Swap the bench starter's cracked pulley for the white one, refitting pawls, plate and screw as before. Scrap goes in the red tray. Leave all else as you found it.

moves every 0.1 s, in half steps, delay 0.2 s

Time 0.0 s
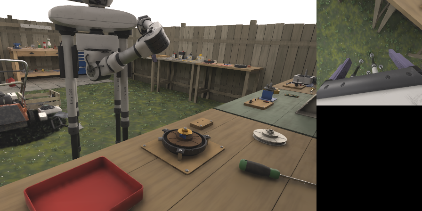C518 R499526554532595496506493400110e500497472

hold
B503499504
B513497516
B526495532
B538494547
B547492558
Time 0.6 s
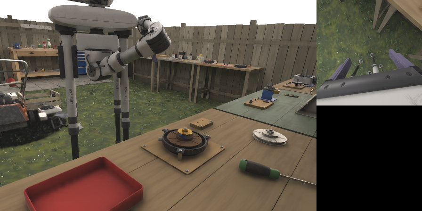C518 R499526554532595496509493401110e502497472

B553491566
B557491570
B557491570
B553492566
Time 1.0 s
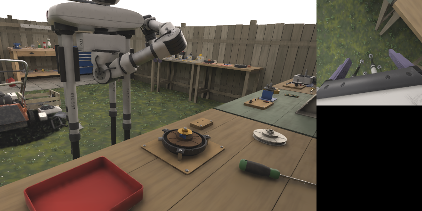C518 R504526550532595502526493404110e519497470

B546493558
B537494547
B525495532
B512498516
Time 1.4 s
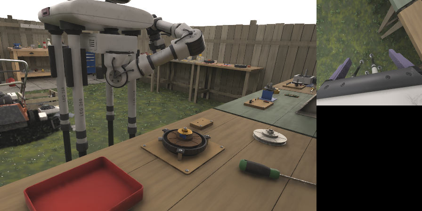C518 R509526547531595508543493410110e540497471

hold
hold
hold
hold
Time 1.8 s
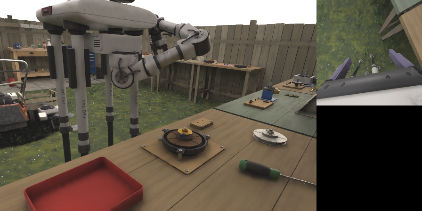C518 R511526547531595509547493412110e546497473

hold
hold
R512500494504506501497
R529502486509514501491e499502456
R552504475515524503500e501512428
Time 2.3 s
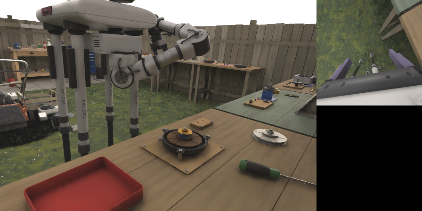C518 R511526547531595509547493412110e546497473

R570504463519532504482e496518404
R585506452524540507500e493532388
R593508443527548507490e481532380
R595508437525550506500e475534385
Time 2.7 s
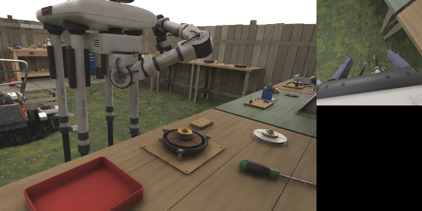C518 R523527541531594515529506404092e546501453

R591508432522550503491e463526392
R587508424519550504500e458524400
R582508418518550503492e454524409
R573510409513550502500e436502409
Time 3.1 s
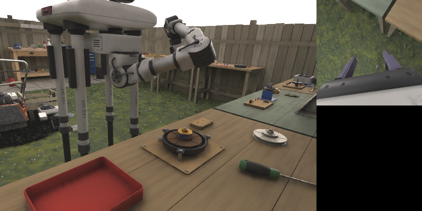C518 R540528529533592520498522402074e541506435

R565512404508550503491e431492418
R555512397506550502500e437504429
R548514392506550502492e443520436
R539516388506550502500e440522439
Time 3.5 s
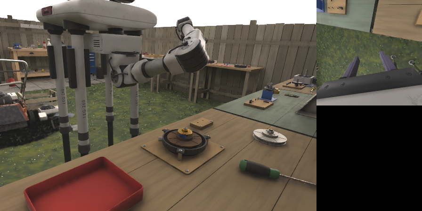C518 R556530510538591516462531413057e529508416

R528514386506550502492e432516440
R520514384504550501500e412492441
R514514383506550499493e406490446
R504514383506550502500
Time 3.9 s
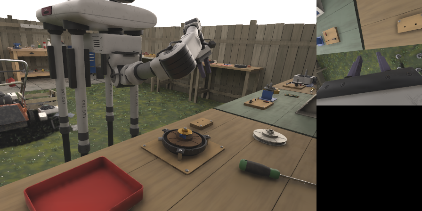C518 R565534484540591505430534437041e511512399

R498516384508548503496
R491518384507548505500
R481518384507550507497e405492473
R470518386508550510500e403488479
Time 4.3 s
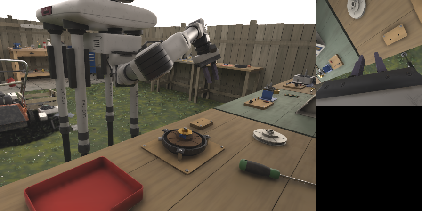C518 R566537459539592495413536467030e493514390

R462518390509548511500e409498483
R455520393510548514500e417506486
R448520396511548515500e409484498
R441518403511548515500e408482502
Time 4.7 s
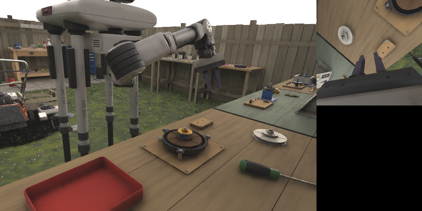C518 R559541436530595489405530503027e473514386

R435518408513548516500
R430520412513548516500e418492509
R428522418514548515500e414478518
R427524427514544515500
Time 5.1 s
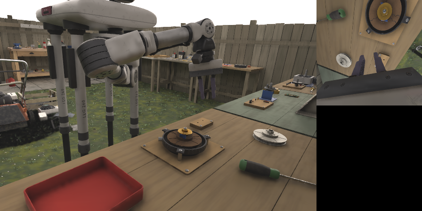C518 R548544418517598490408519534027e459512386

R432528433512540514500
R448536449509532511500
R464542465507522507500
R481540482504512505500
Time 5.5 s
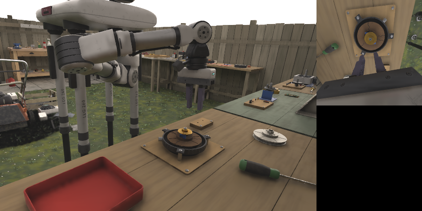C518 R533550401504600497422505563027e443511389

R493532493
R498518499
R499506502500500500500
hold
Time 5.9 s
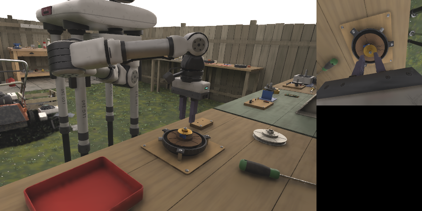C518 R528558396500600500430500571027e438514390

R500500500
R500500500500502500497
R500504500500508500500
R499508502500516500500
R499514502500526500500
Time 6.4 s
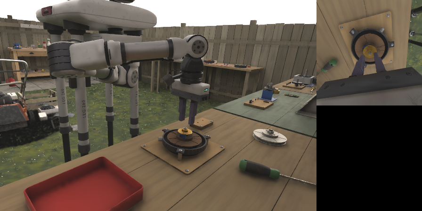C518 R528558397500600500430500571027e438514390

R500518503500532500496
R500520503500528500500e498506499
R499518502500520500500
R500516500500512500500
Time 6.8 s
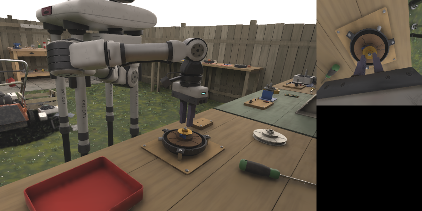C518 R528562397500600500445500584020e438514390

R500514500
hold
R500504500
R500502500500500500480
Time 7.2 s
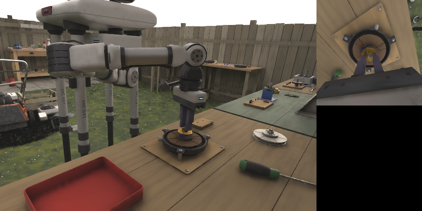C518 R528565397500600500452500588020e437515390

hold
hold
hold
hold
hold
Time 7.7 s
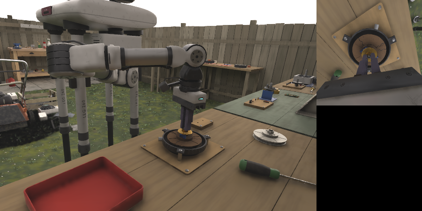C518 R528565397500600500452500588010e437515390

R500502500500492500500
R500502500500454500500
R500502500500412500500
R500502500500390500500
R500502500500386500500e507540490
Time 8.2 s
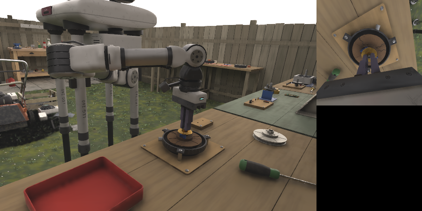C518 R528565397500600500441500581010e438516389

R500502500500386500500e500512497
R500502500500386500500
R500500500500384500500
R500500500501386498500e499496502
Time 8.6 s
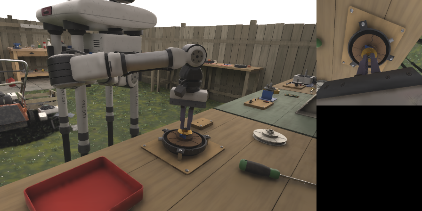C518 R527565397500600500400500504010e438521388

R500500500501386498500
R500500500498386499500e500502500
R500498500500386500500e499492502
R502498501500386500500
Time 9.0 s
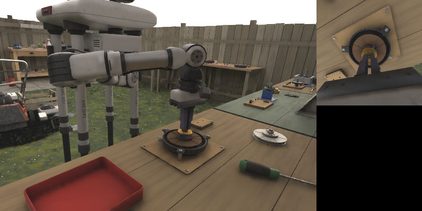C518 R527565397500600500429500430010e438522388

R502498501500386500500e501504498
R502498501501386498500e499494502
R502498501501386498500
R502498501500386500500e500496500
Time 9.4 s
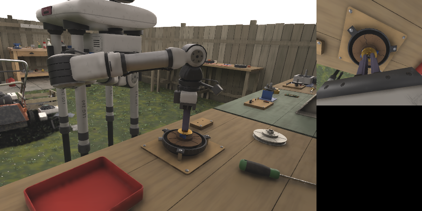C518 R527565397500600500504500400010e438521388

R502498501500386500500e497494500
R502498501501386498500
R502498501501386498500e500502500
R502498501501386498500e499494502
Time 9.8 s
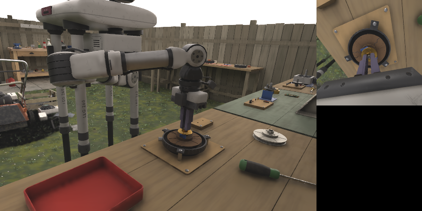C518 R527565397499600500569500427010e438520388

R502498501500386500500
R502498501500386500500e497496500
R502498501501386498500e499496502
R502498501501388498500
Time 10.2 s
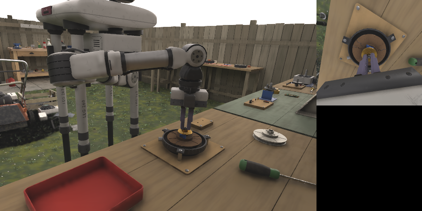C518 R527565397499600500600501501010e439521388

R500498500501386498500e500502500
R500498500500386500500e497496500
R500498500498386499500
R502498501500394500500
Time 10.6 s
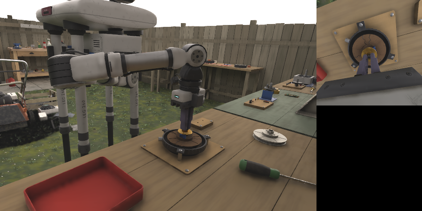C518 R528565397500600500568500574010e438521388

R502498501500432500500
hold
hold
R500498500
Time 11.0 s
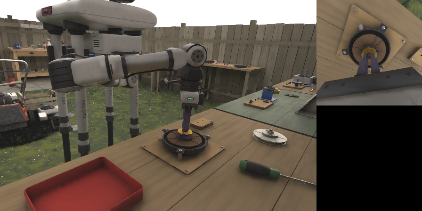C518 R528565397499600500503500600010e439525387

R500498500500500500510
R500498500500500500508
hold
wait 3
R498502499500508500500
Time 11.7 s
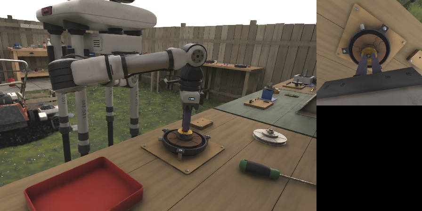C518 R528564397500600500503500600018e439525387

R498502499500546500500
R500500500500588500500
R500500500500610500500
R500500500500616500500e490460510
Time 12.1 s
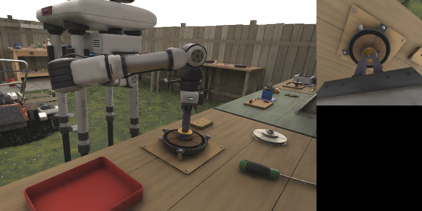C518 R527565397500600500516500599018e439524387

R500500500500616500500
R500500500500616500500
R500500500500616500500
R500500500500616500500
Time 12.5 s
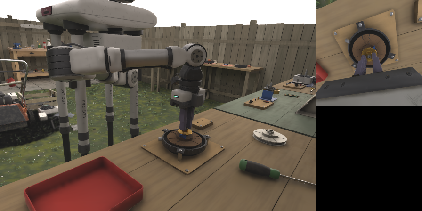C518 R527565397500600500588501547018e437514390

R500500500500614500500
R500500500500614500500e496476509
R500500500500616500500e497488505
R500498500500616500500e498504499
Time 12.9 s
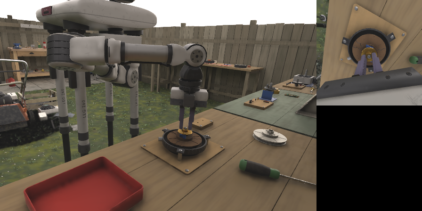C518 R528565397499600500594500467018e437507392

R498498499500616500500e498504499
R500500500500614500500e499496502
R500502500500614500500e497500500
R500500500500616500500e498492503
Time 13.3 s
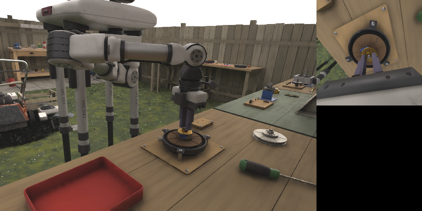C518 R527564397500600500548500412018e437507392

R500500500500616500500e498504499
R500500500500616500500e502498501
R500500500500616500500e500508497
R500498500500616500500e499496502
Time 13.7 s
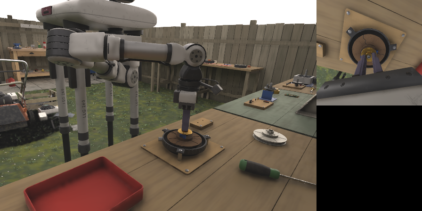C518 R527565397500600500457500410018e437507393

R500500500500614500500e500500500
R500500500500614503500e503498500
R500500500502616501500e502508497
R500500500500616500500e500502500
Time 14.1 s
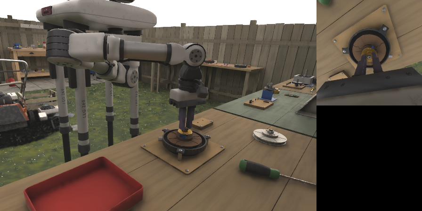C518 R527564397500600500408500461018e436507393

R500500500500616500500e498492503
R500500500500616500500e500500500
R500500500500616500500
R500502500502608501500
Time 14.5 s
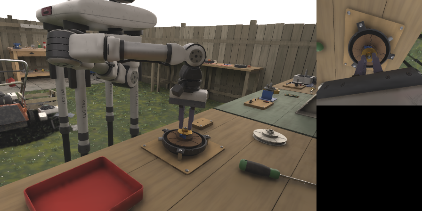C518 R528564397500600500409500542018e437507393

R500500500502568501500
R500500500500526500500e500494503
R500500500
R500500500500500500482
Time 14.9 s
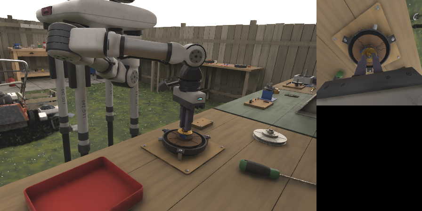C518 R528564397500600500458500591018e437502394

hold
R500500500
hold
hold
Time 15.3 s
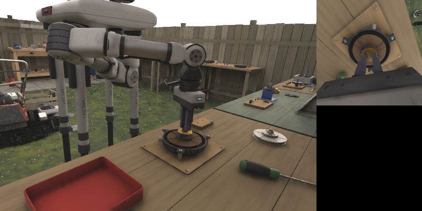C518 R528564397500600500460500592017e437503394

hold
R500500500500492500500
R500500500500454500500
R500500500500412500500
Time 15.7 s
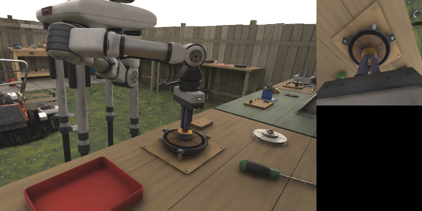C518 R527564397500600500459500591010e437503394

R500500500500390500500e503546482
R500500500500384500500
R500500500500384500500
R500500500501384498500
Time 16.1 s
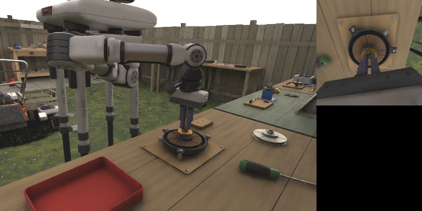C518 R527564397500600500409500541010e437511391

R500500500501384498500
R500500500498386499500e505540489
R500498500498386499500
R499500502500384500500e501508498
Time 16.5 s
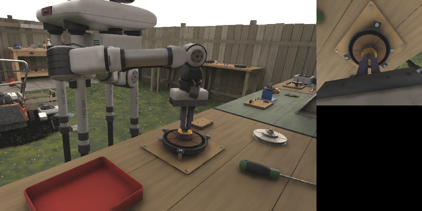C518 R528564397500600500408500460010e438519389

R499498502500384500500e497498500
R500498500500384500500
R498500499500384500500e497500500
R498500499500386500500e499496502
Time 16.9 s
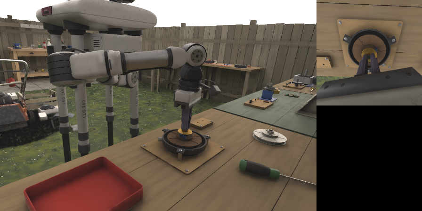C518 R528564397500600500468500405010e438522388

R498500499500386500500e500502500
R498500499500384500500e499494502
R498498499500384500500
R498498499500384500500e499494502
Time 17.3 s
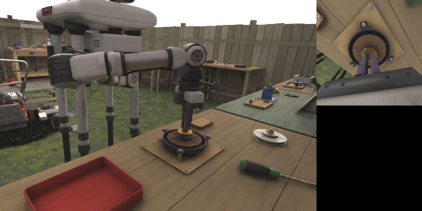C518 R528564397500600500549500413010e438521388

R498500499500384500500e500488503
R498500499498386499500
R500500497498386499500e500502500
R500500497498384499500e499496502
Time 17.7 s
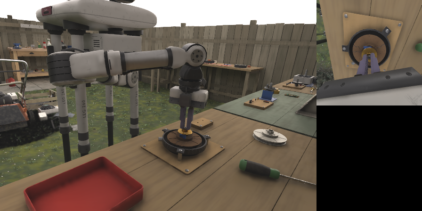C518 R528564397500600500597500477010e438521388

R500498497498384499500
R500498497500384500500e499492502
R501498498500386500500
R501498498498386499500e502512497
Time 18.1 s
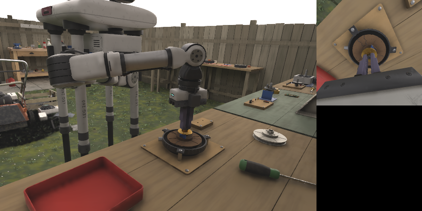C518 R527564397500600501582500557010e438521388

R501498498498384499500
R501498498498392499500
R501498498498432499500
R501498498498474499500
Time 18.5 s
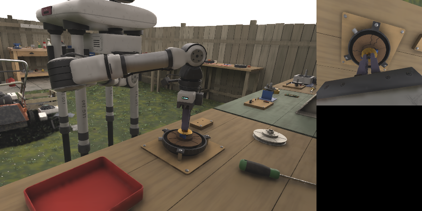C518 R527564397500600500523500597010e439524387

hold
R503498500500500500500
hold
R501498498500500500510
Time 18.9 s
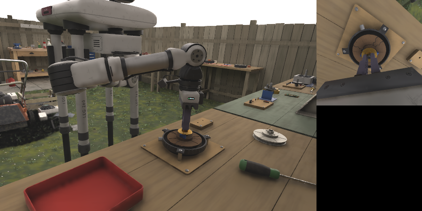C518 R527564397500600500503500600010e439526387

R501500498498500499508
hold
hold
R502500501501510498500
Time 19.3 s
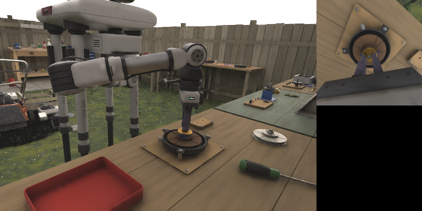C518 R527564397500600500502500600020e440526387

R502500501501548498500
R500500500500590500500
R497500500502610501500
R499500502502614501500
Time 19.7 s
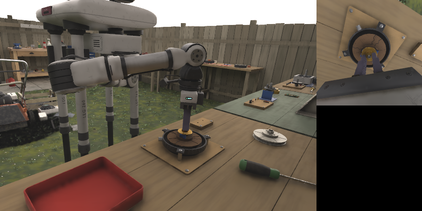C518 R528564397500600500534500594018e439524387

R500500500500616500500
R500500500500616500500e494456513
R500500500500616500500
R498500499500616500500
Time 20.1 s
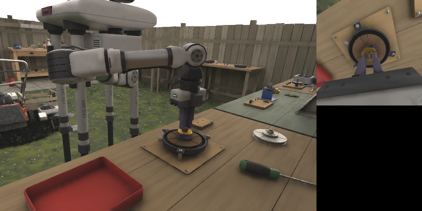C518 R528564397500600500593500538018e437516389

R500500500500614500500
R500500500502614501500
R500500500500616500500e497478508
R500500500500616500500e498492503
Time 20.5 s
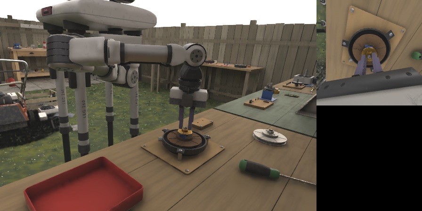C518 R528564397500600500590500457018e437508392

R500500500500616500500e498504499
R500500500500616500500e498502499
R500500500500614500500e498492503
R500500500500614500500e497500500
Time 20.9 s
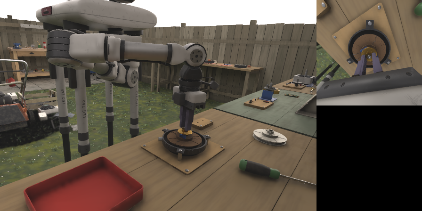C518 R528564397500600500528500404018e437507392

R500500500500616500500e500502500
R500500500500616500500e500508497
R500500500500616500500
R500500500500616500500e503502500
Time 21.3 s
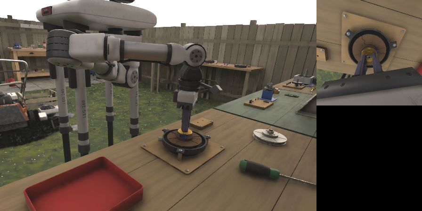C518 R528564397500600500457500410018e437507393

R500498500502616501500e500500500
R500500500502614501500e501512496
R498500499499614502500e500498500
R500500500499616502500e498500499
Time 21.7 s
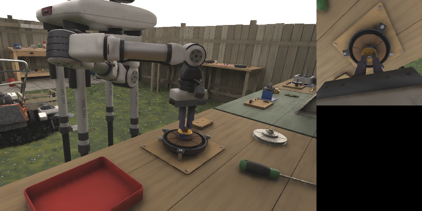C518 R527564397500600500402500481018e437507393

R500500500500616500500e499496502
R500500500500616500500
R500500500500616500500e500466514
R500500500500608500500e502490504
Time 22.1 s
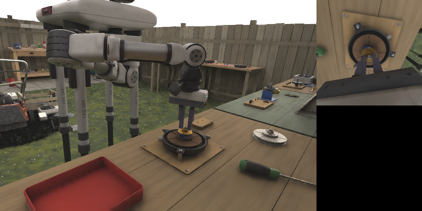C518 R527564397500600500420500560018e436505393

R500500500502568501500e499512494
R500500500502526501500
R500500500500504500500
R500500500500500500482
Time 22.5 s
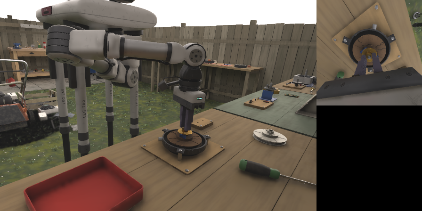C518 R527564397500600500460500592018e437504394

hold
R500500500500500500500
hold
hold
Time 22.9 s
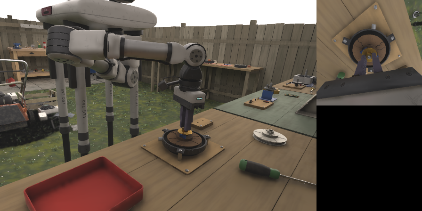C518 R527564397500600500460500592012e437504394

hold
R500500500500492500500
R500500500500454500500
R500500500500412500500
R502500501498390499500e501544484
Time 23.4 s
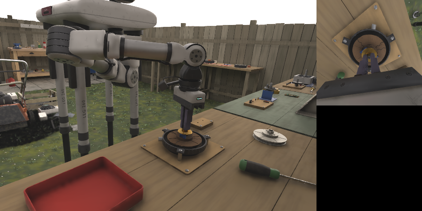C518 R527564397500600500455500589010e437506393

R502500501500384497500
R502500501501384498500
R500500500500384500500
R500500500500384500500e505538489
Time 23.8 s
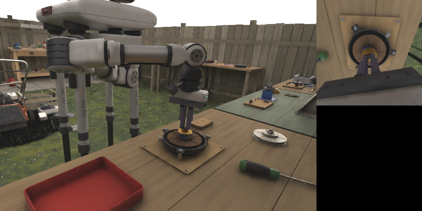C518 R527564397500600500409500541010e437512391

R499500502500384500500
R499500502500386500500e503518495
R499500502500386500500e500500500
R499500502500384500500
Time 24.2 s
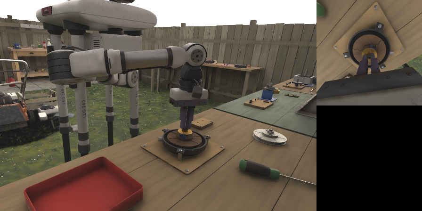C518 R528564397500600500413500451010e438521388

R499500502500384500500e499496502
R497500500500384500500e499496502
R497500500500384500500
R498500499500384500500e502496501
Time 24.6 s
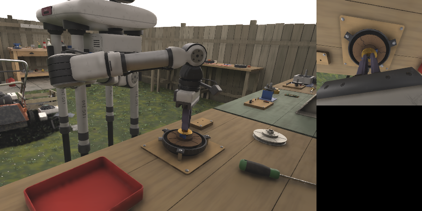C518 R528564397500600500468500405010e438521388

R498500499500386500500
R498500499500386500500e500502500
R498500499500384500500e499494502
R498500499498384499500
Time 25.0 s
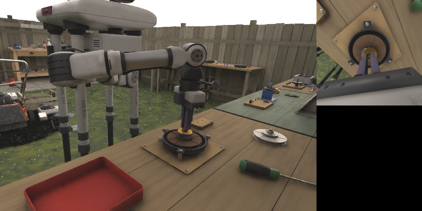C518 R528564397500600500549500413010e438521388

R498500499498384499500e499496502
R500500497500384500500e499492502
R500500497499386502500
R500500497498386499500e500502500
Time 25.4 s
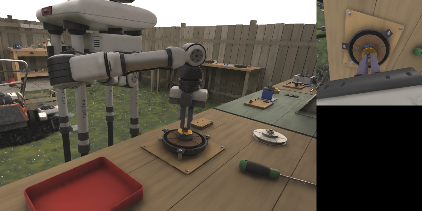C518 R528564397500600500599500488010e438521388

R500500497498384499500e499496502
R501500498498384499500
R501500498498384499500
R501500498500386500500
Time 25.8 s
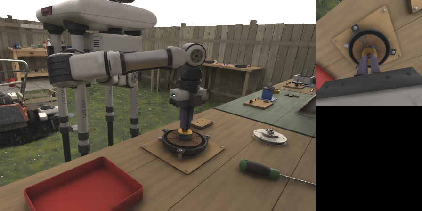C518 R527564397500600500576500566010e438522388

R501500498500392500500
R501500498498430499500
hold
hold
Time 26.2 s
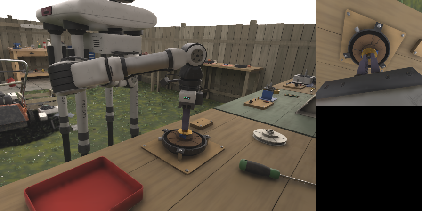C518 R527564397500600500507500600010e440528387

R503500500500500500500
hold
hold
R503500500500502500510
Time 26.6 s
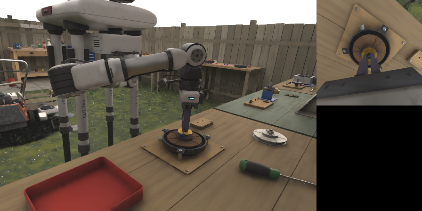C518 R527564397500600500502500600010e440528387

R503500500500502500508
hold
hold
hold
hold
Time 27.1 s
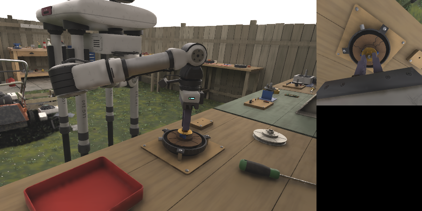C518 R528564397499600500502500600020e440528387

R498500499500508500500
R498500499500546500500
R500500500500588500500
R500500500500612500500
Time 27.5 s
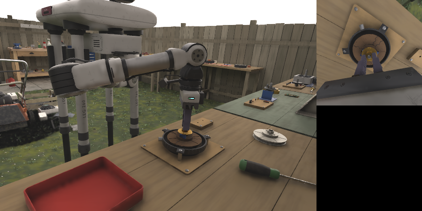C518 R527564397499600500508500600018e440528387

R500500500500616500500e489462509
R499500502500616500500
R499500502500614500500
R500500500500614500500
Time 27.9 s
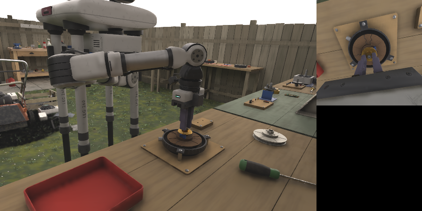C518 R527564397500600500576500565018e439522388

R500500500500616500500
R500500500500616500500
R500500500500616500500
R500500500500616500500
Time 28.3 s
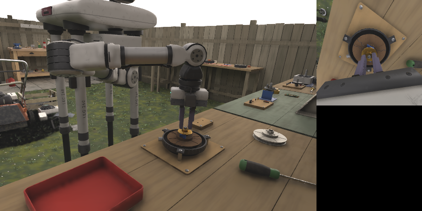C518 R527564397500600500597500477018e437512391

R500500500500616500500e498482506
R498500499500614500500e498490503
R500500500500614500500e497500500
R500500500500616500500e499498502
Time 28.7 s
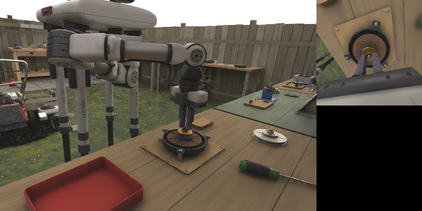C518 R527564397500600500557500418018e437507392

R500500500500616500500e501506498
R500498500500616500500e498502499
R500500500500616500500e499494502
R500500500500616500500e502498501
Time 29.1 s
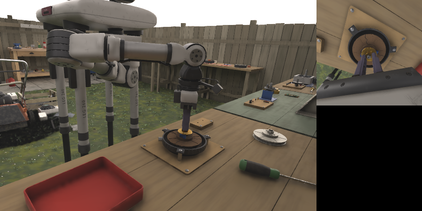C518 R527564397500600500467500406018e437507392

R500500500500614500500e500502500
R500500500500614500500e501508498
R500500500500616500500e500500500
R500500500502616501500e502506497
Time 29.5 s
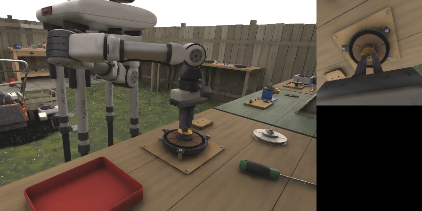C518 R527564397500600500408500461018e436507393

R500500500502616501500e502494501
R500500500500616500500e503502500
R500500500499616502500e500492503
R500500500500614500500
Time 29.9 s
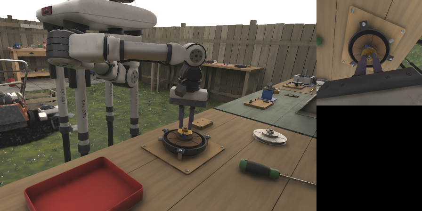C518 R528564397500600500406500533018e437507393

R500500500500608500500
R500500500502570501500
R500500500
R500500500500504500500
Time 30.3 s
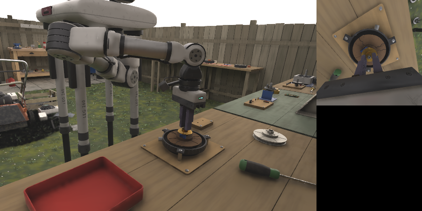C518 R527564397500600499456501590018e436502395

R500500500500500500482
hold
R500500500
hold
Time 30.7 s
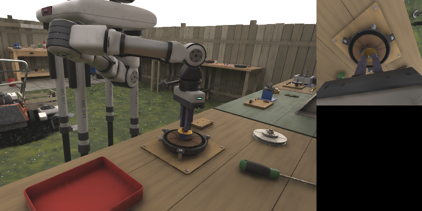C518 R528564397500600500461500592018e437501395

hold
hold
R500500500498492499500
R500500500498454499500e500524490
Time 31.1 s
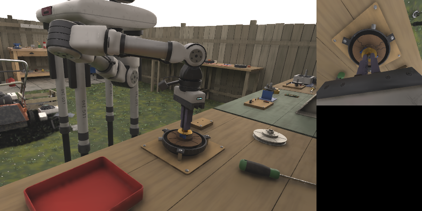C518 R528564397500600500460500592010e437501395

R500500500500412500500
R500500500500388500500
R500498500500384500500
R500498500500384500500e501546484
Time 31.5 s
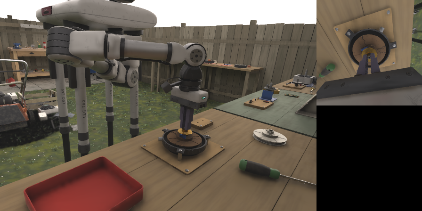C518 R528564397500600500426500567010e437505393

R500498500501386498500
R500498500501386498500
R500498500500384500500
R500498500498384499500
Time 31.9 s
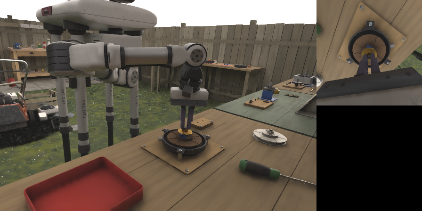C518 R528564397500600500400500491010e437514390

R500498500498384499500
R500498500500386500500e501504498
R500498500500386500500
R500498500500384500500e494496501
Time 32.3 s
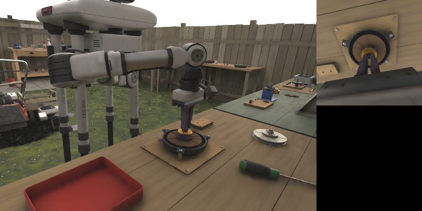C518 R528564397500600500449500414010e438521388

R498498499500384500500e496494502
R498498499500384500500
R498498499500384500500e496492502
R498498499500384500500
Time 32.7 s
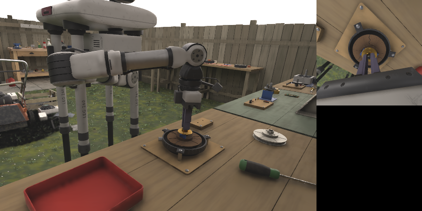C518 R528564397500600500530500404010e439521388

R498498499500386500500e500500500
R498498499500386500500e496492502
R498498499498384499500
R500498497498384499500e501508498
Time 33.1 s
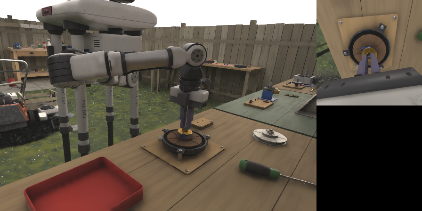C518 R528564397500600500591500458010e438520388

R500498497500384500500e499494502
R501498498500386500500
R501498498498386499500e502494501
R501498498498384499500e499492502
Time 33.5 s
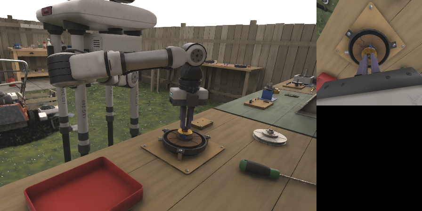C518 R527564397500600500596500529010e438521388

R501498498498384499500
R501498498500384500500
R501498498500392500500
R501498498498432499500
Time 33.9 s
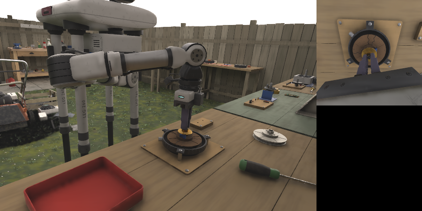C518 R527564397500600500533500594010e439523388

R501498498498474499500
hold
hold
R501498498501500498510
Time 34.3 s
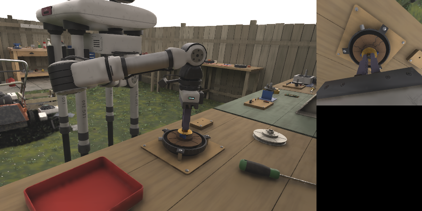C518 R527564397500600500503500600010e439526387

R501498498501500498508
hold
hold
hold
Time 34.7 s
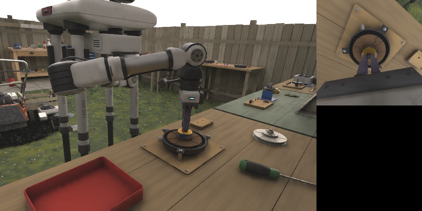C518 R527564397500600501502499600010e439526387

R502502501
R502502501500508500500
R499500502500548500500
R499500502499590502500
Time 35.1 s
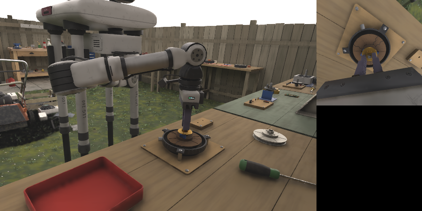C518 R528564397500600500503500600018e439526387

R500500500499610502500e490462508
R500500500500614500500
R498500499500616500500
R500500500500616500500
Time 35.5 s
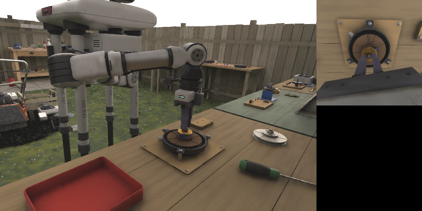C518 R528564397500600499569500572018e438519389

R500500500501616498500
R500500500501616498500e494456515
R497500500502616501500
R500500500502614501500e498464513
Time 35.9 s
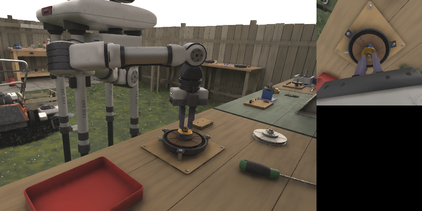C518 R528564397500600500600500507018e437514390

R500500500500614500500e498492503
R500500500500616500500
R500500500500616500500e498504499
R500500500500616500500e500500500
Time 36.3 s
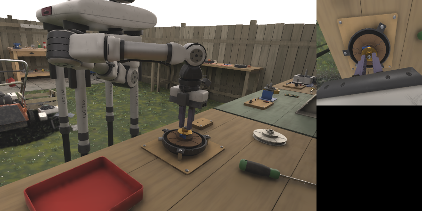C518 R527564397500600500573500431018e437507393

R500500500500614500500e501512496
R498500499500616500500e499498502
R500500500500616500500e500500500
R500500500500616500500e502496501
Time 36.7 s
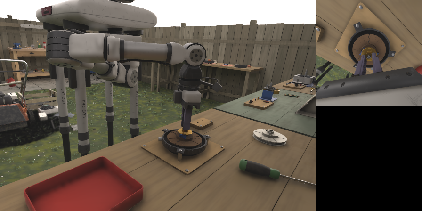C518 R527564397500600500487500401018e436507393

R500500500502614501500e502508497
R500500500502616501500e503502500
R500500500500616500500e500494503
R500500500499616502500e500498500
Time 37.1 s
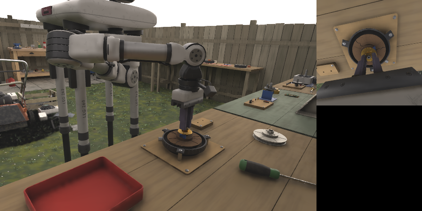C518 R527564397500600500418500443018e437507392

R500500500500614500500e500500500
R500500500500614500500e501506498
R500500500500616500500e500492503
R500500500502616501500e501502498
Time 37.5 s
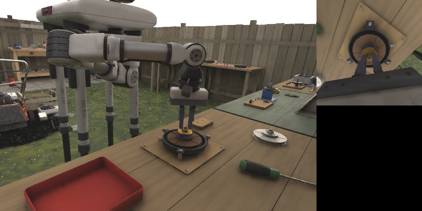C518 R528564397500600500401500512018e437507393

R500500500502616501500e502494501
R500500500500608500500
R500500500500570500500
hold
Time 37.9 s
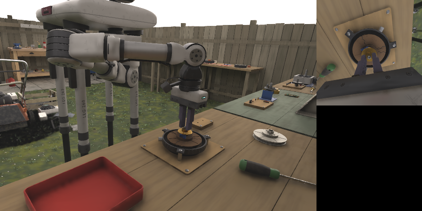C518 R528564397500600500442500582018e437507393

hold
R500500500500500500482
hold
hold
hold
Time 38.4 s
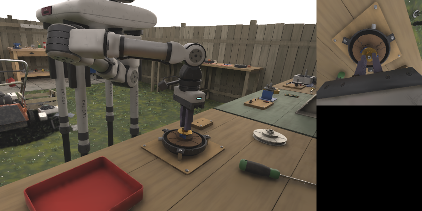C518 R527564397500600500461500592018e436503394

hold
hold
R500500500500492500500
R500500500500460500500
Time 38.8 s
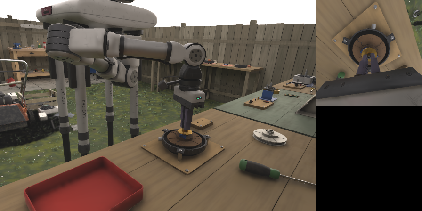C518 R528564397500600500460500592010e436503394

R500500500500422500500e502536487
R500500500500404500500
R500500500500400500500
R500500500500400500500
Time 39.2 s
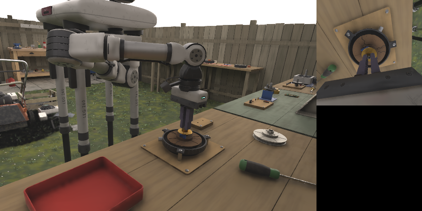C518 R528564397500600500424500565010e437509392

R500500500500400500500
R500500500498400499500e504540488
R500498500498400499500
R500498500500400500500
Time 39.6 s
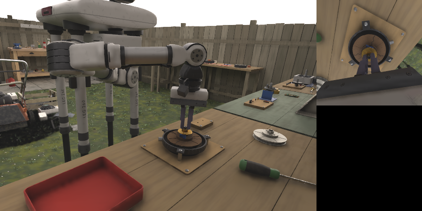C518 R528564397500600500400500498010e438516389

R500500500500400500500
R500500500500398500500e497498500
R500498500500398500500
R500498500500400500500
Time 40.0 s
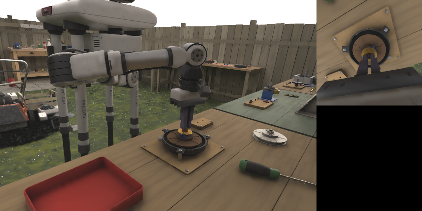C518 R527564397500600500427500432010e438520388

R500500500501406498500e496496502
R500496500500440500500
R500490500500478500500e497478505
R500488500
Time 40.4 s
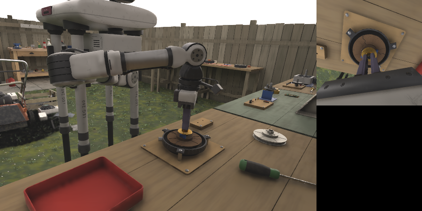C518 R528563397500600500480500402010e438519389

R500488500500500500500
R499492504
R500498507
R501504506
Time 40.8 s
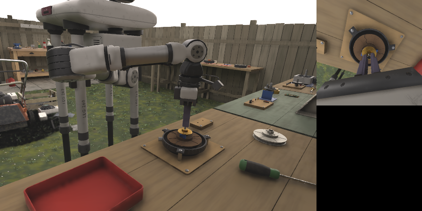C518 R528561397500600500482500402011e438517389

R502506504
hold
hold
R499502502500500500528
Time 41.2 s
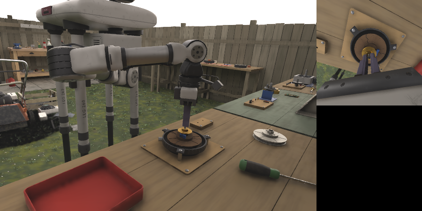C518 R528562398500600500482500402009e438517389

hold
hold
R500502500
hold
hold
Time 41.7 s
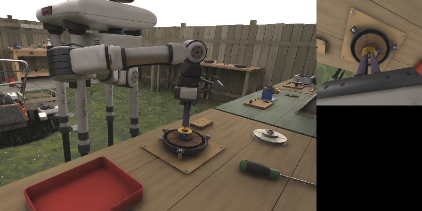C518 R528562398500600500482500402023e438517389

hold
R500500500498506496500
R503502500496514492500
R503502500494522488500
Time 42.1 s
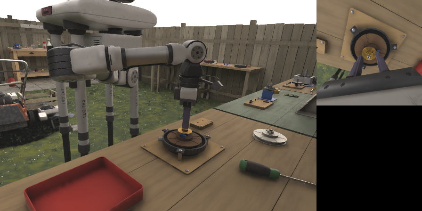C518 R528562398500600500482500402037e438517389

R503502500493528485500
R500502500491532484500
R500504500490532483500
R501504498490530483500
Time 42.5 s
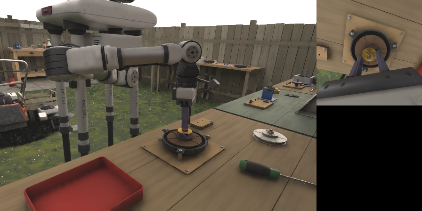C518 R528563398507600495468498405037e434517390

R501504498490530483500
R501502498491532484500
R501502498491532484500
R501504498490530483500
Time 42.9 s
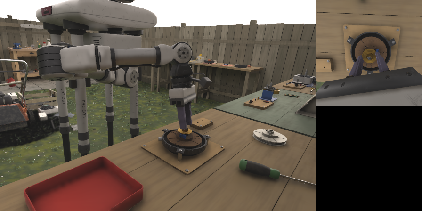C518 R528564398518597483444496417037e428517393

R498506499490528483500
R498506499495524487500
R500508500497516491500
R500506500498508496500
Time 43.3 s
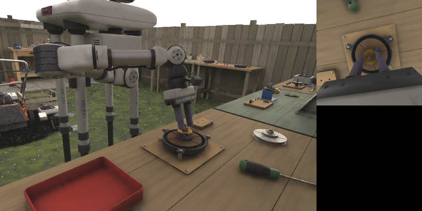C518 R528564398524593473429498430037e426516394

hold
hold
R501500498500500500463
hold
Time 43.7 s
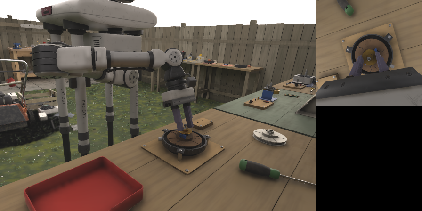C518 R528565397526592470423500436037e425516395

hold
hold
hold
hold
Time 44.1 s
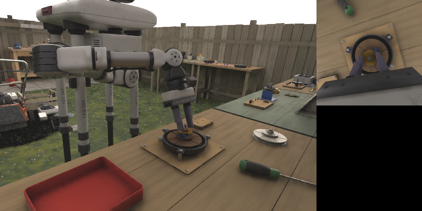C518 R528565397526592470423500436037e425516395

hold
hold
hold
hold
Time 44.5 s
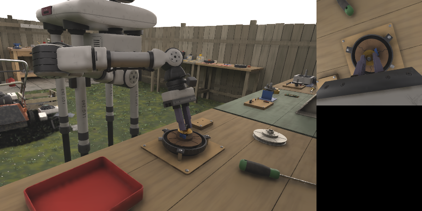C518 R528565397526592470423500436021e425516395

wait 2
R500490500
R503478502
R519470508500496500500
R541472519500488500500
R564488530500482500500
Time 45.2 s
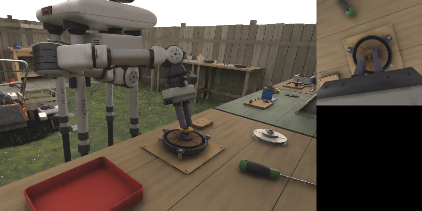C518 R530562398526592470424500435021e426514394

R582506540500478500500
R590520543500476500500
R591526544500476500500
R590532543500476497500
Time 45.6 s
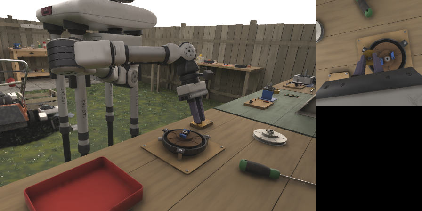C518 R543561404529592474433500426021e438512390

R583536541500476497500
R571540535500480500500
R555542526500486500500
R533544516500490500500
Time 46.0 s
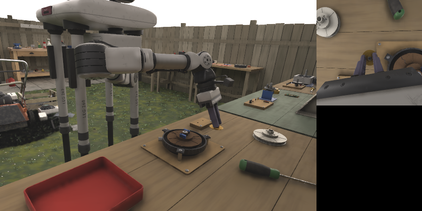C518 R563569414534592479448500415021e462515385

R514544508
R505536503
R500526503
R499518502
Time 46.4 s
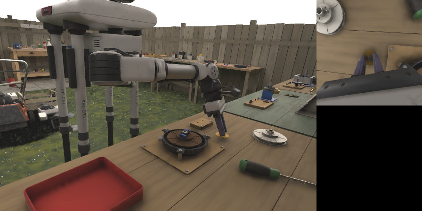C518 R568578416534592481452500413021e468519384

R498516499
hold
hold
R500504500
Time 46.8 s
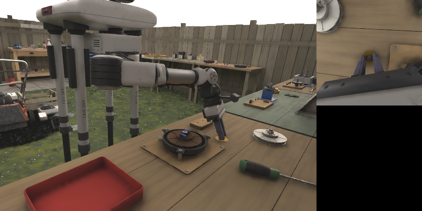C518 R568581416535592481451500413021e468520384

hold
hold
R500504500500500500515
hold
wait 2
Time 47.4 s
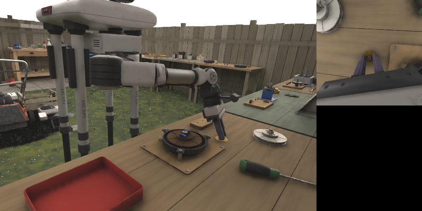C518 R568581416535592480451500413021e468520384

hold
hold
R500498500
R500488500
R497474498500498500500
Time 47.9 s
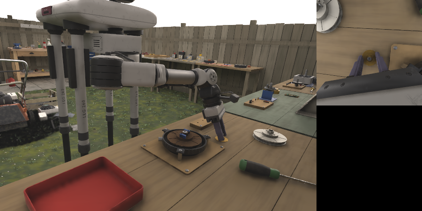C518 R568581416535592481452500413036e468521384

R489460492498492503500
R476450486497486508500
R457448475492474514500e455478505
R439452462491460520500
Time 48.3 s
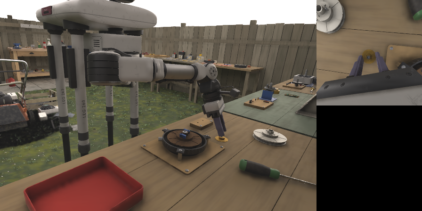C518 R566575415534592481455498411036e466518385

R426456456488452524500
R419460451490448525500
R415468451496442527500
R413478449501440527500
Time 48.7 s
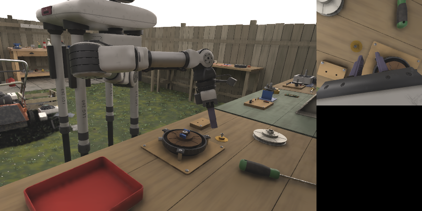C518 R551564406524596484489486402036e450513387

R412486451505440528500e442520510
R414494455509442528500e455524508
R425506460511448527500
R442516467508460520500
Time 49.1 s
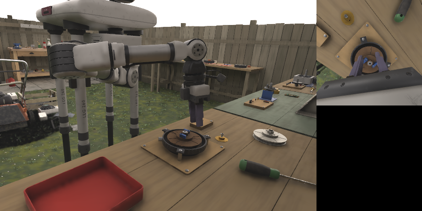C518 R532560396509599495533492406036e437516389

R467522482505476511500
R487522494502490504500
R498514499
R500506500499500502500
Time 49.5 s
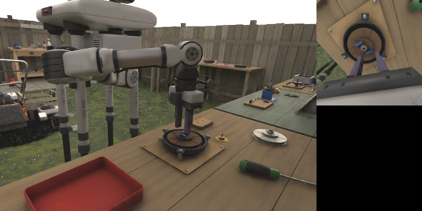C518 R524564392501600500551500414036e434520390

hold
hold
R500506500500496500500
R501512498500494500500
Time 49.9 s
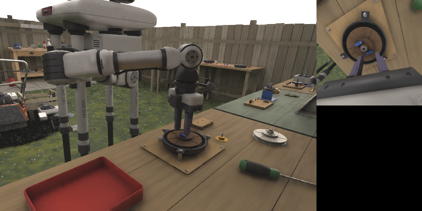C518 R524565392500600500551500414036e434520390

R501516498
R503518500500496500500
R500516500
R500512500
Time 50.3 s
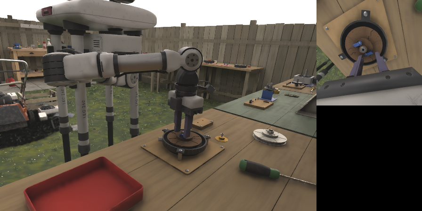C518 R524568391500600500554500416036e434522389

R500506500
hold
hold
R500500500500500500464
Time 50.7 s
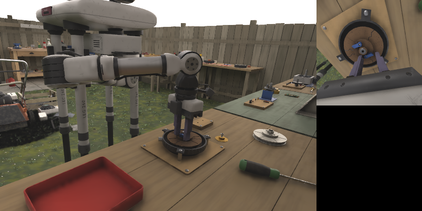C518 R524570391500600500555500416036e434522389

hold
hold
hold
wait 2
R500494500
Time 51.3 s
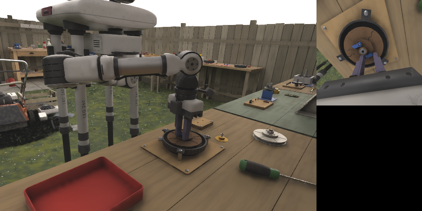C518 R524570391500600500555500416026e434522389

R500482500
R512470501500500497500
R533462506495498494500
R559464514491496489500
R582474518487496484500
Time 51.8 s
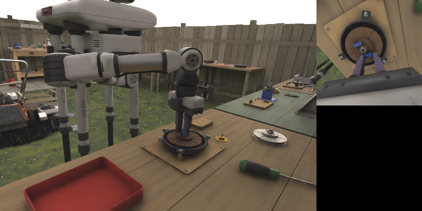C518 R525566391501600500555499416026e435521389

R600486521486496478500
R608492524484494477500
R611494526484494477500
R611496526487494481500
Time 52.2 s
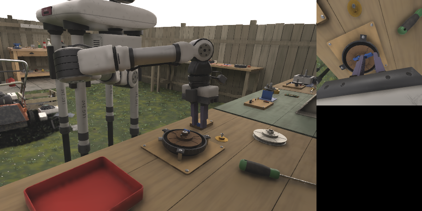C518 R544560396514599490557484419026e449517386

R610500528491492489500
R608502527495492494500
R607504528498494499500
R604506529504494505500
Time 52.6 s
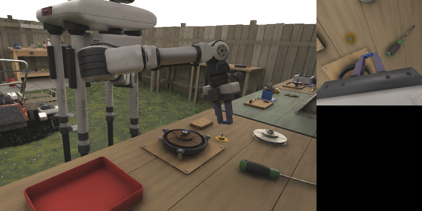C518 R564560401524596483558472423026e463515385

R603510530506494512500
R602512532509494518500
R600512531511494522500
R596514530514494522500
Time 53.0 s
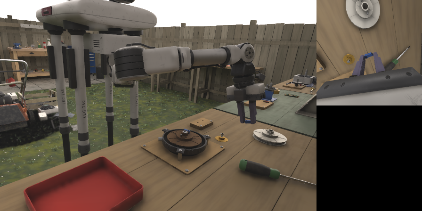C518 R589561408520597487563478426026e494515390

R585518528512494521500
R572524523510496517500
R550526515506498512500
R527528507504498505500
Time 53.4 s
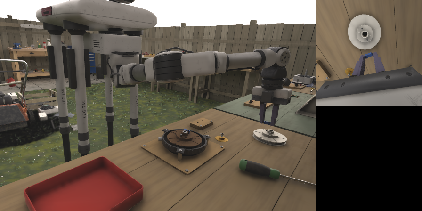C518 R606563413506600497568494427026e514517400

R509522501
R503512500500500500500
R500502500
hold
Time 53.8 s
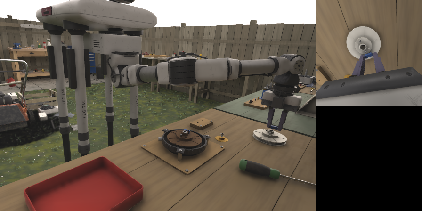C518 R613569416500600500569500428026e523521406

hold
hold
R499506502
R500512503
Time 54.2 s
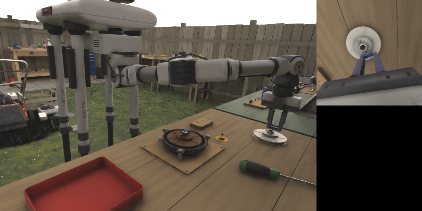C518 R613569416500600500569500428026e523521406

R500516503
R500516503500502500500
R499514502
R499512502
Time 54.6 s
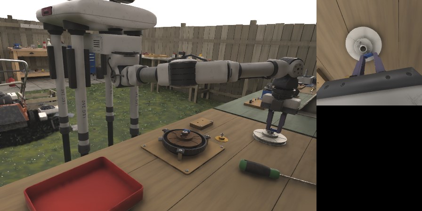C518 R613572416500600500569500427026e523522406

R500510500
R500510500
R500510500
R500510500
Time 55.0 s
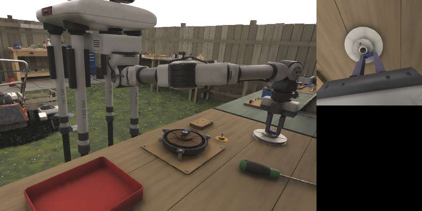C518 R613574416500600500568500427026e523523405

hold
R500502500
hold
hold
R500502500500500500511
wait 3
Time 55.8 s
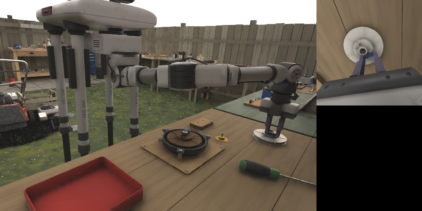C518 R613575416500600500568500427026e523524405

hold
hold
R500492500
R500480500
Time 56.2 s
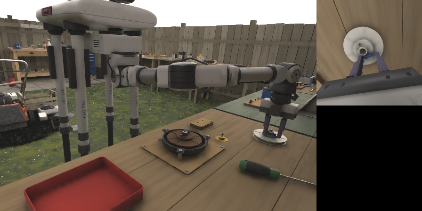C518 R613576416500600500568500427037e523524405

R490466498500500497500
R470458494496502492500
R446458487493504485500
R424464483489504480500e397480438
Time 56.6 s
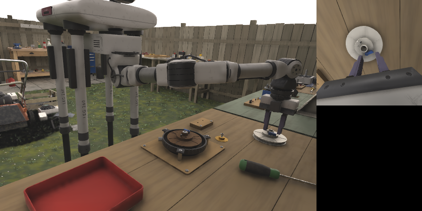C518 R611570416503600499568497427037e520520403

R408472482487506476500
R399478481488506475500
R394482480490506479500
R393484479493506485500
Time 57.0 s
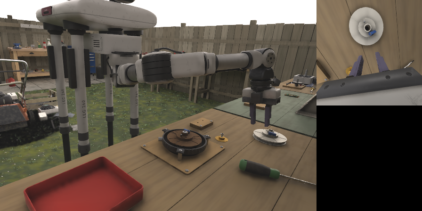C518 R595564413517598490564482425037e503517393

R392488481496508492500
R389490481501508498500
R388492483507508507500
R385496483511506515500
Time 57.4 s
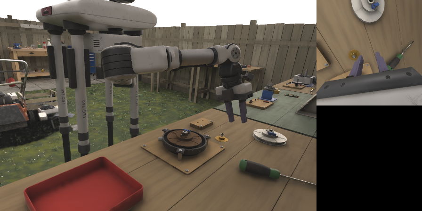C518 R573561408526595484558472424037e476514386

R384498485514506522500e417508503
R384500485516506526500
R394506487516506526500
R410512489514506522500
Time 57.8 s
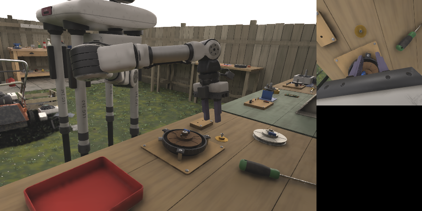C518 R549560405515598490557484419037e455515386

R435518491510504517500
R463524496508502510500
R484522499
R496512499
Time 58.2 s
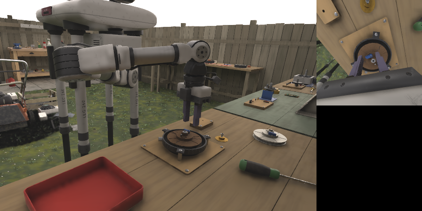C518 R531563403501600499555499416037e442517388

hold
hold
hold
R500506500
R500512500
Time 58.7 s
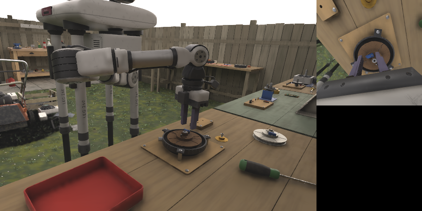C518 R531565403500600500555500416037e442518388

R500516500
R500516500
R500516500
R500514500
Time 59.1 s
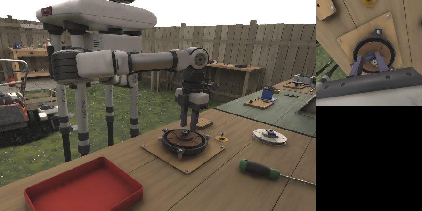C518 R531568403500600500555500416037e442520387

hold
R500502500
R500500500500500500464
hold
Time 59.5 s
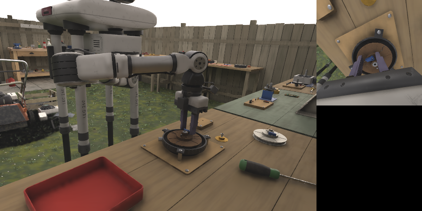C518 R531570403500600500555500416037e442520387

hold
hold
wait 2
R500498500
R500488500
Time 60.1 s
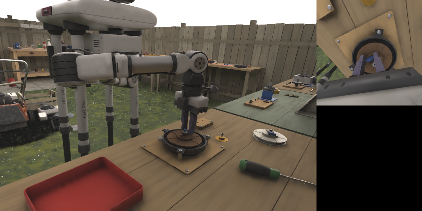C518 R531570403500600500555500416026e442520387

R503476500
R521464505498500496500
R544462511494498491500
R569468516491496484500
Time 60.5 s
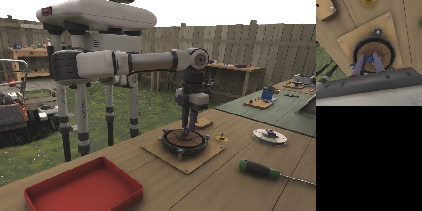C518 R532565403501600499555499416026e443518387

R590480521488494479500
R602488525487494476500
R608492527487494476500
R610496528488494479500
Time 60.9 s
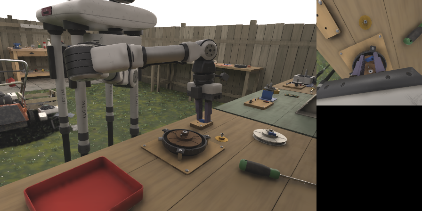C518 R550560407514599492557485419026e455515386

R609498529490494483500
R606500530494494488500
R606502530496494495500
R605506532500494503500
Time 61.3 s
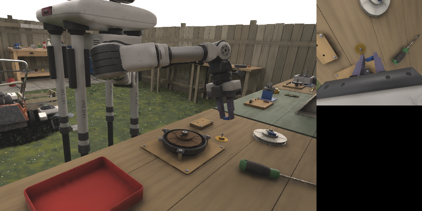C518 R572559414526595486558473423026e474513386

R602508532503494509500
R599510533506494516500
R598512531510494521500
R596514533511494522500
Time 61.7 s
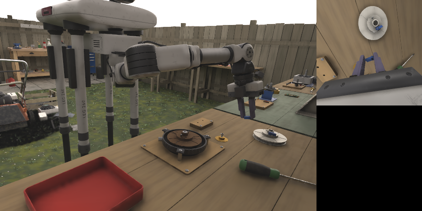C518 R594561420521597489562479425026e498513392

R590516531511494522500
R577520527508496520500
R560524520506496516500
R536526511503498509500
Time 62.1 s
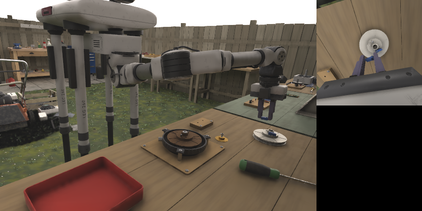C518 R613564427504600498568496426026e522516406

R517526504
R504516501
R500506500500500500500
hold
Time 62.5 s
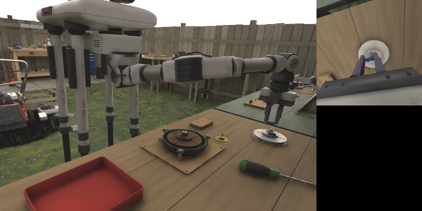C518 R618568429500600500568500427026e529519412

hold
R500508500
R502516501
R502520501500498500500
R500518500
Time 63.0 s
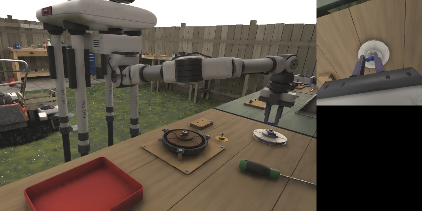C518 R617569429500600500568500427026e529520411

R500516500
R500512500
R499510502
R499510502
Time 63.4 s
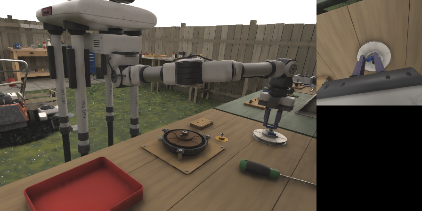C518 R618573429500600500569500428026e529522411

R500512500
R500508500
R500504500
hold
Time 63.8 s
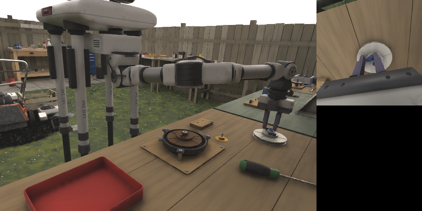C518 R618575429500600500569500428026e529523411

hold
R500504500502500501511
hold
R500504500500500500500
hold
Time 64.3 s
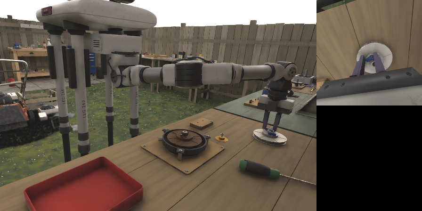C518 R618575429500600500569500428026e529523411

hold
hold
hold
R500500500
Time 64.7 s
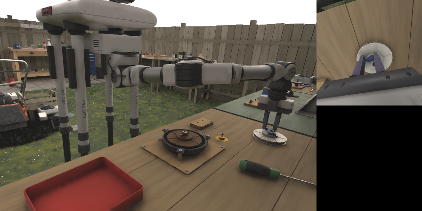C518 R618576429500600500569500428036e529523411

R500492500
R500480500
R491466496500506497504
R472458491499516492500
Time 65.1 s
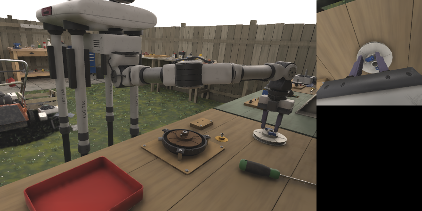C518 R618575429500600500569500428037e529523411

R449458479499528484509e432480443
R427466471500540478500
R411472467500548476510
R403478464498552474500
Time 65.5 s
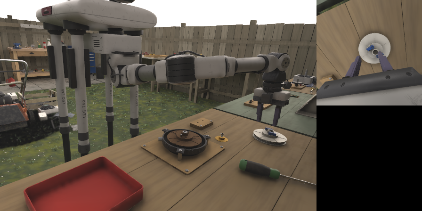C518 R610567426508600498558494418050e521519405

R399482464498552474507
R398484461498554474500
R398484461500554476506
R397488462502554480500
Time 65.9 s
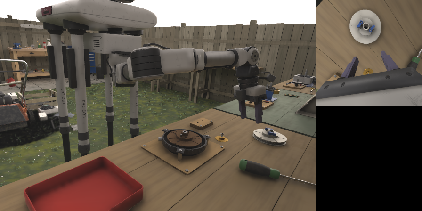C518 R590562418525596491522485404067e495514391

R395490461504554483503
R395492461505554486500
R394494460505554489500
R394494460507554490500e392504512
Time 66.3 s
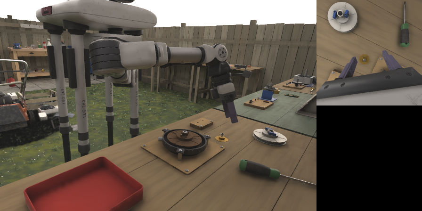C518 R565560409534592479476486404076e462511387

R393496462509554491500
R394500463510552492500
R402504466509548494500
R416510471508540496500
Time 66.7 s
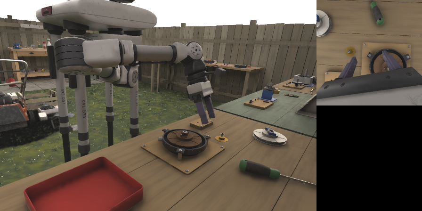C518 R543559401531591471440495420076e438512390

R439514479505530496500
R465520488504518498500
R485518494
R496510499
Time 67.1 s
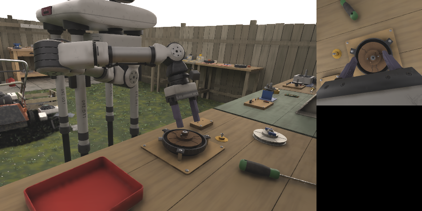C518 R529562396527591468423500436076e425514395

hold
hold
hold
R501512498500502500500
R500522497
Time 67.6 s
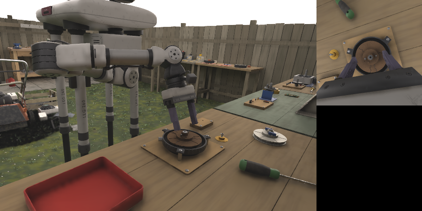C518 R528563396527591468423500436076e424515395

R500528497
R498528499
R500526500
R500520500
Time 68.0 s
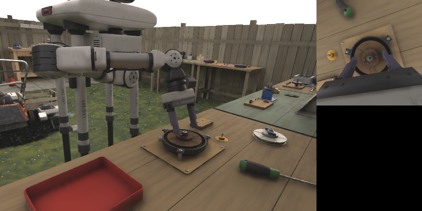C518 R528567396526591468423500437076e424516395

R500512500
hold
hold
R500500500500500500460
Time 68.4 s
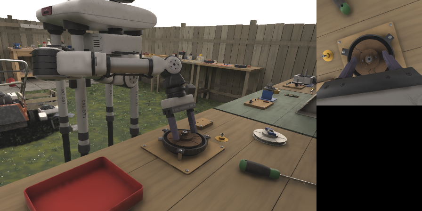C518 R528571396526591468423500437076e424518394

R500500500500500500460
R500500500500500500460
hold
R500500500500500500460
R500500500500500500460
R500498500500500500490
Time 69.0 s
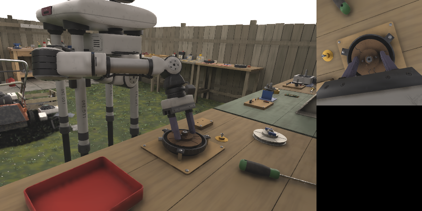C518 R528571396526591468423500437056e424518394

R500488500500500500490
R500474500500500500490
R500454500
R498440496
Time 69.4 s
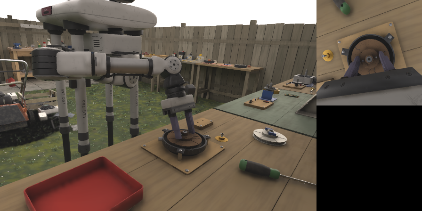C518 R528570396526591468423500437055e424517395

R489438485499504502500
R473448472499510502500
R454464454499516502500
R441478442500518500500
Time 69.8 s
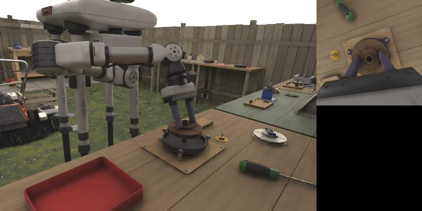C518 R528560395526591468422500437055e423513396

R432490430499522502500
R425496426500524503500
R424500423500524503500
R423502425499524502500e458520529
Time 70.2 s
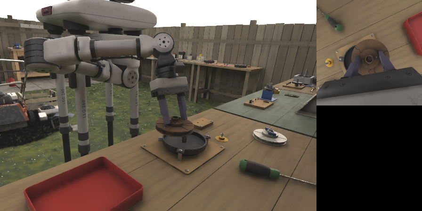C518 R516554383521591465415499448055e414513402

R423504425499524502500e461518529
R423504425500524500500
R425506426500524500500
R425508426498524499500
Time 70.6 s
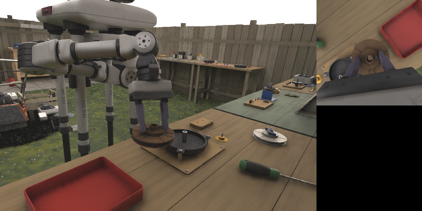C518 R498555365512592462406498465055e403517410

R426510424498524499500
R426510424498524499500
R428514428498524499500
R432516433497522500500
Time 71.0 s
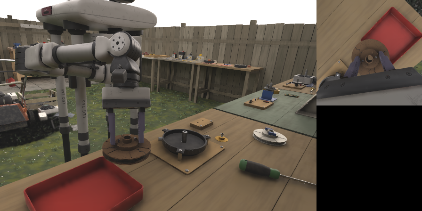C518 R484557351507592460402499480055e399519414

R445522447498516499500
R460526460498512499500
R477528477498508499500
R490524490
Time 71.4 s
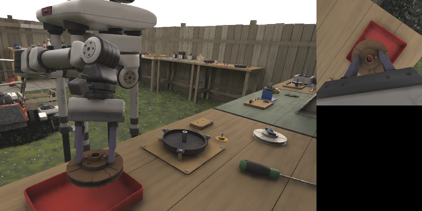C518 R470560337502591459400500495055e397522415

R497514498
hold
hold
hold
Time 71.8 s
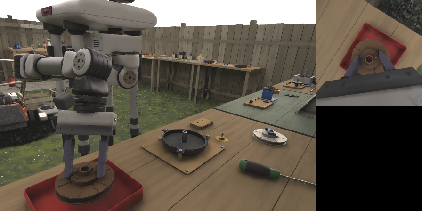C518 R466566334501591458400500499055e396525416

hold
R502510501
R502522501
R499534502
R499540502
R500534500
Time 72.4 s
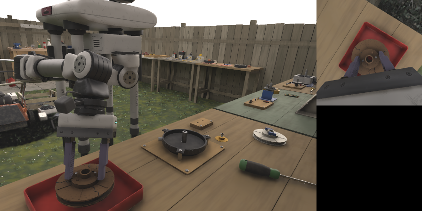C518 R467568334501591458400500499055e396526415

R502524501
R502516501
R500514500
R500508500
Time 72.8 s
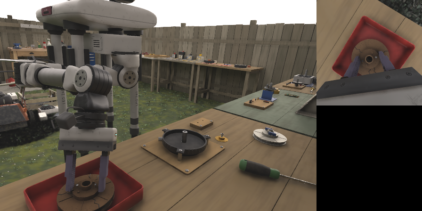C518 R467575334501591458400500499055e396530416

hold
hold
R499508502502500501521
hold
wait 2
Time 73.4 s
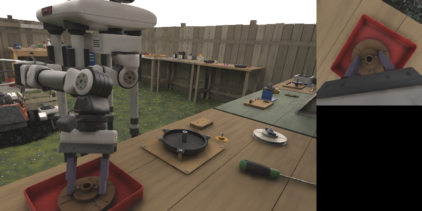C518 R467576334501591458400500499055e396530416

R498502499
hold
R500494500
R500482500
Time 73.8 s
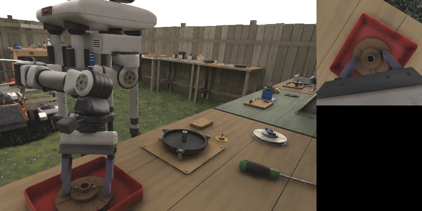C518 R467577334500591459400500499077e396530415

R504464501
R514448508500498500500
R532448517500494500500
R554460531501488498500
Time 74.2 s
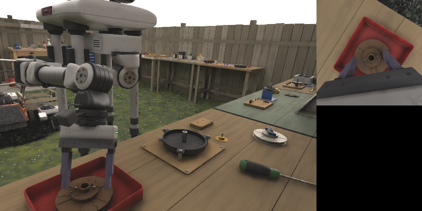C518 R468570335501591459400500498076e396527415

R575472543501484498500
R588482552501482498500
R595490556501482498500
R598492556502482497500
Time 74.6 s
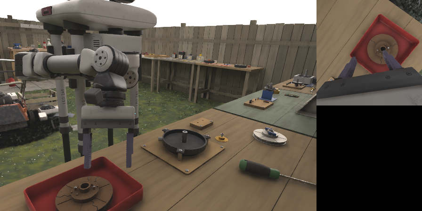C518 R480564342505591459401501490076e399523413

R598492556502480497500
R596492557502480497500
R596494557501480498500e553498459
R599494557501480498500
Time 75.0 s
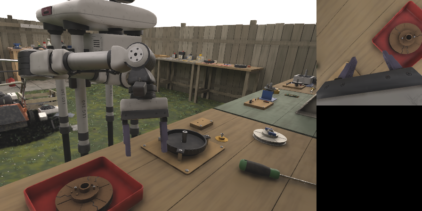C518 R503562355513591462403503474076e409520404

R598496556501480498500
R596496557501480498500
R596496557501480498500
R598496556500480497500
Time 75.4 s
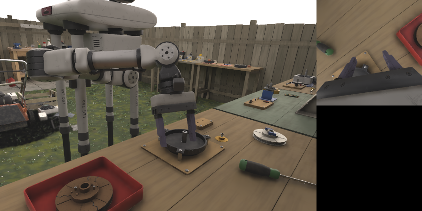C518 R521561365518592464407503462076e419520397

R598498556500480497500
R596500557501482498500
R596500557500482500500
R596500555500480500500
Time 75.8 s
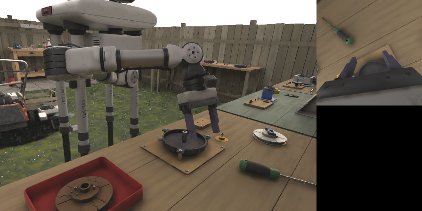C518 R541560378524591467414505449076e435517390

R596502555498480499500
R596504557498482499500
R596504557499482502500
R595504556499480502500
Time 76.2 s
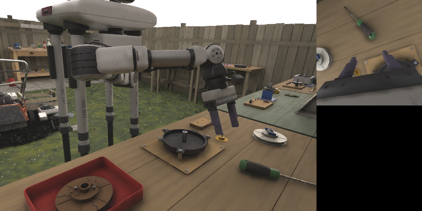C518 R564561391529591471422504437076e460515386

R595504556497480500500
R595506556498482499500
R598506556498482499500
R598508556497482500500
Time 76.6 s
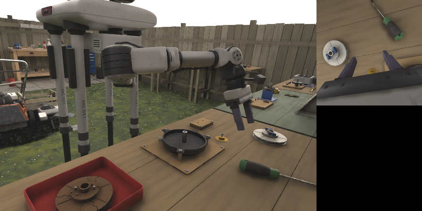C518 R585561403531591474432502427076e481514387

R595508556497480500500
R593508555497482500500
R585512549497484500500
R571516542500486500500
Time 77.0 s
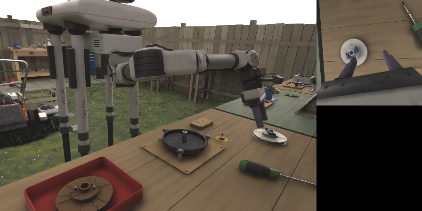C518 R605563415534591477442501418076e501515393

R550520530500490500500
R527524517498494499500
R511520508
R503510502
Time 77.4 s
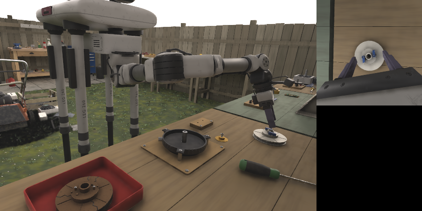C518 R616567422535591479449500414076e512518398

hold
hold
hold
R501510498
R501522498
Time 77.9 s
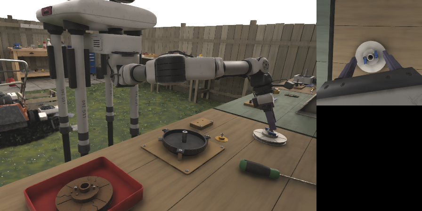C518 R617568422535591479449500414076e512518398

R501530498
R498530499
R498528499
R500522500
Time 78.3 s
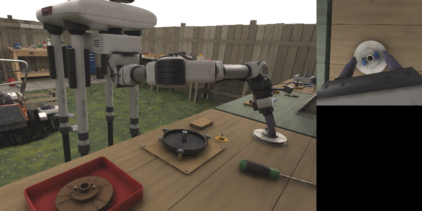C518 R617573422536591478449500414076e513520398

R502512501
hold
R500502500
R498502499502500501460
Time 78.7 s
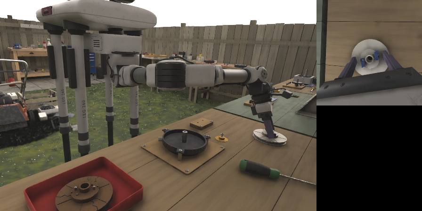C518 R617577422536591478449500414076e513522398

R498500499502500501460
R500498500500500500460
hold
R500500500500500500460
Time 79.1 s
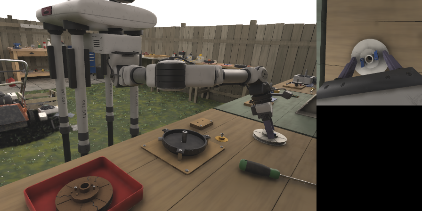C518 R617577421535591479449500414074e513522398

R500500500500500500460
R500500500500500500490
R500500500500500500490
R500494500500500500490
R500482500
R498462499
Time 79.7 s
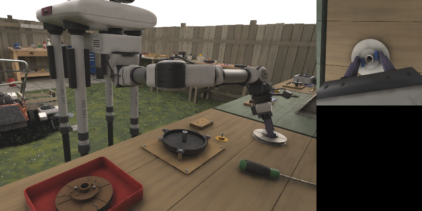C518 R617577422535591479449500414055e513522398

R495444497
R483434493501502498500
R465438490501504498500
R444448486503506500500e450480477
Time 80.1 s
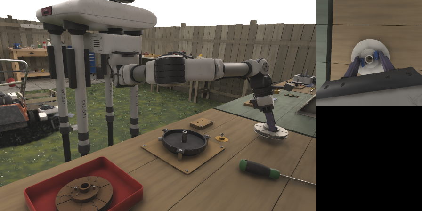C518 R616568421535591479449500414055e512519398

R423458478503508500500
R409468473504510498500
R401478470504510498500
R397486470506510499500
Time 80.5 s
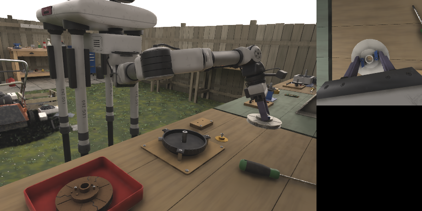C518 R600557417536591479444503417055e497513392

R394488470504512501500
R394490470503512500500
R394492470502512501500
R395494468500512500500
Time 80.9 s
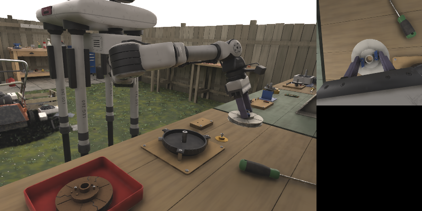C518 R581555411535591478438505421055e481512387

R395496468499512502500
R394496470499514502500e396510506
R394498470498514503500
R395500468498512503500
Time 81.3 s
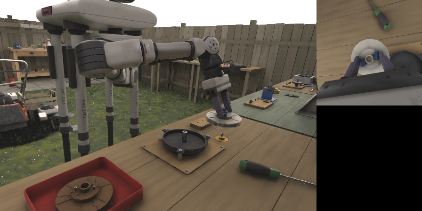C518 R559554405533591475432505427055e459512386

R398504468498512503500
R409510473498512503500
R427516479496510502500
R450522485498506503500
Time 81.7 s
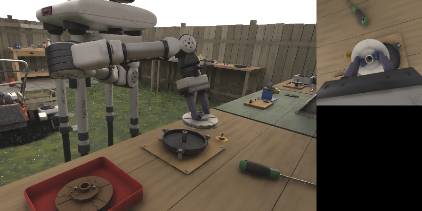C518 R536555398528591470425502434055e433516391

R473526493
R490522498500502500500
hold
hold
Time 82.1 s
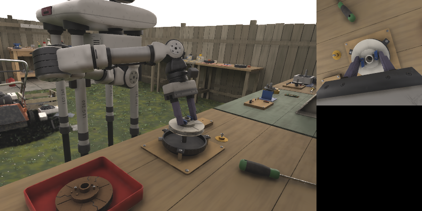C518 R529559396526591469423500436055e426518394

hold
R499502502
R499506502
R499510502
R499512502
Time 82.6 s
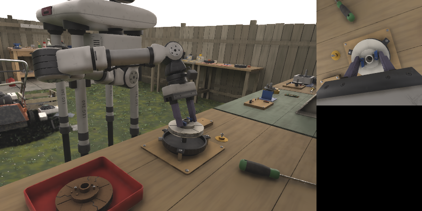C518 R528560396526591468423500437055e425519394

R499512502
R499514502
hold
hold
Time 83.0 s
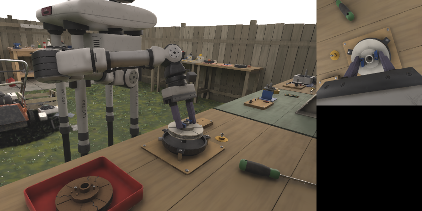C518 R528562396527591467422500437056e425520394

R499514502
hold
hold
R499506502
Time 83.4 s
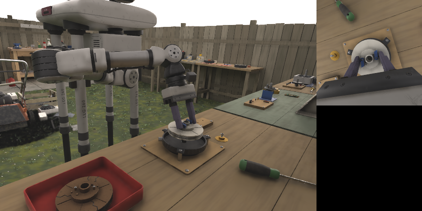C518 R529562395527590467422500437056e425520394

R498500503
R500488500
R500482500
R500488500
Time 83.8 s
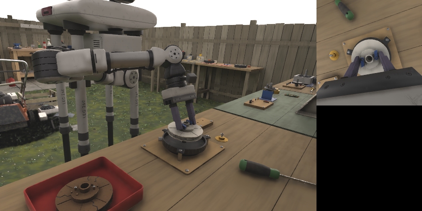C518 R528562396526591468422500437056e425520394

hold
hold
R500500500
R501504498
R501508498
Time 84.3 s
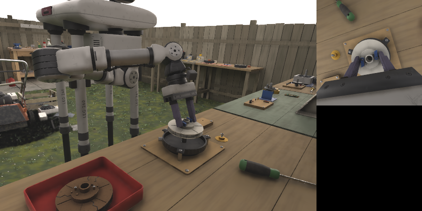C518 R528560396526591468423500437055e425519394

R500510500
R499512502
R499512502
hold
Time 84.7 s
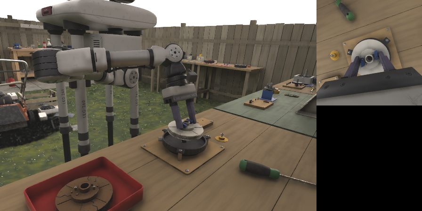C518 R529562395526591468422500437055e425520394

hold
R499512502
hold
hold
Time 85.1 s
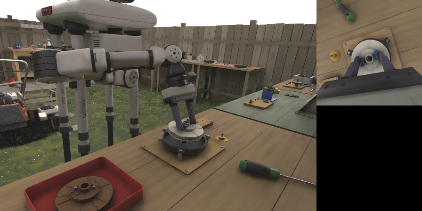C518 R529562395527591467423500437056e425520394

R498504503
R498498503
R499488502
R499482502
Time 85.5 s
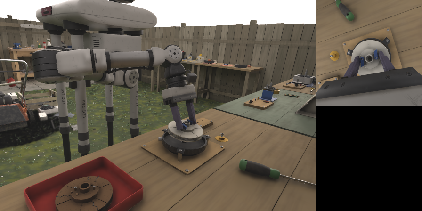C518 R529563395526591468422500437056e425520394

hold
R501494498
hold
hold
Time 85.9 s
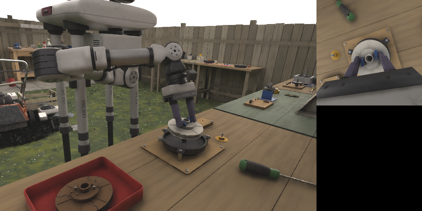C518 R528560396526591468423500437055e425519394

R500502500
R501506498
R501510498
R500510500
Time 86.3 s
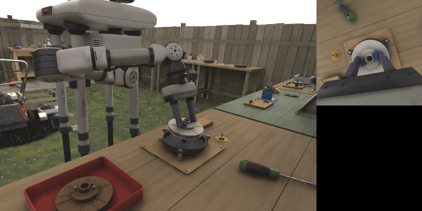C518 R529561395526591468422500437055e425519394

R499510502
R499510502
R500512500
hold
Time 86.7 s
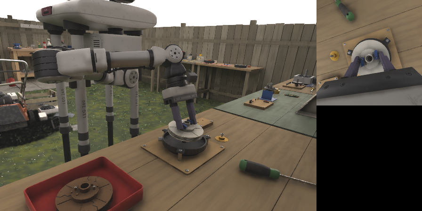C518 R529562395527591467422500437055e425520394

hold
hold
hold
hold
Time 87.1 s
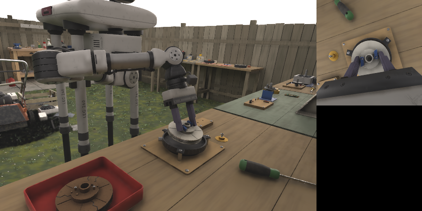C518 R529564395526591468422500437056e425520394

R499510502
R499520502
R499534502
R500536500
R501526498
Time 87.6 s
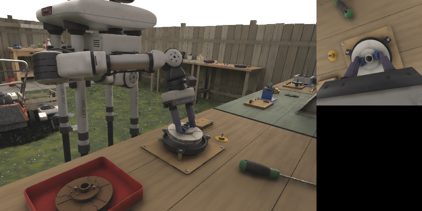C518 R528567396526591468423500437056e425522393

R501516498
hold
hold
hold
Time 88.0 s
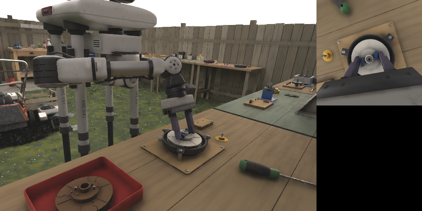C518 R528571395526591468422500437055e425524393

R503500500500500500521
hold
hold
R501500498
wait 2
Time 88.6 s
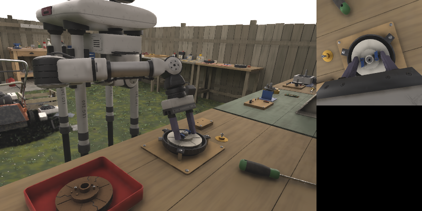C518 R529572395526591468422500437076e425524393

R500498500
R500486500
R503472500500498500494
R512456504500496500500
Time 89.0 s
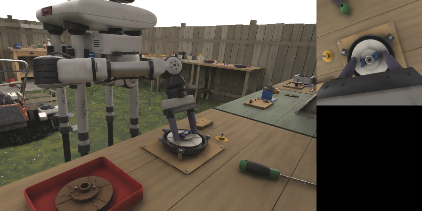C518 R529571395526591468422500437076e425524393

R527448514500494500475
R555462529500486500500
R581482542500478500466
R597500550500472500500e605496468
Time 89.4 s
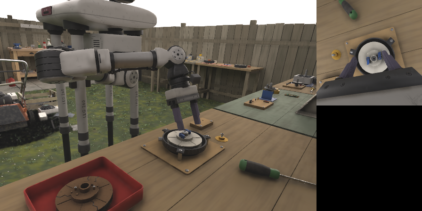C518 R533562397527591469425500434067e428519392

R600512553500472500493
R600522553500472500500
R594528551500474500500
R576536541500478500500
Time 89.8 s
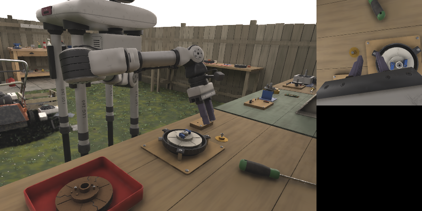C518 R553562408532591475439500421038e448517386

R554542531501484498500
R530540516500490497500
R510534507
R500520503
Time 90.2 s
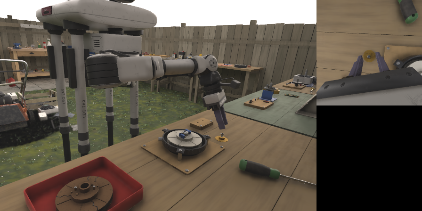C518 R567570416536591480451500413038e466520384

hold
hold
hold
R501510498
R501520498
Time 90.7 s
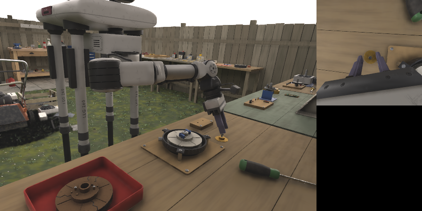C518 R568574416536591480452500412038e467522384

R500526500
R499524502
R500520500
R500516500
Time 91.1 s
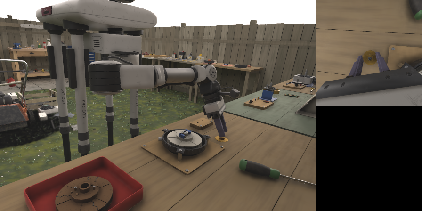C518 R568578416536591480452500412038e467524384

R500510500
R500504500
hold
R500500500500500500462
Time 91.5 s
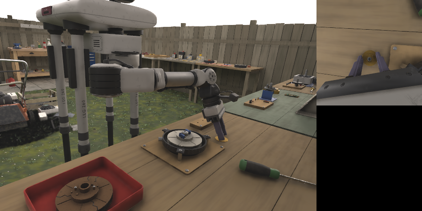C518 R568581416536591480452500412038e467526383

hold
hold
hold
hold
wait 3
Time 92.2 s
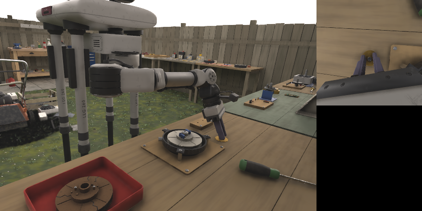C518 R568581416536591480452500412021e467526383

R500494500
R500484500
R500468497
R498450496500502500500
R490438493500504500500
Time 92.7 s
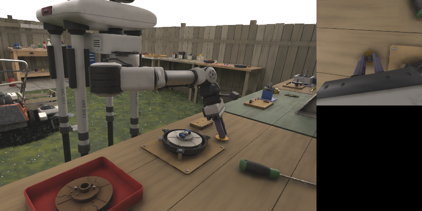C518 R568577416536591480452500412021e467524384

R476438488500506500500
R457446477500510500500
R437456464502518501500
R422466455502522501500
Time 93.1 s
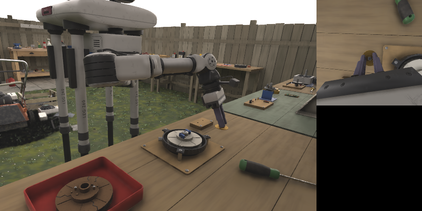C518 R563565413536591478448500415021e461518385

R414476452500524500500
R411482453500526500500
R411486453499526502500
R417492454499524502500e417510525
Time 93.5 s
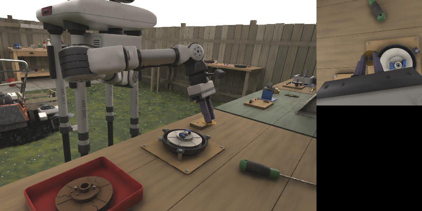C518 R546559404532591473434501425021e442516388

R427500459499520502500
R447510471500514500500
R471518485500508500500
R491518496
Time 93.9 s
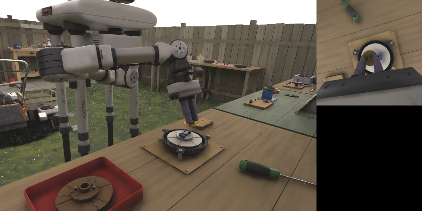C518 R531559396527591469424500435021e430518392

R498510499
hold
hold
hold
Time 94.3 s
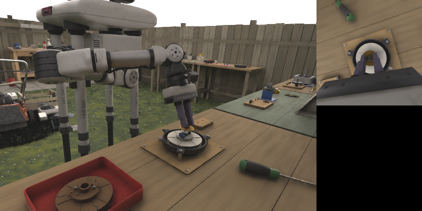C518 R529561395526591468423500436021e426520393

R500504503
R500510503
R500514500
R500514500
R500514500
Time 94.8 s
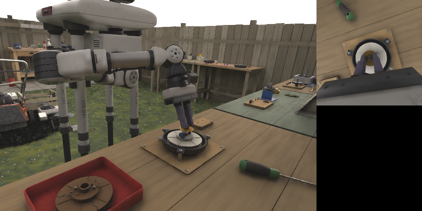C518 R529563395526591468423500436021e426521393

R500512500
hold
hold
R499502502500500500513
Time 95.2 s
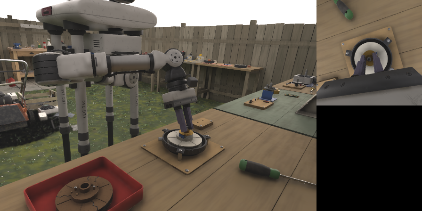C518 R529565395527591468423500436021e425522393

hold
hold
R500502500
hold
hold
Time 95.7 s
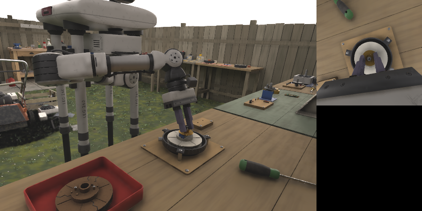C518 R529566395527591468423500436033e425522393

hold
R500498500500492503500
R502498501501484506500
R502498501501474508500
R502498501500468510497
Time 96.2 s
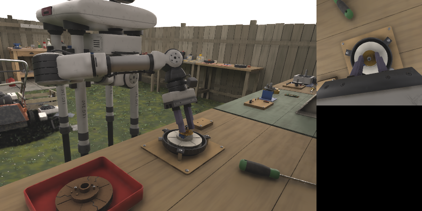C518 R529565395527591469425499433034e425522393

R500498500502464511500
R500498500502464511500
R500498500502464511500
R500498503502464511500
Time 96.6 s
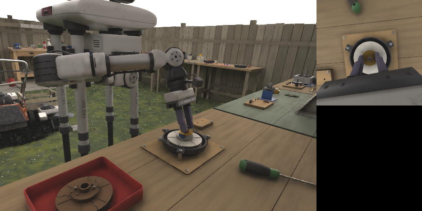C518 R529565395526593475440496420034e425523393

R500498503502464511500
R500498500499464512500
R500498500499464512500
R499498502502464511497
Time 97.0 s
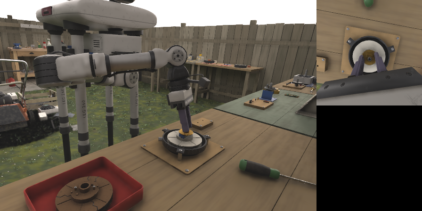C518 R529565396524596484464493407031e426523392

R500496500502464511500
R500496500502464511500
R500498500502464511500
R497498500502464511500
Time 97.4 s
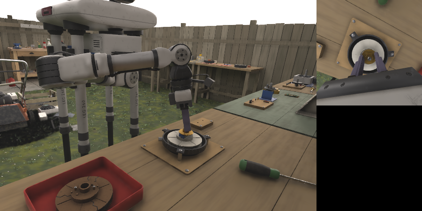C518 R529564396518598491494492401028e430523391

R497498500502464511500
R497498500501464513500
R498498499499466512500
R498498499500464510497
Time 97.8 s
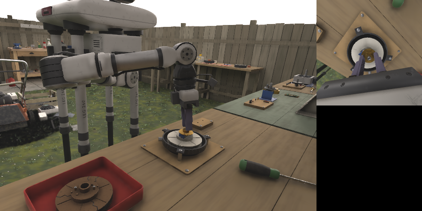C518 R529563396512599496521494402028e434523389

R498496499502464511500
R498496499502466511500
R500498500500472510500e517484497
R498500499500478507497e509466504
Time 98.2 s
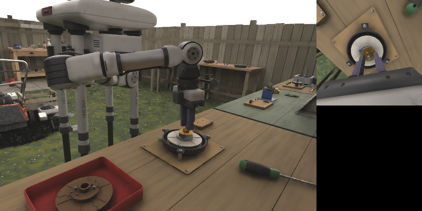C518 R528563396505600499543497410028e436523388

hold
R500500500502496501500
R500500500
R500500500500500500476
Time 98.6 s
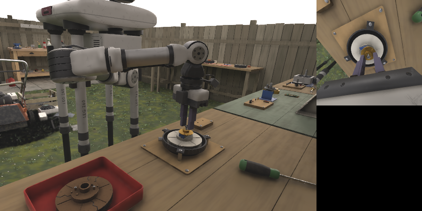C518 R528563396500600500557500418024e439518389

hold
hold
hold
hold
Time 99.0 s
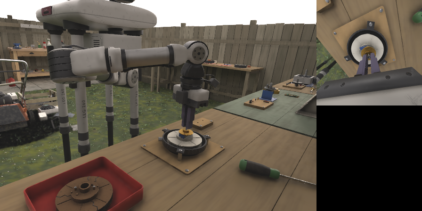C518 R528563395500600500557500418010e439518389

hold
R498498503
R497496505
R497498505
R498500503
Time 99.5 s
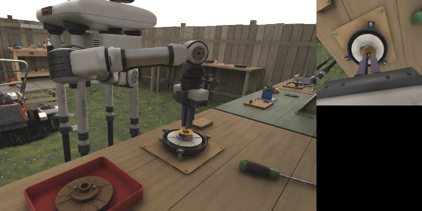C518 R528562396500600500557500418010e439518389

R499502502
R499502502
R500504500
R500506500
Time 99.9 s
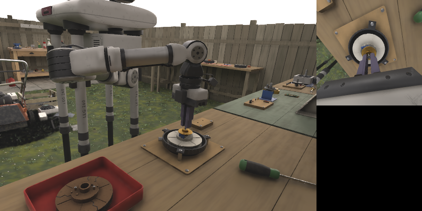C518 R528562397500600500557500418010e438518389

hold
hold
hold
R499502502
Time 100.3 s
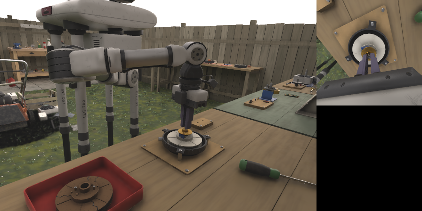C518 R528563397500600500557500418010e438519389

hold
R499504502
R499504502500508500500
R499504502500546500500
R500502500500588500500
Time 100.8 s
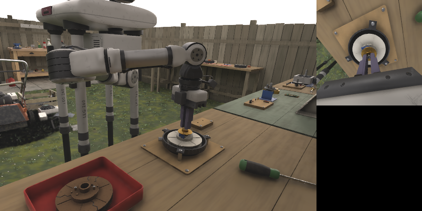C518 R527564397500600500555500417010e438519389

R500500500500610500500
R500500500502614501500
R500500500502616501500
R500500500500616500500
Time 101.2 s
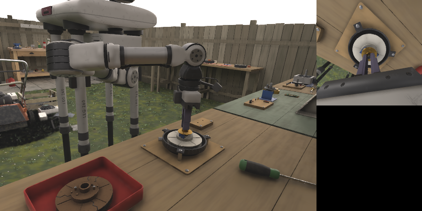C518 R527564397500600500498500400010e437514390

R500500500499614502500e501484506
R500500500499614502500e503492502
R500500500500616500500e504498501
R500500500500616500500e502496501
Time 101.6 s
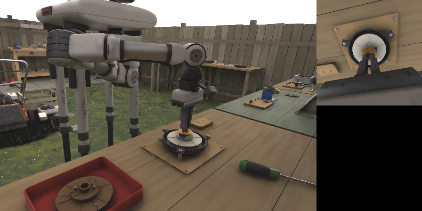C518 R528564397500600500425500434010e437507393

R500500500500614500500e501504498
R501500498500614500500e501504498
R501500498502616501500e503494502
R501500498502616501500e503498500
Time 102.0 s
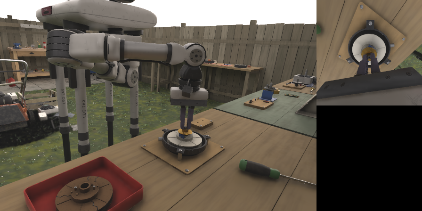C518 R528564397500600500401500511010e437507393

R501500498499616502500e502488504
R501500498499608502500
R501500498500568500500
R501500498500526500500
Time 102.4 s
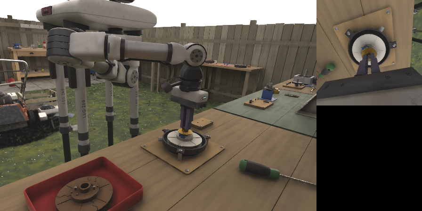C518 R528564397500600500441500581010e437506393

hold
hold
R500500500500500500510
R498500499500500500508
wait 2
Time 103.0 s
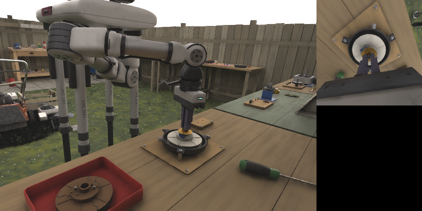C518 R528564397500600500460500592010e437502394

hold
hold
R500500500500492500500
R500498500500454500500
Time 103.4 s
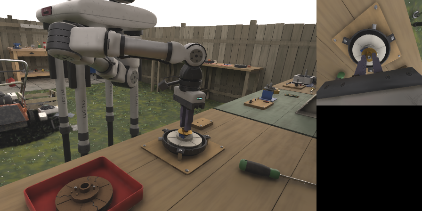C518 R528564397500600500460500591018e437502394

R500498500500412500500
R500500500500390500500e501548481
R502502501501386498500
R502502501501386498500
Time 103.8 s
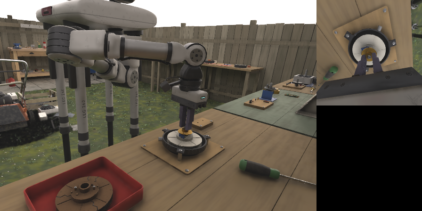C518 R527564397500600500433500574018e437505393

R500500500498386499500
R501498498498386499500
R500500500500386500500
R500500500500386500500
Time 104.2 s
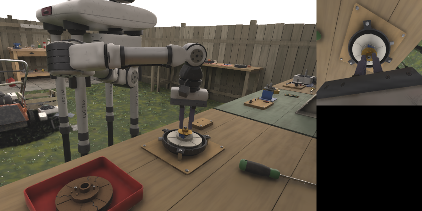C518 R527564397500600500400500491018e438517389

R500500500500386500500e502510497
R500500500500386500500
R500500500500386500500e502512497
R500502500501386498500e499496502
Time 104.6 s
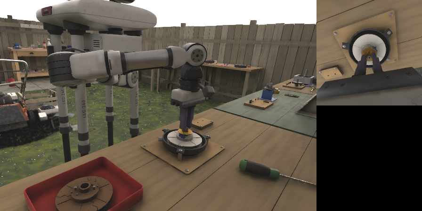C518 R528564397500600500439500421018e439520388

R500500500498386499500
R500498500498386499500e498506499
R502500501500384500500e499492502
R500500500500386500500
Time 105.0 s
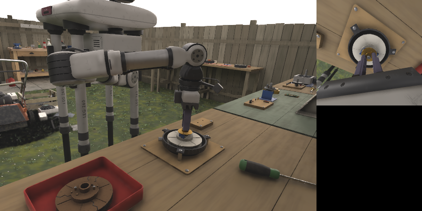C518 R527564397500600500517500401018e438522388

R500500500500386500500e497498500
R500500500500386500500e499494502
R501500498500386500500
R500500500500386500500e501506498
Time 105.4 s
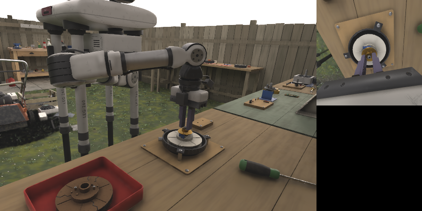C518 R528564397500600500584500446018e438520388

R500500500500386500500e499494502
R500500500500386500500
R500500500500386500500e499494502
R500500500500386500500
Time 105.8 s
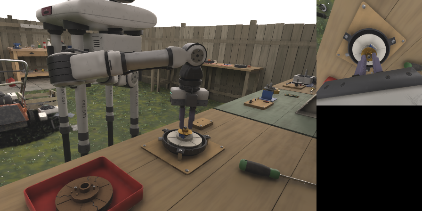C518 R528564397500600500597500525018e438521388

R500500500500386500500e502512497
R500500500500384500500
R500500500500392500500
R499500502500432500500
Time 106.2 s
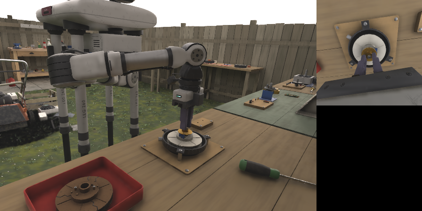C518 R528564397500600500547500588018e439523388

R500500500500474500500
hold
R500500500500500500482
hold
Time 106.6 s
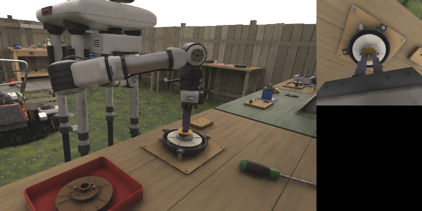C518 R528564397500600500508500600018e439526387

hold
hold
hold
hold
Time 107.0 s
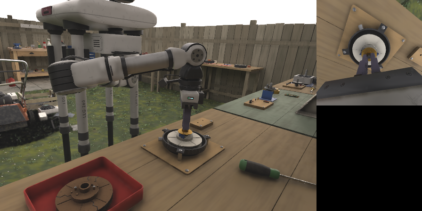C518 R528564397500600500508500600010e439526387

R501500498500508500500
R500500500500546500500
R500500500500588500500
R500500500500612500500
R500500500500616500500
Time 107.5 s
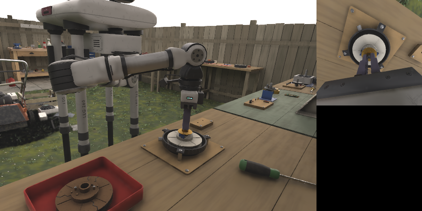C518 R528564397500600500529500596010e439524388

R500500500502614501500
R500500500502614501500
R500502500500616500500e495456514
R500502500499616502500
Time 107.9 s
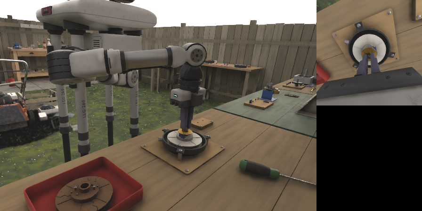C518 R528564397500600500585500552010e438518389

R500502500499616502500
R500502500500616500500
R500502500500616500500e499488504
R500502500500614500500
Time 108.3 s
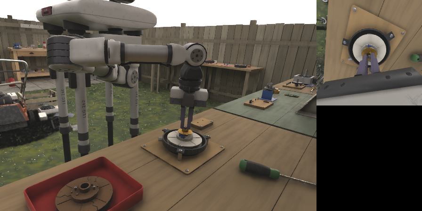C518 R528564397500600500592500462010e437507392

R500502500500614500500e500500500
R500502500500616500500e501504498
R501502498500616500500e501510496
R501502498500616500500e501504498
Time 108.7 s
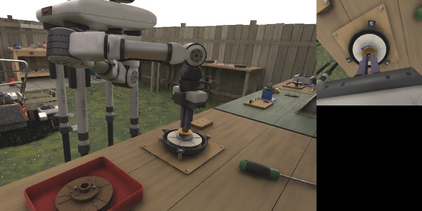C518 R528564397500600500534500406010e437507393

R501502498500616500500e500494503
R501502498500616500500e500500500
R501502498500616500500e503502500
R501502498500614500500e500508497
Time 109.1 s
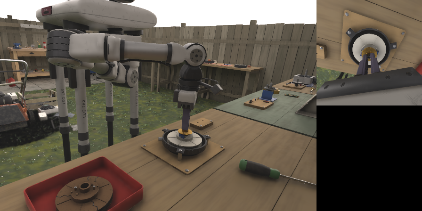C518 R528564397500600500453500412010e437506393

R501502498500614500500e500494503
R501502498499616502500e500504497
R501502498499616502500e498500499
R501502498500616500500e501512496
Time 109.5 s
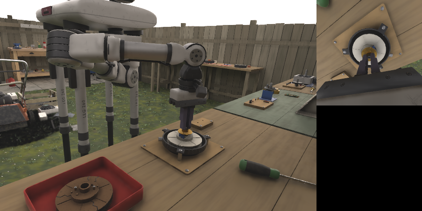C518 R528564397500600500403500476010e437507393

R501502498500616500500e502498501
R500502497500616500500
R500502497500616500500
R498502499499608502500e502474511
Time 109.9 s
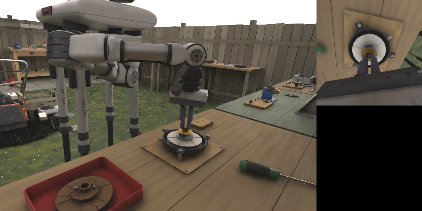C518 R528564397500600500412500547010e437507392

R498502499499568502500
R498502499502526501500
hold
hold
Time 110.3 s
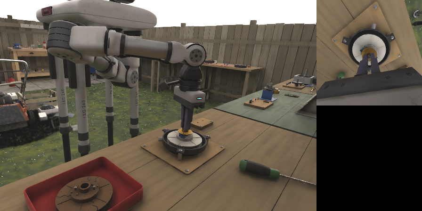C518 R528564397500600500463500593010e437501395

R498502499499500502510
R498502499499500502508
hold
R498500499500498500500
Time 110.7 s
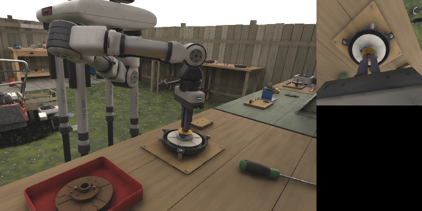C518 R528564397500600500466500594010e437501395

R500498500500490500500
R502500501500452500500
R503500500500412500500e501540481
R501500498500390500500
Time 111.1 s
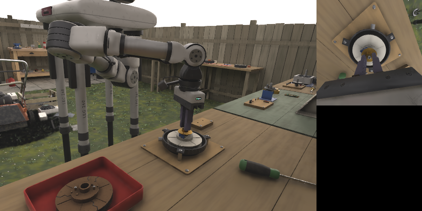C518 R527564397500600500460500592018e437501395

R500500500500386500500
R500500500498384499500
R500500500501384498500
R500500500500384500500e505544486
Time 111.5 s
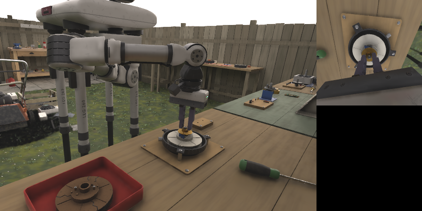C518 R528564397499600500407499537018e437510391

R502500501500384500500
R502500501500384500500
R500500500500386500500
R498502499500386500500e497502500
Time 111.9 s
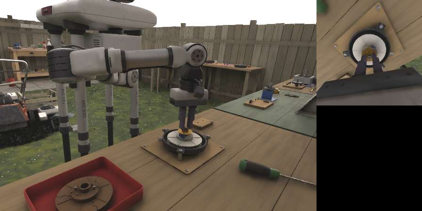C518 R528564397500600500411500455018e438518389

R500500500501384498500
R500498500501384498500e496494502
R500500500501386498500e499494502
R500500500498386499500
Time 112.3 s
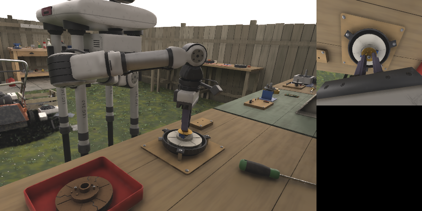C518 R528564397500600501483500401018e439521388

R500502500498384499500e499496502
R500502500500384500500
R500498500500386500500e502512497
R500500500500386500500e500498500
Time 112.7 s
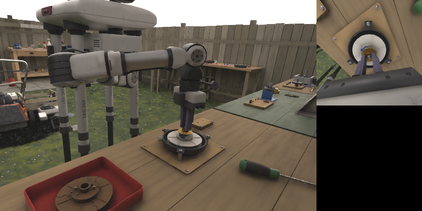C518 R528564397500600500561500421018e438521388

R500500500500384500500e499492502
R500500500500384500500e500500500
R500500500501384498500e499498502
R501500498500384500500
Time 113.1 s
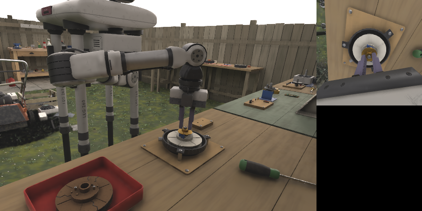C518 R528564397500600500600500492018e439521388

R500500500500384500500e500498500
R500500500500386500500e499492502
R500500500500386500500
R500500500500384500500
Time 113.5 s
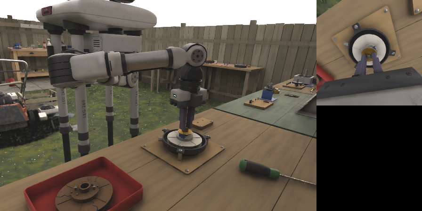C518 R528564397500600500573500569018e438520388

R500500500500392500500
R500500500500432500500
R500500500500474500500
hold
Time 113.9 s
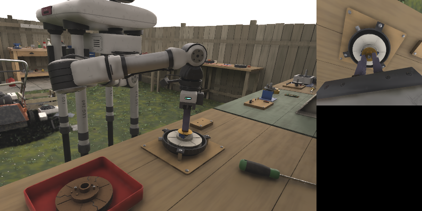C518 R528564397500600500511500599018e440526387

R500500500500500500482
hold
hold
hold
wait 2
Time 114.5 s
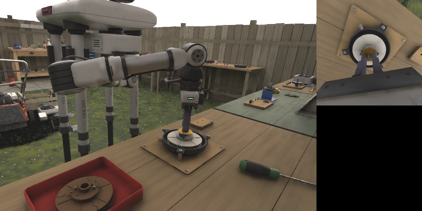C518 R528564397500600500509500600011e440526387

R500500500500508500500
R500500500500546500500
R500500500500588500500
R500500500500610500500e491464509
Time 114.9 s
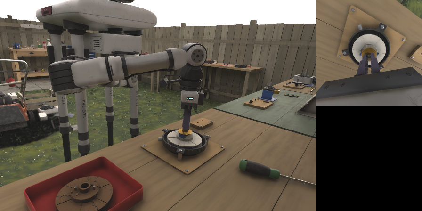C518 R528564397500600500514500599010e440526387

R500500500500614500500
R500500500500616500500
R500500500500616500500
R500500500502616501500
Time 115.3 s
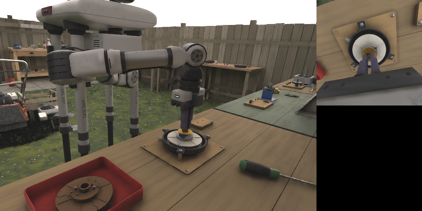C518 R528564397500600500580500560010e438519389

R500500500502616501500
R500500500499616502500e499452516
R500502500499614502500
R500502500500614500500e499488504
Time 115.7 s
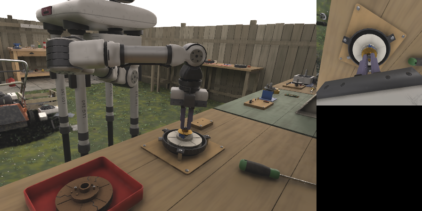C518 R528564397500600500598500480010e437512391

R500502500500616500500
R500500500500616500500e502508497
R500500500500616500500
R503500500500616500500e501512496
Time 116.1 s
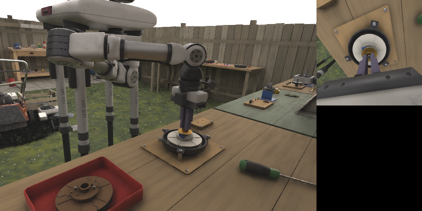C518 R527564397500600500542500409010e437506393

R501500498500616500500e501504498
R501500498500614500500e501504498
R501502498500616500500e500498500
R501502498500616500500e500492503
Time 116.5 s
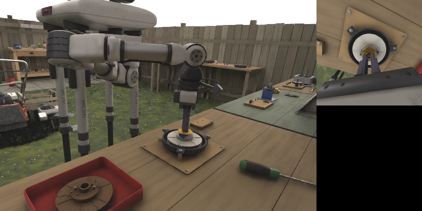C518 R527564397500600500471500404010e437507392

R501500498499616502500e503500500
R501500498499616502500e500500500
R501500498500616500500e501506498
R501502498500616500500e500492503
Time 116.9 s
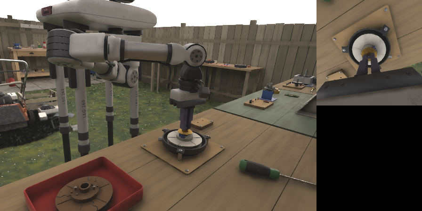C518 R528564397500600500406500467010e437507393

R501502498499614502500e501502498
R500502497499614502500e502496501
R500502497499616502500
R500500497500616500500e499490504
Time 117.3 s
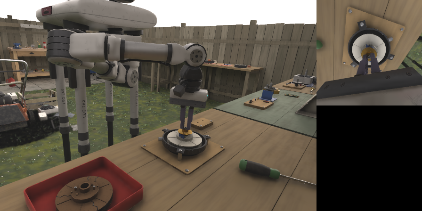C518 R528564397500600500412500547010e437507393

R500502497500608500500e499498502
R498500499500570500500
R498500499499528502500
hold
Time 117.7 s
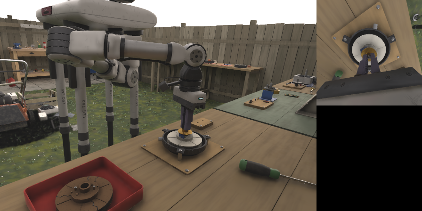C518 R528564397500600500461500592010e437505393

hold
R498500499500500500510
R498500499500500500508
hold
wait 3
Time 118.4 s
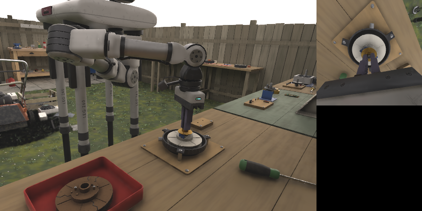C518 R528564397500600500467500594015e437504394

R500500500500492500500
R500500500500456500500
R500500500500416500500
R502500501500396500500e503544482
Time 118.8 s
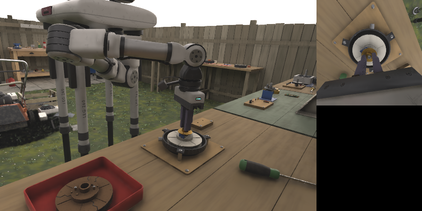C518 R528564397500600500465500594018e437504394

R502500501500392500500
R500502500500392500500
R500500500500392500500
R502500501501392498500
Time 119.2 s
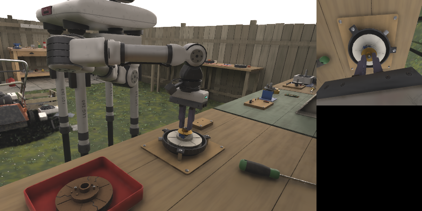C518 R528564397500600500409499542018e437513390

R500500500501392498500e504538491
R501500498498392499500
R500500500498392499500e502514497
R500500500500392500500e500498500
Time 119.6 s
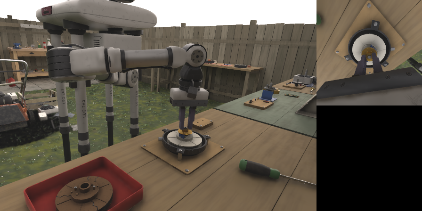C518 R528565397500600501403500475018e438519389

R500500500500392500500
R500500500500392500500e500500500
R500500500500392500500e499494502
R500500500500392500500
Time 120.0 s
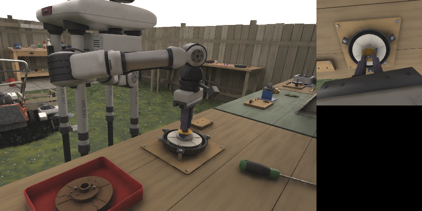C518 R528565397500600500457500410018e439521388

R500500500501392498500e500502500
R500500500501392498500e496494502
R500500500500392500500
R500502500500392500500e498504499
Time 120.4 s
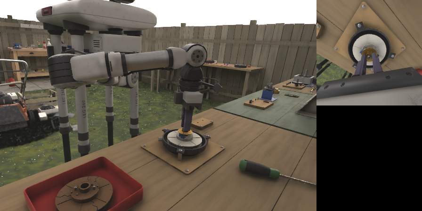C518 R528564397500600500533500406018e438520388

R501500498500392500500e497496500
R500498500500392500500
R500500500500392500500e500498500
R500502500501392498500e498490503
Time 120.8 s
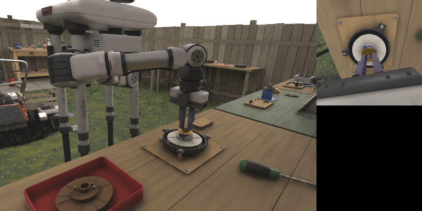C518 R528564397499600500590500457018e439522388

R500500500500392500500
R500500500500392500500e498504499
R500500500500392500500e499494502
R500498500500392500500
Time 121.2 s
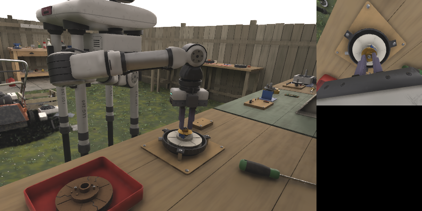C518 R528565397500600500597500523018e439521388

R500500500500392500500
R500502500501392498500
R500500500500400500500
R500500500500436500500
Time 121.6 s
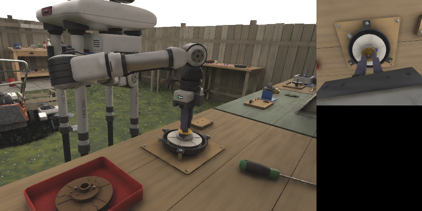C518 R528564397500600500553500585018e439523388

hold
R500500500500496500500
R500498500500500500482
hold
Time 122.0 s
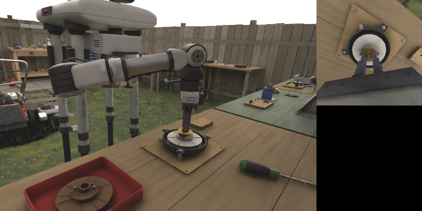C518 R528565397500600500507500600018e440527387

R500500500
hold
hold
hold
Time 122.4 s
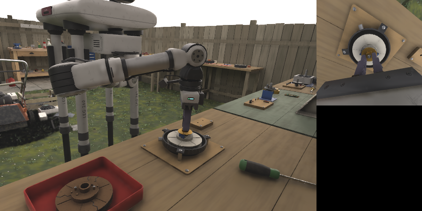C518 R528564397500600500507500600018e440527387

hold
hold
R500500500500546500500
R500500500500592500500
R500500500499614502500
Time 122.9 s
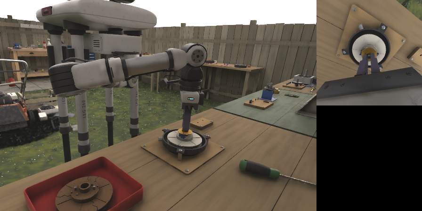C518 R528564397500600500519500598010e440526387

R500500500499616502500
R500500500500616500500e493460510
R500500500500614500500
R500500500500614500500
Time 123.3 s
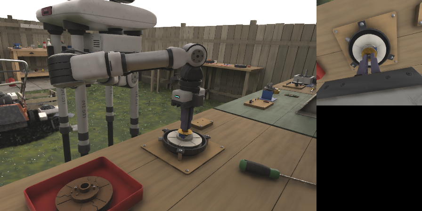C518 R528564397500600500585500552010e438519389

R500502500500616500500
R500502500500616500500
R500502500500616500500
R500502500500616500500
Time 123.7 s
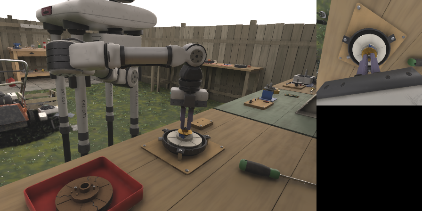C518 R528564397500600500598500482010e437513390

R502502501502616501500e499486504
R502502501502614501500
R502502501500614500500e501504498
R501502498499616502500e498502499
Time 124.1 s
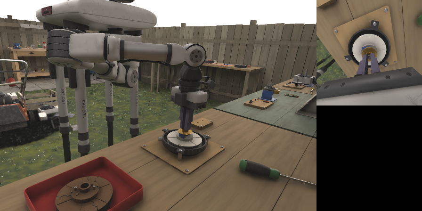C518 R527565397500600500553500415010e437507393

R503502500500616500500e501512496
R501502498500616500500e500500500
R501502498500616500500e500502500
R501502498499616502500e500500500
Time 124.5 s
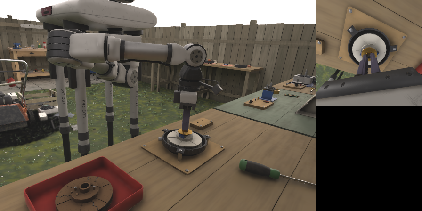C518 R527565397500600500473500404010e437507393

R501502498499614502500e502508497
R501502498499614502500e501502498
R501500498500616500500e499496502
R501500498499616502500e500498500
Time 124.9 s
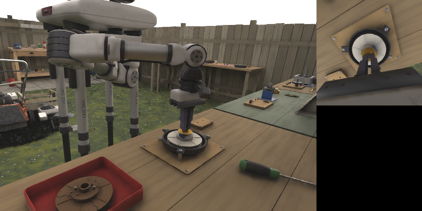C518 R528565397500600501406500465010e437507392

R500502497499616502500e500500500
R500502497499616502500e500508497
R500502497499616502500
R500502497499616502500e500472510
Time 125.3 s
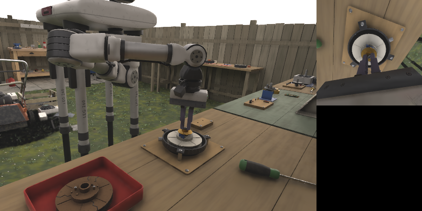C518 R528565397500600500411500546010e437507392

R500502497499608502500
R498502499500570500500
hold
hold
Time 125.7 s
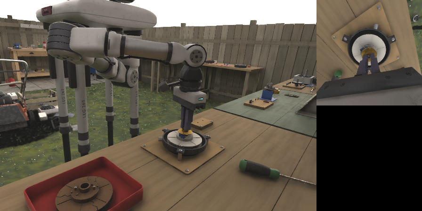C518 R528565397500600500463500593010e437501395

R498500499499500502500
hold
hold
R498500499500498500510
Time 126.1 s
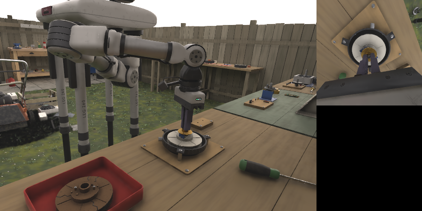C518 R528565397500600500465500594010e437501395

R498500499500498500508
hold
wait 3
R500500500499492502500
R500500500500454500500
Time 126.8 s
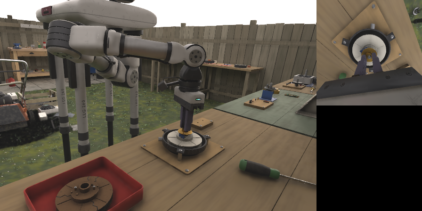C518 R528565397500600500465500593018e437501395

R500500500500414500500
R500500500500392500500e501546481
R502500501500388500500
R500500500500388500500
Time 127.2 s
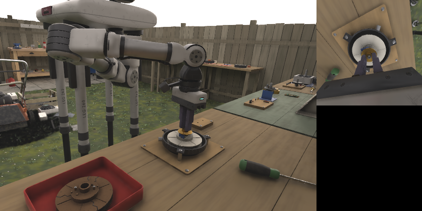C518 R528565397500600500437500578018e437504394

R500500500500388500500
R500500500501388498500
R501500498501388498500e504544488
R500500500498388499500
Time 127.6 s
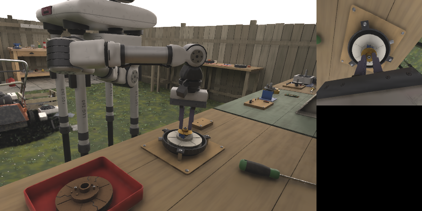C518 R528565397499600500400499498018e437515390

R502500501498388499500
R500500500500388500500e502512497
R500502500500390500500e500500500
R500500500500390500500
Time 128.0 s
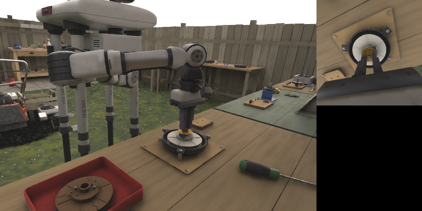C518 R528565397500600500432500426018e438521388

R500500500500388500500e500500500
R501500498500388500500e497496500
R500500500500388500500
R500500500501388498500e496494502
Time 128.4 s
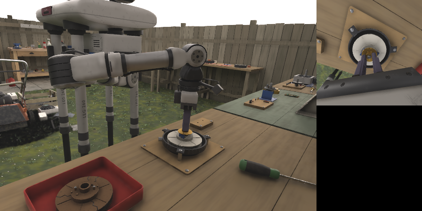C518 R528565397499600500506500400018e439521388

R500500500501388498500
R500500500500388500500e501506498
R500502500500388500500e502494501
R500500500500388500500
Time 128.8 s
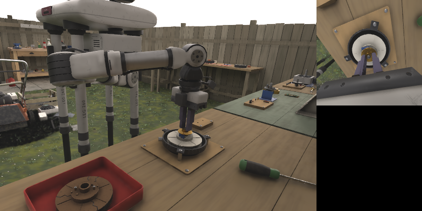C518 R528565397500600500570500428018e438521388

R500500500500388500500e500510497
R500502500501388498500e499496502
R500500500500388500500
R500500500498388499500e501510498
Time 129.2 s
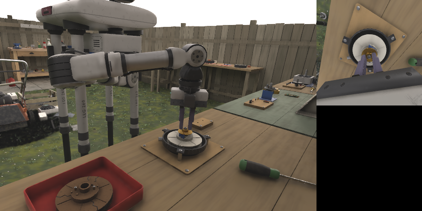C518 R528565397500600500599500511018e438521388

R500500500500394500500e499494502
R500500500500432500500e497478505
hold
hold
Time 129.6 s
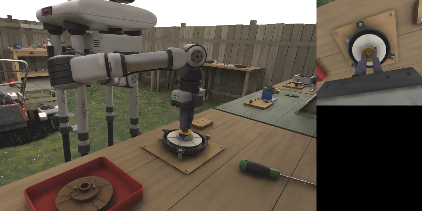C518 R528565397500600500569500572018e438522388

R500500500500500500492
hold
hold
hold
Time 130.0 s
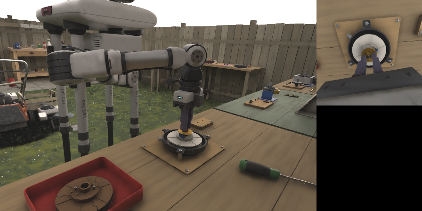C518 R528565397500600500560500580018e438520388

R500500500500500500496
hold
R500500500500508500496
R500500500500546500500
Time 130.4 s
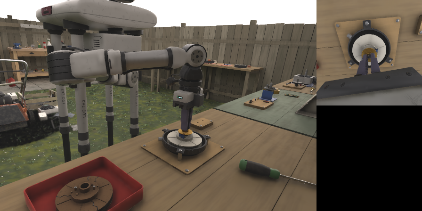C518 R528565397500600500560500580010e438520388

R500500500500586500500
R500500500500608500500
R500500500502612501500
R500500500502612501500e495458514
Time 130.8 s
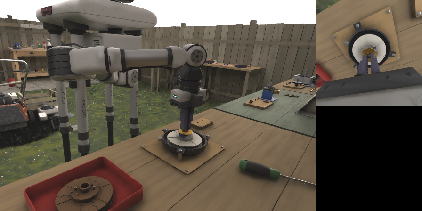C518 R528565397500600500587500549010e438517389

R500500500500612500500
R500500500499612502500
R500500500500612500500e502490504
R500502500500612500500
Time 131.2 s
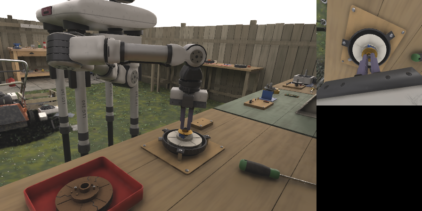C518 R528565397500600500592500461010e437506393

R500502500500612500500e500508497
R500502500499612502500e501502498
R500502500500612500500e501506498
R500502500500612500500e500502500
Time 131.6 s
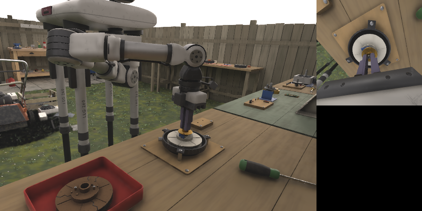C518 R527565397500600500535500406010e437507393

R501502498500612500500e500508497
R501504498500612500500e501504498
R501504498499612502500e500498500
R501504498499612502500e501504498
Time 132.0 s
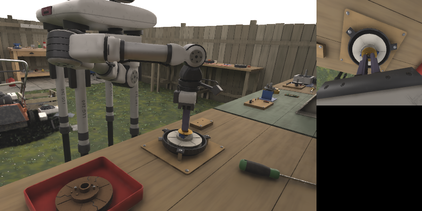C518 R527565397500600500465500406010e437507392

R501504498500612500500
R501504498500612500500e500506497
R501504498500614500500e501502498
R501504498500612500500e501506498
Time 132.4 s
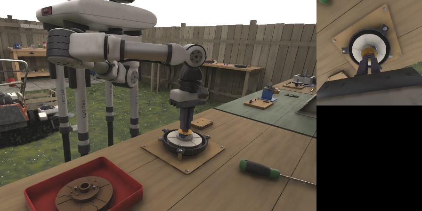C518 R528565397500600500408500460010e437506393

R501504498500612500500e500502500
R501504498502612501500e500498500
R500504500502614501500e501504498
R500504500500614500500
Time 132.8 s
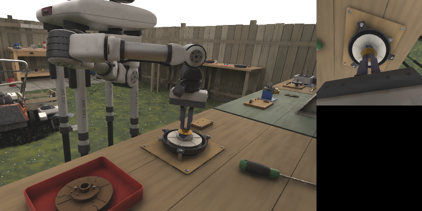C518 R528565397500600500408500539010e437507393

R500504500500606500500e500478510
R498504499500568500500
hold
R500504500502504501500
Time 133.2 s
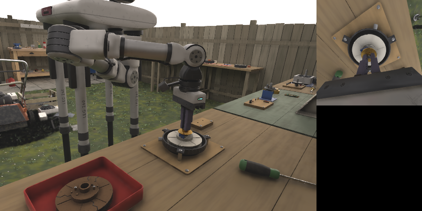C518 R528565397500600500461500592010e437504394

hold
hold
R500504500500500500530
hold
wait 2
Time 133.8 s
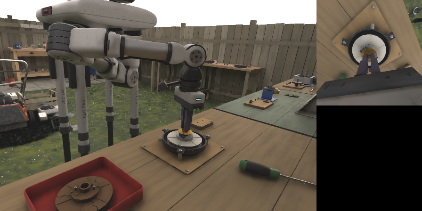C518 R528565397500600500466500594010e437503394

hold
hold
R501498498500498500509
R500488500
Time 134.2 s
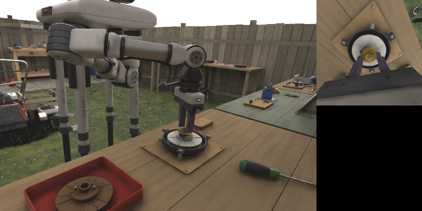C518 R528565397500600500466500594040e437503394

R500476500500498500519
R495458504496492499500
R490446510492484497516
R485446514486478495500
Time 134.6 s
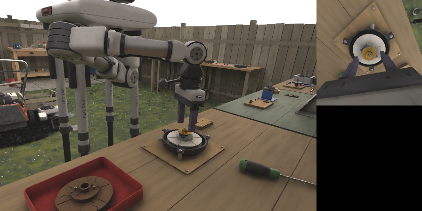C518 R527560397500600499463501593068e436501395

R483454517485472494508
R483462520485470494500
R483466520485470494507e470504511
R482470519483470496500
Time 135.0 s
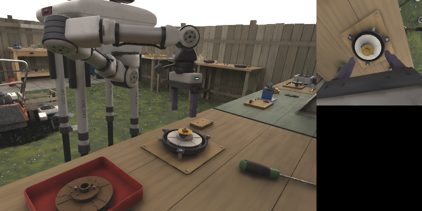C518 R524550401505599489447512584087e431497399

R483472520483468496506
R483472520483468493500
R483472520483470493507
R483472520485470494500
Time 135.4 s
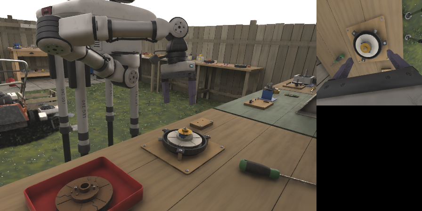C518 R521545405511597480432522570100e426498401

R486474520486470495503
R489478516488476496500
R491484513490482498500
R495490507
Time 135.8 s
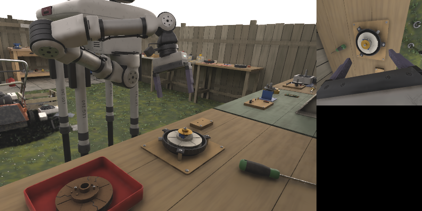C518 R517538409522594472419533549110e418502404

hold
R500500500500500500500
hold
hold
hold
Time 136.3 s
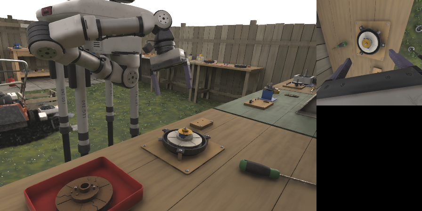C518 R517537410523593471417535544110e417502405

hold
hold
hold
hold
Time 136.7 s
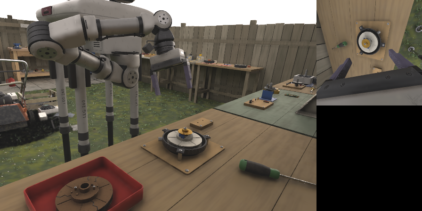C518 R517537410523593471417535544110e417502405

hold
hold
hold
hold
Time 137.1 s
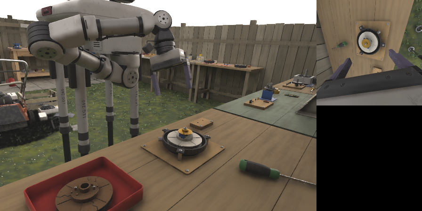C518 R517537410523593471417535544110e417502405

done
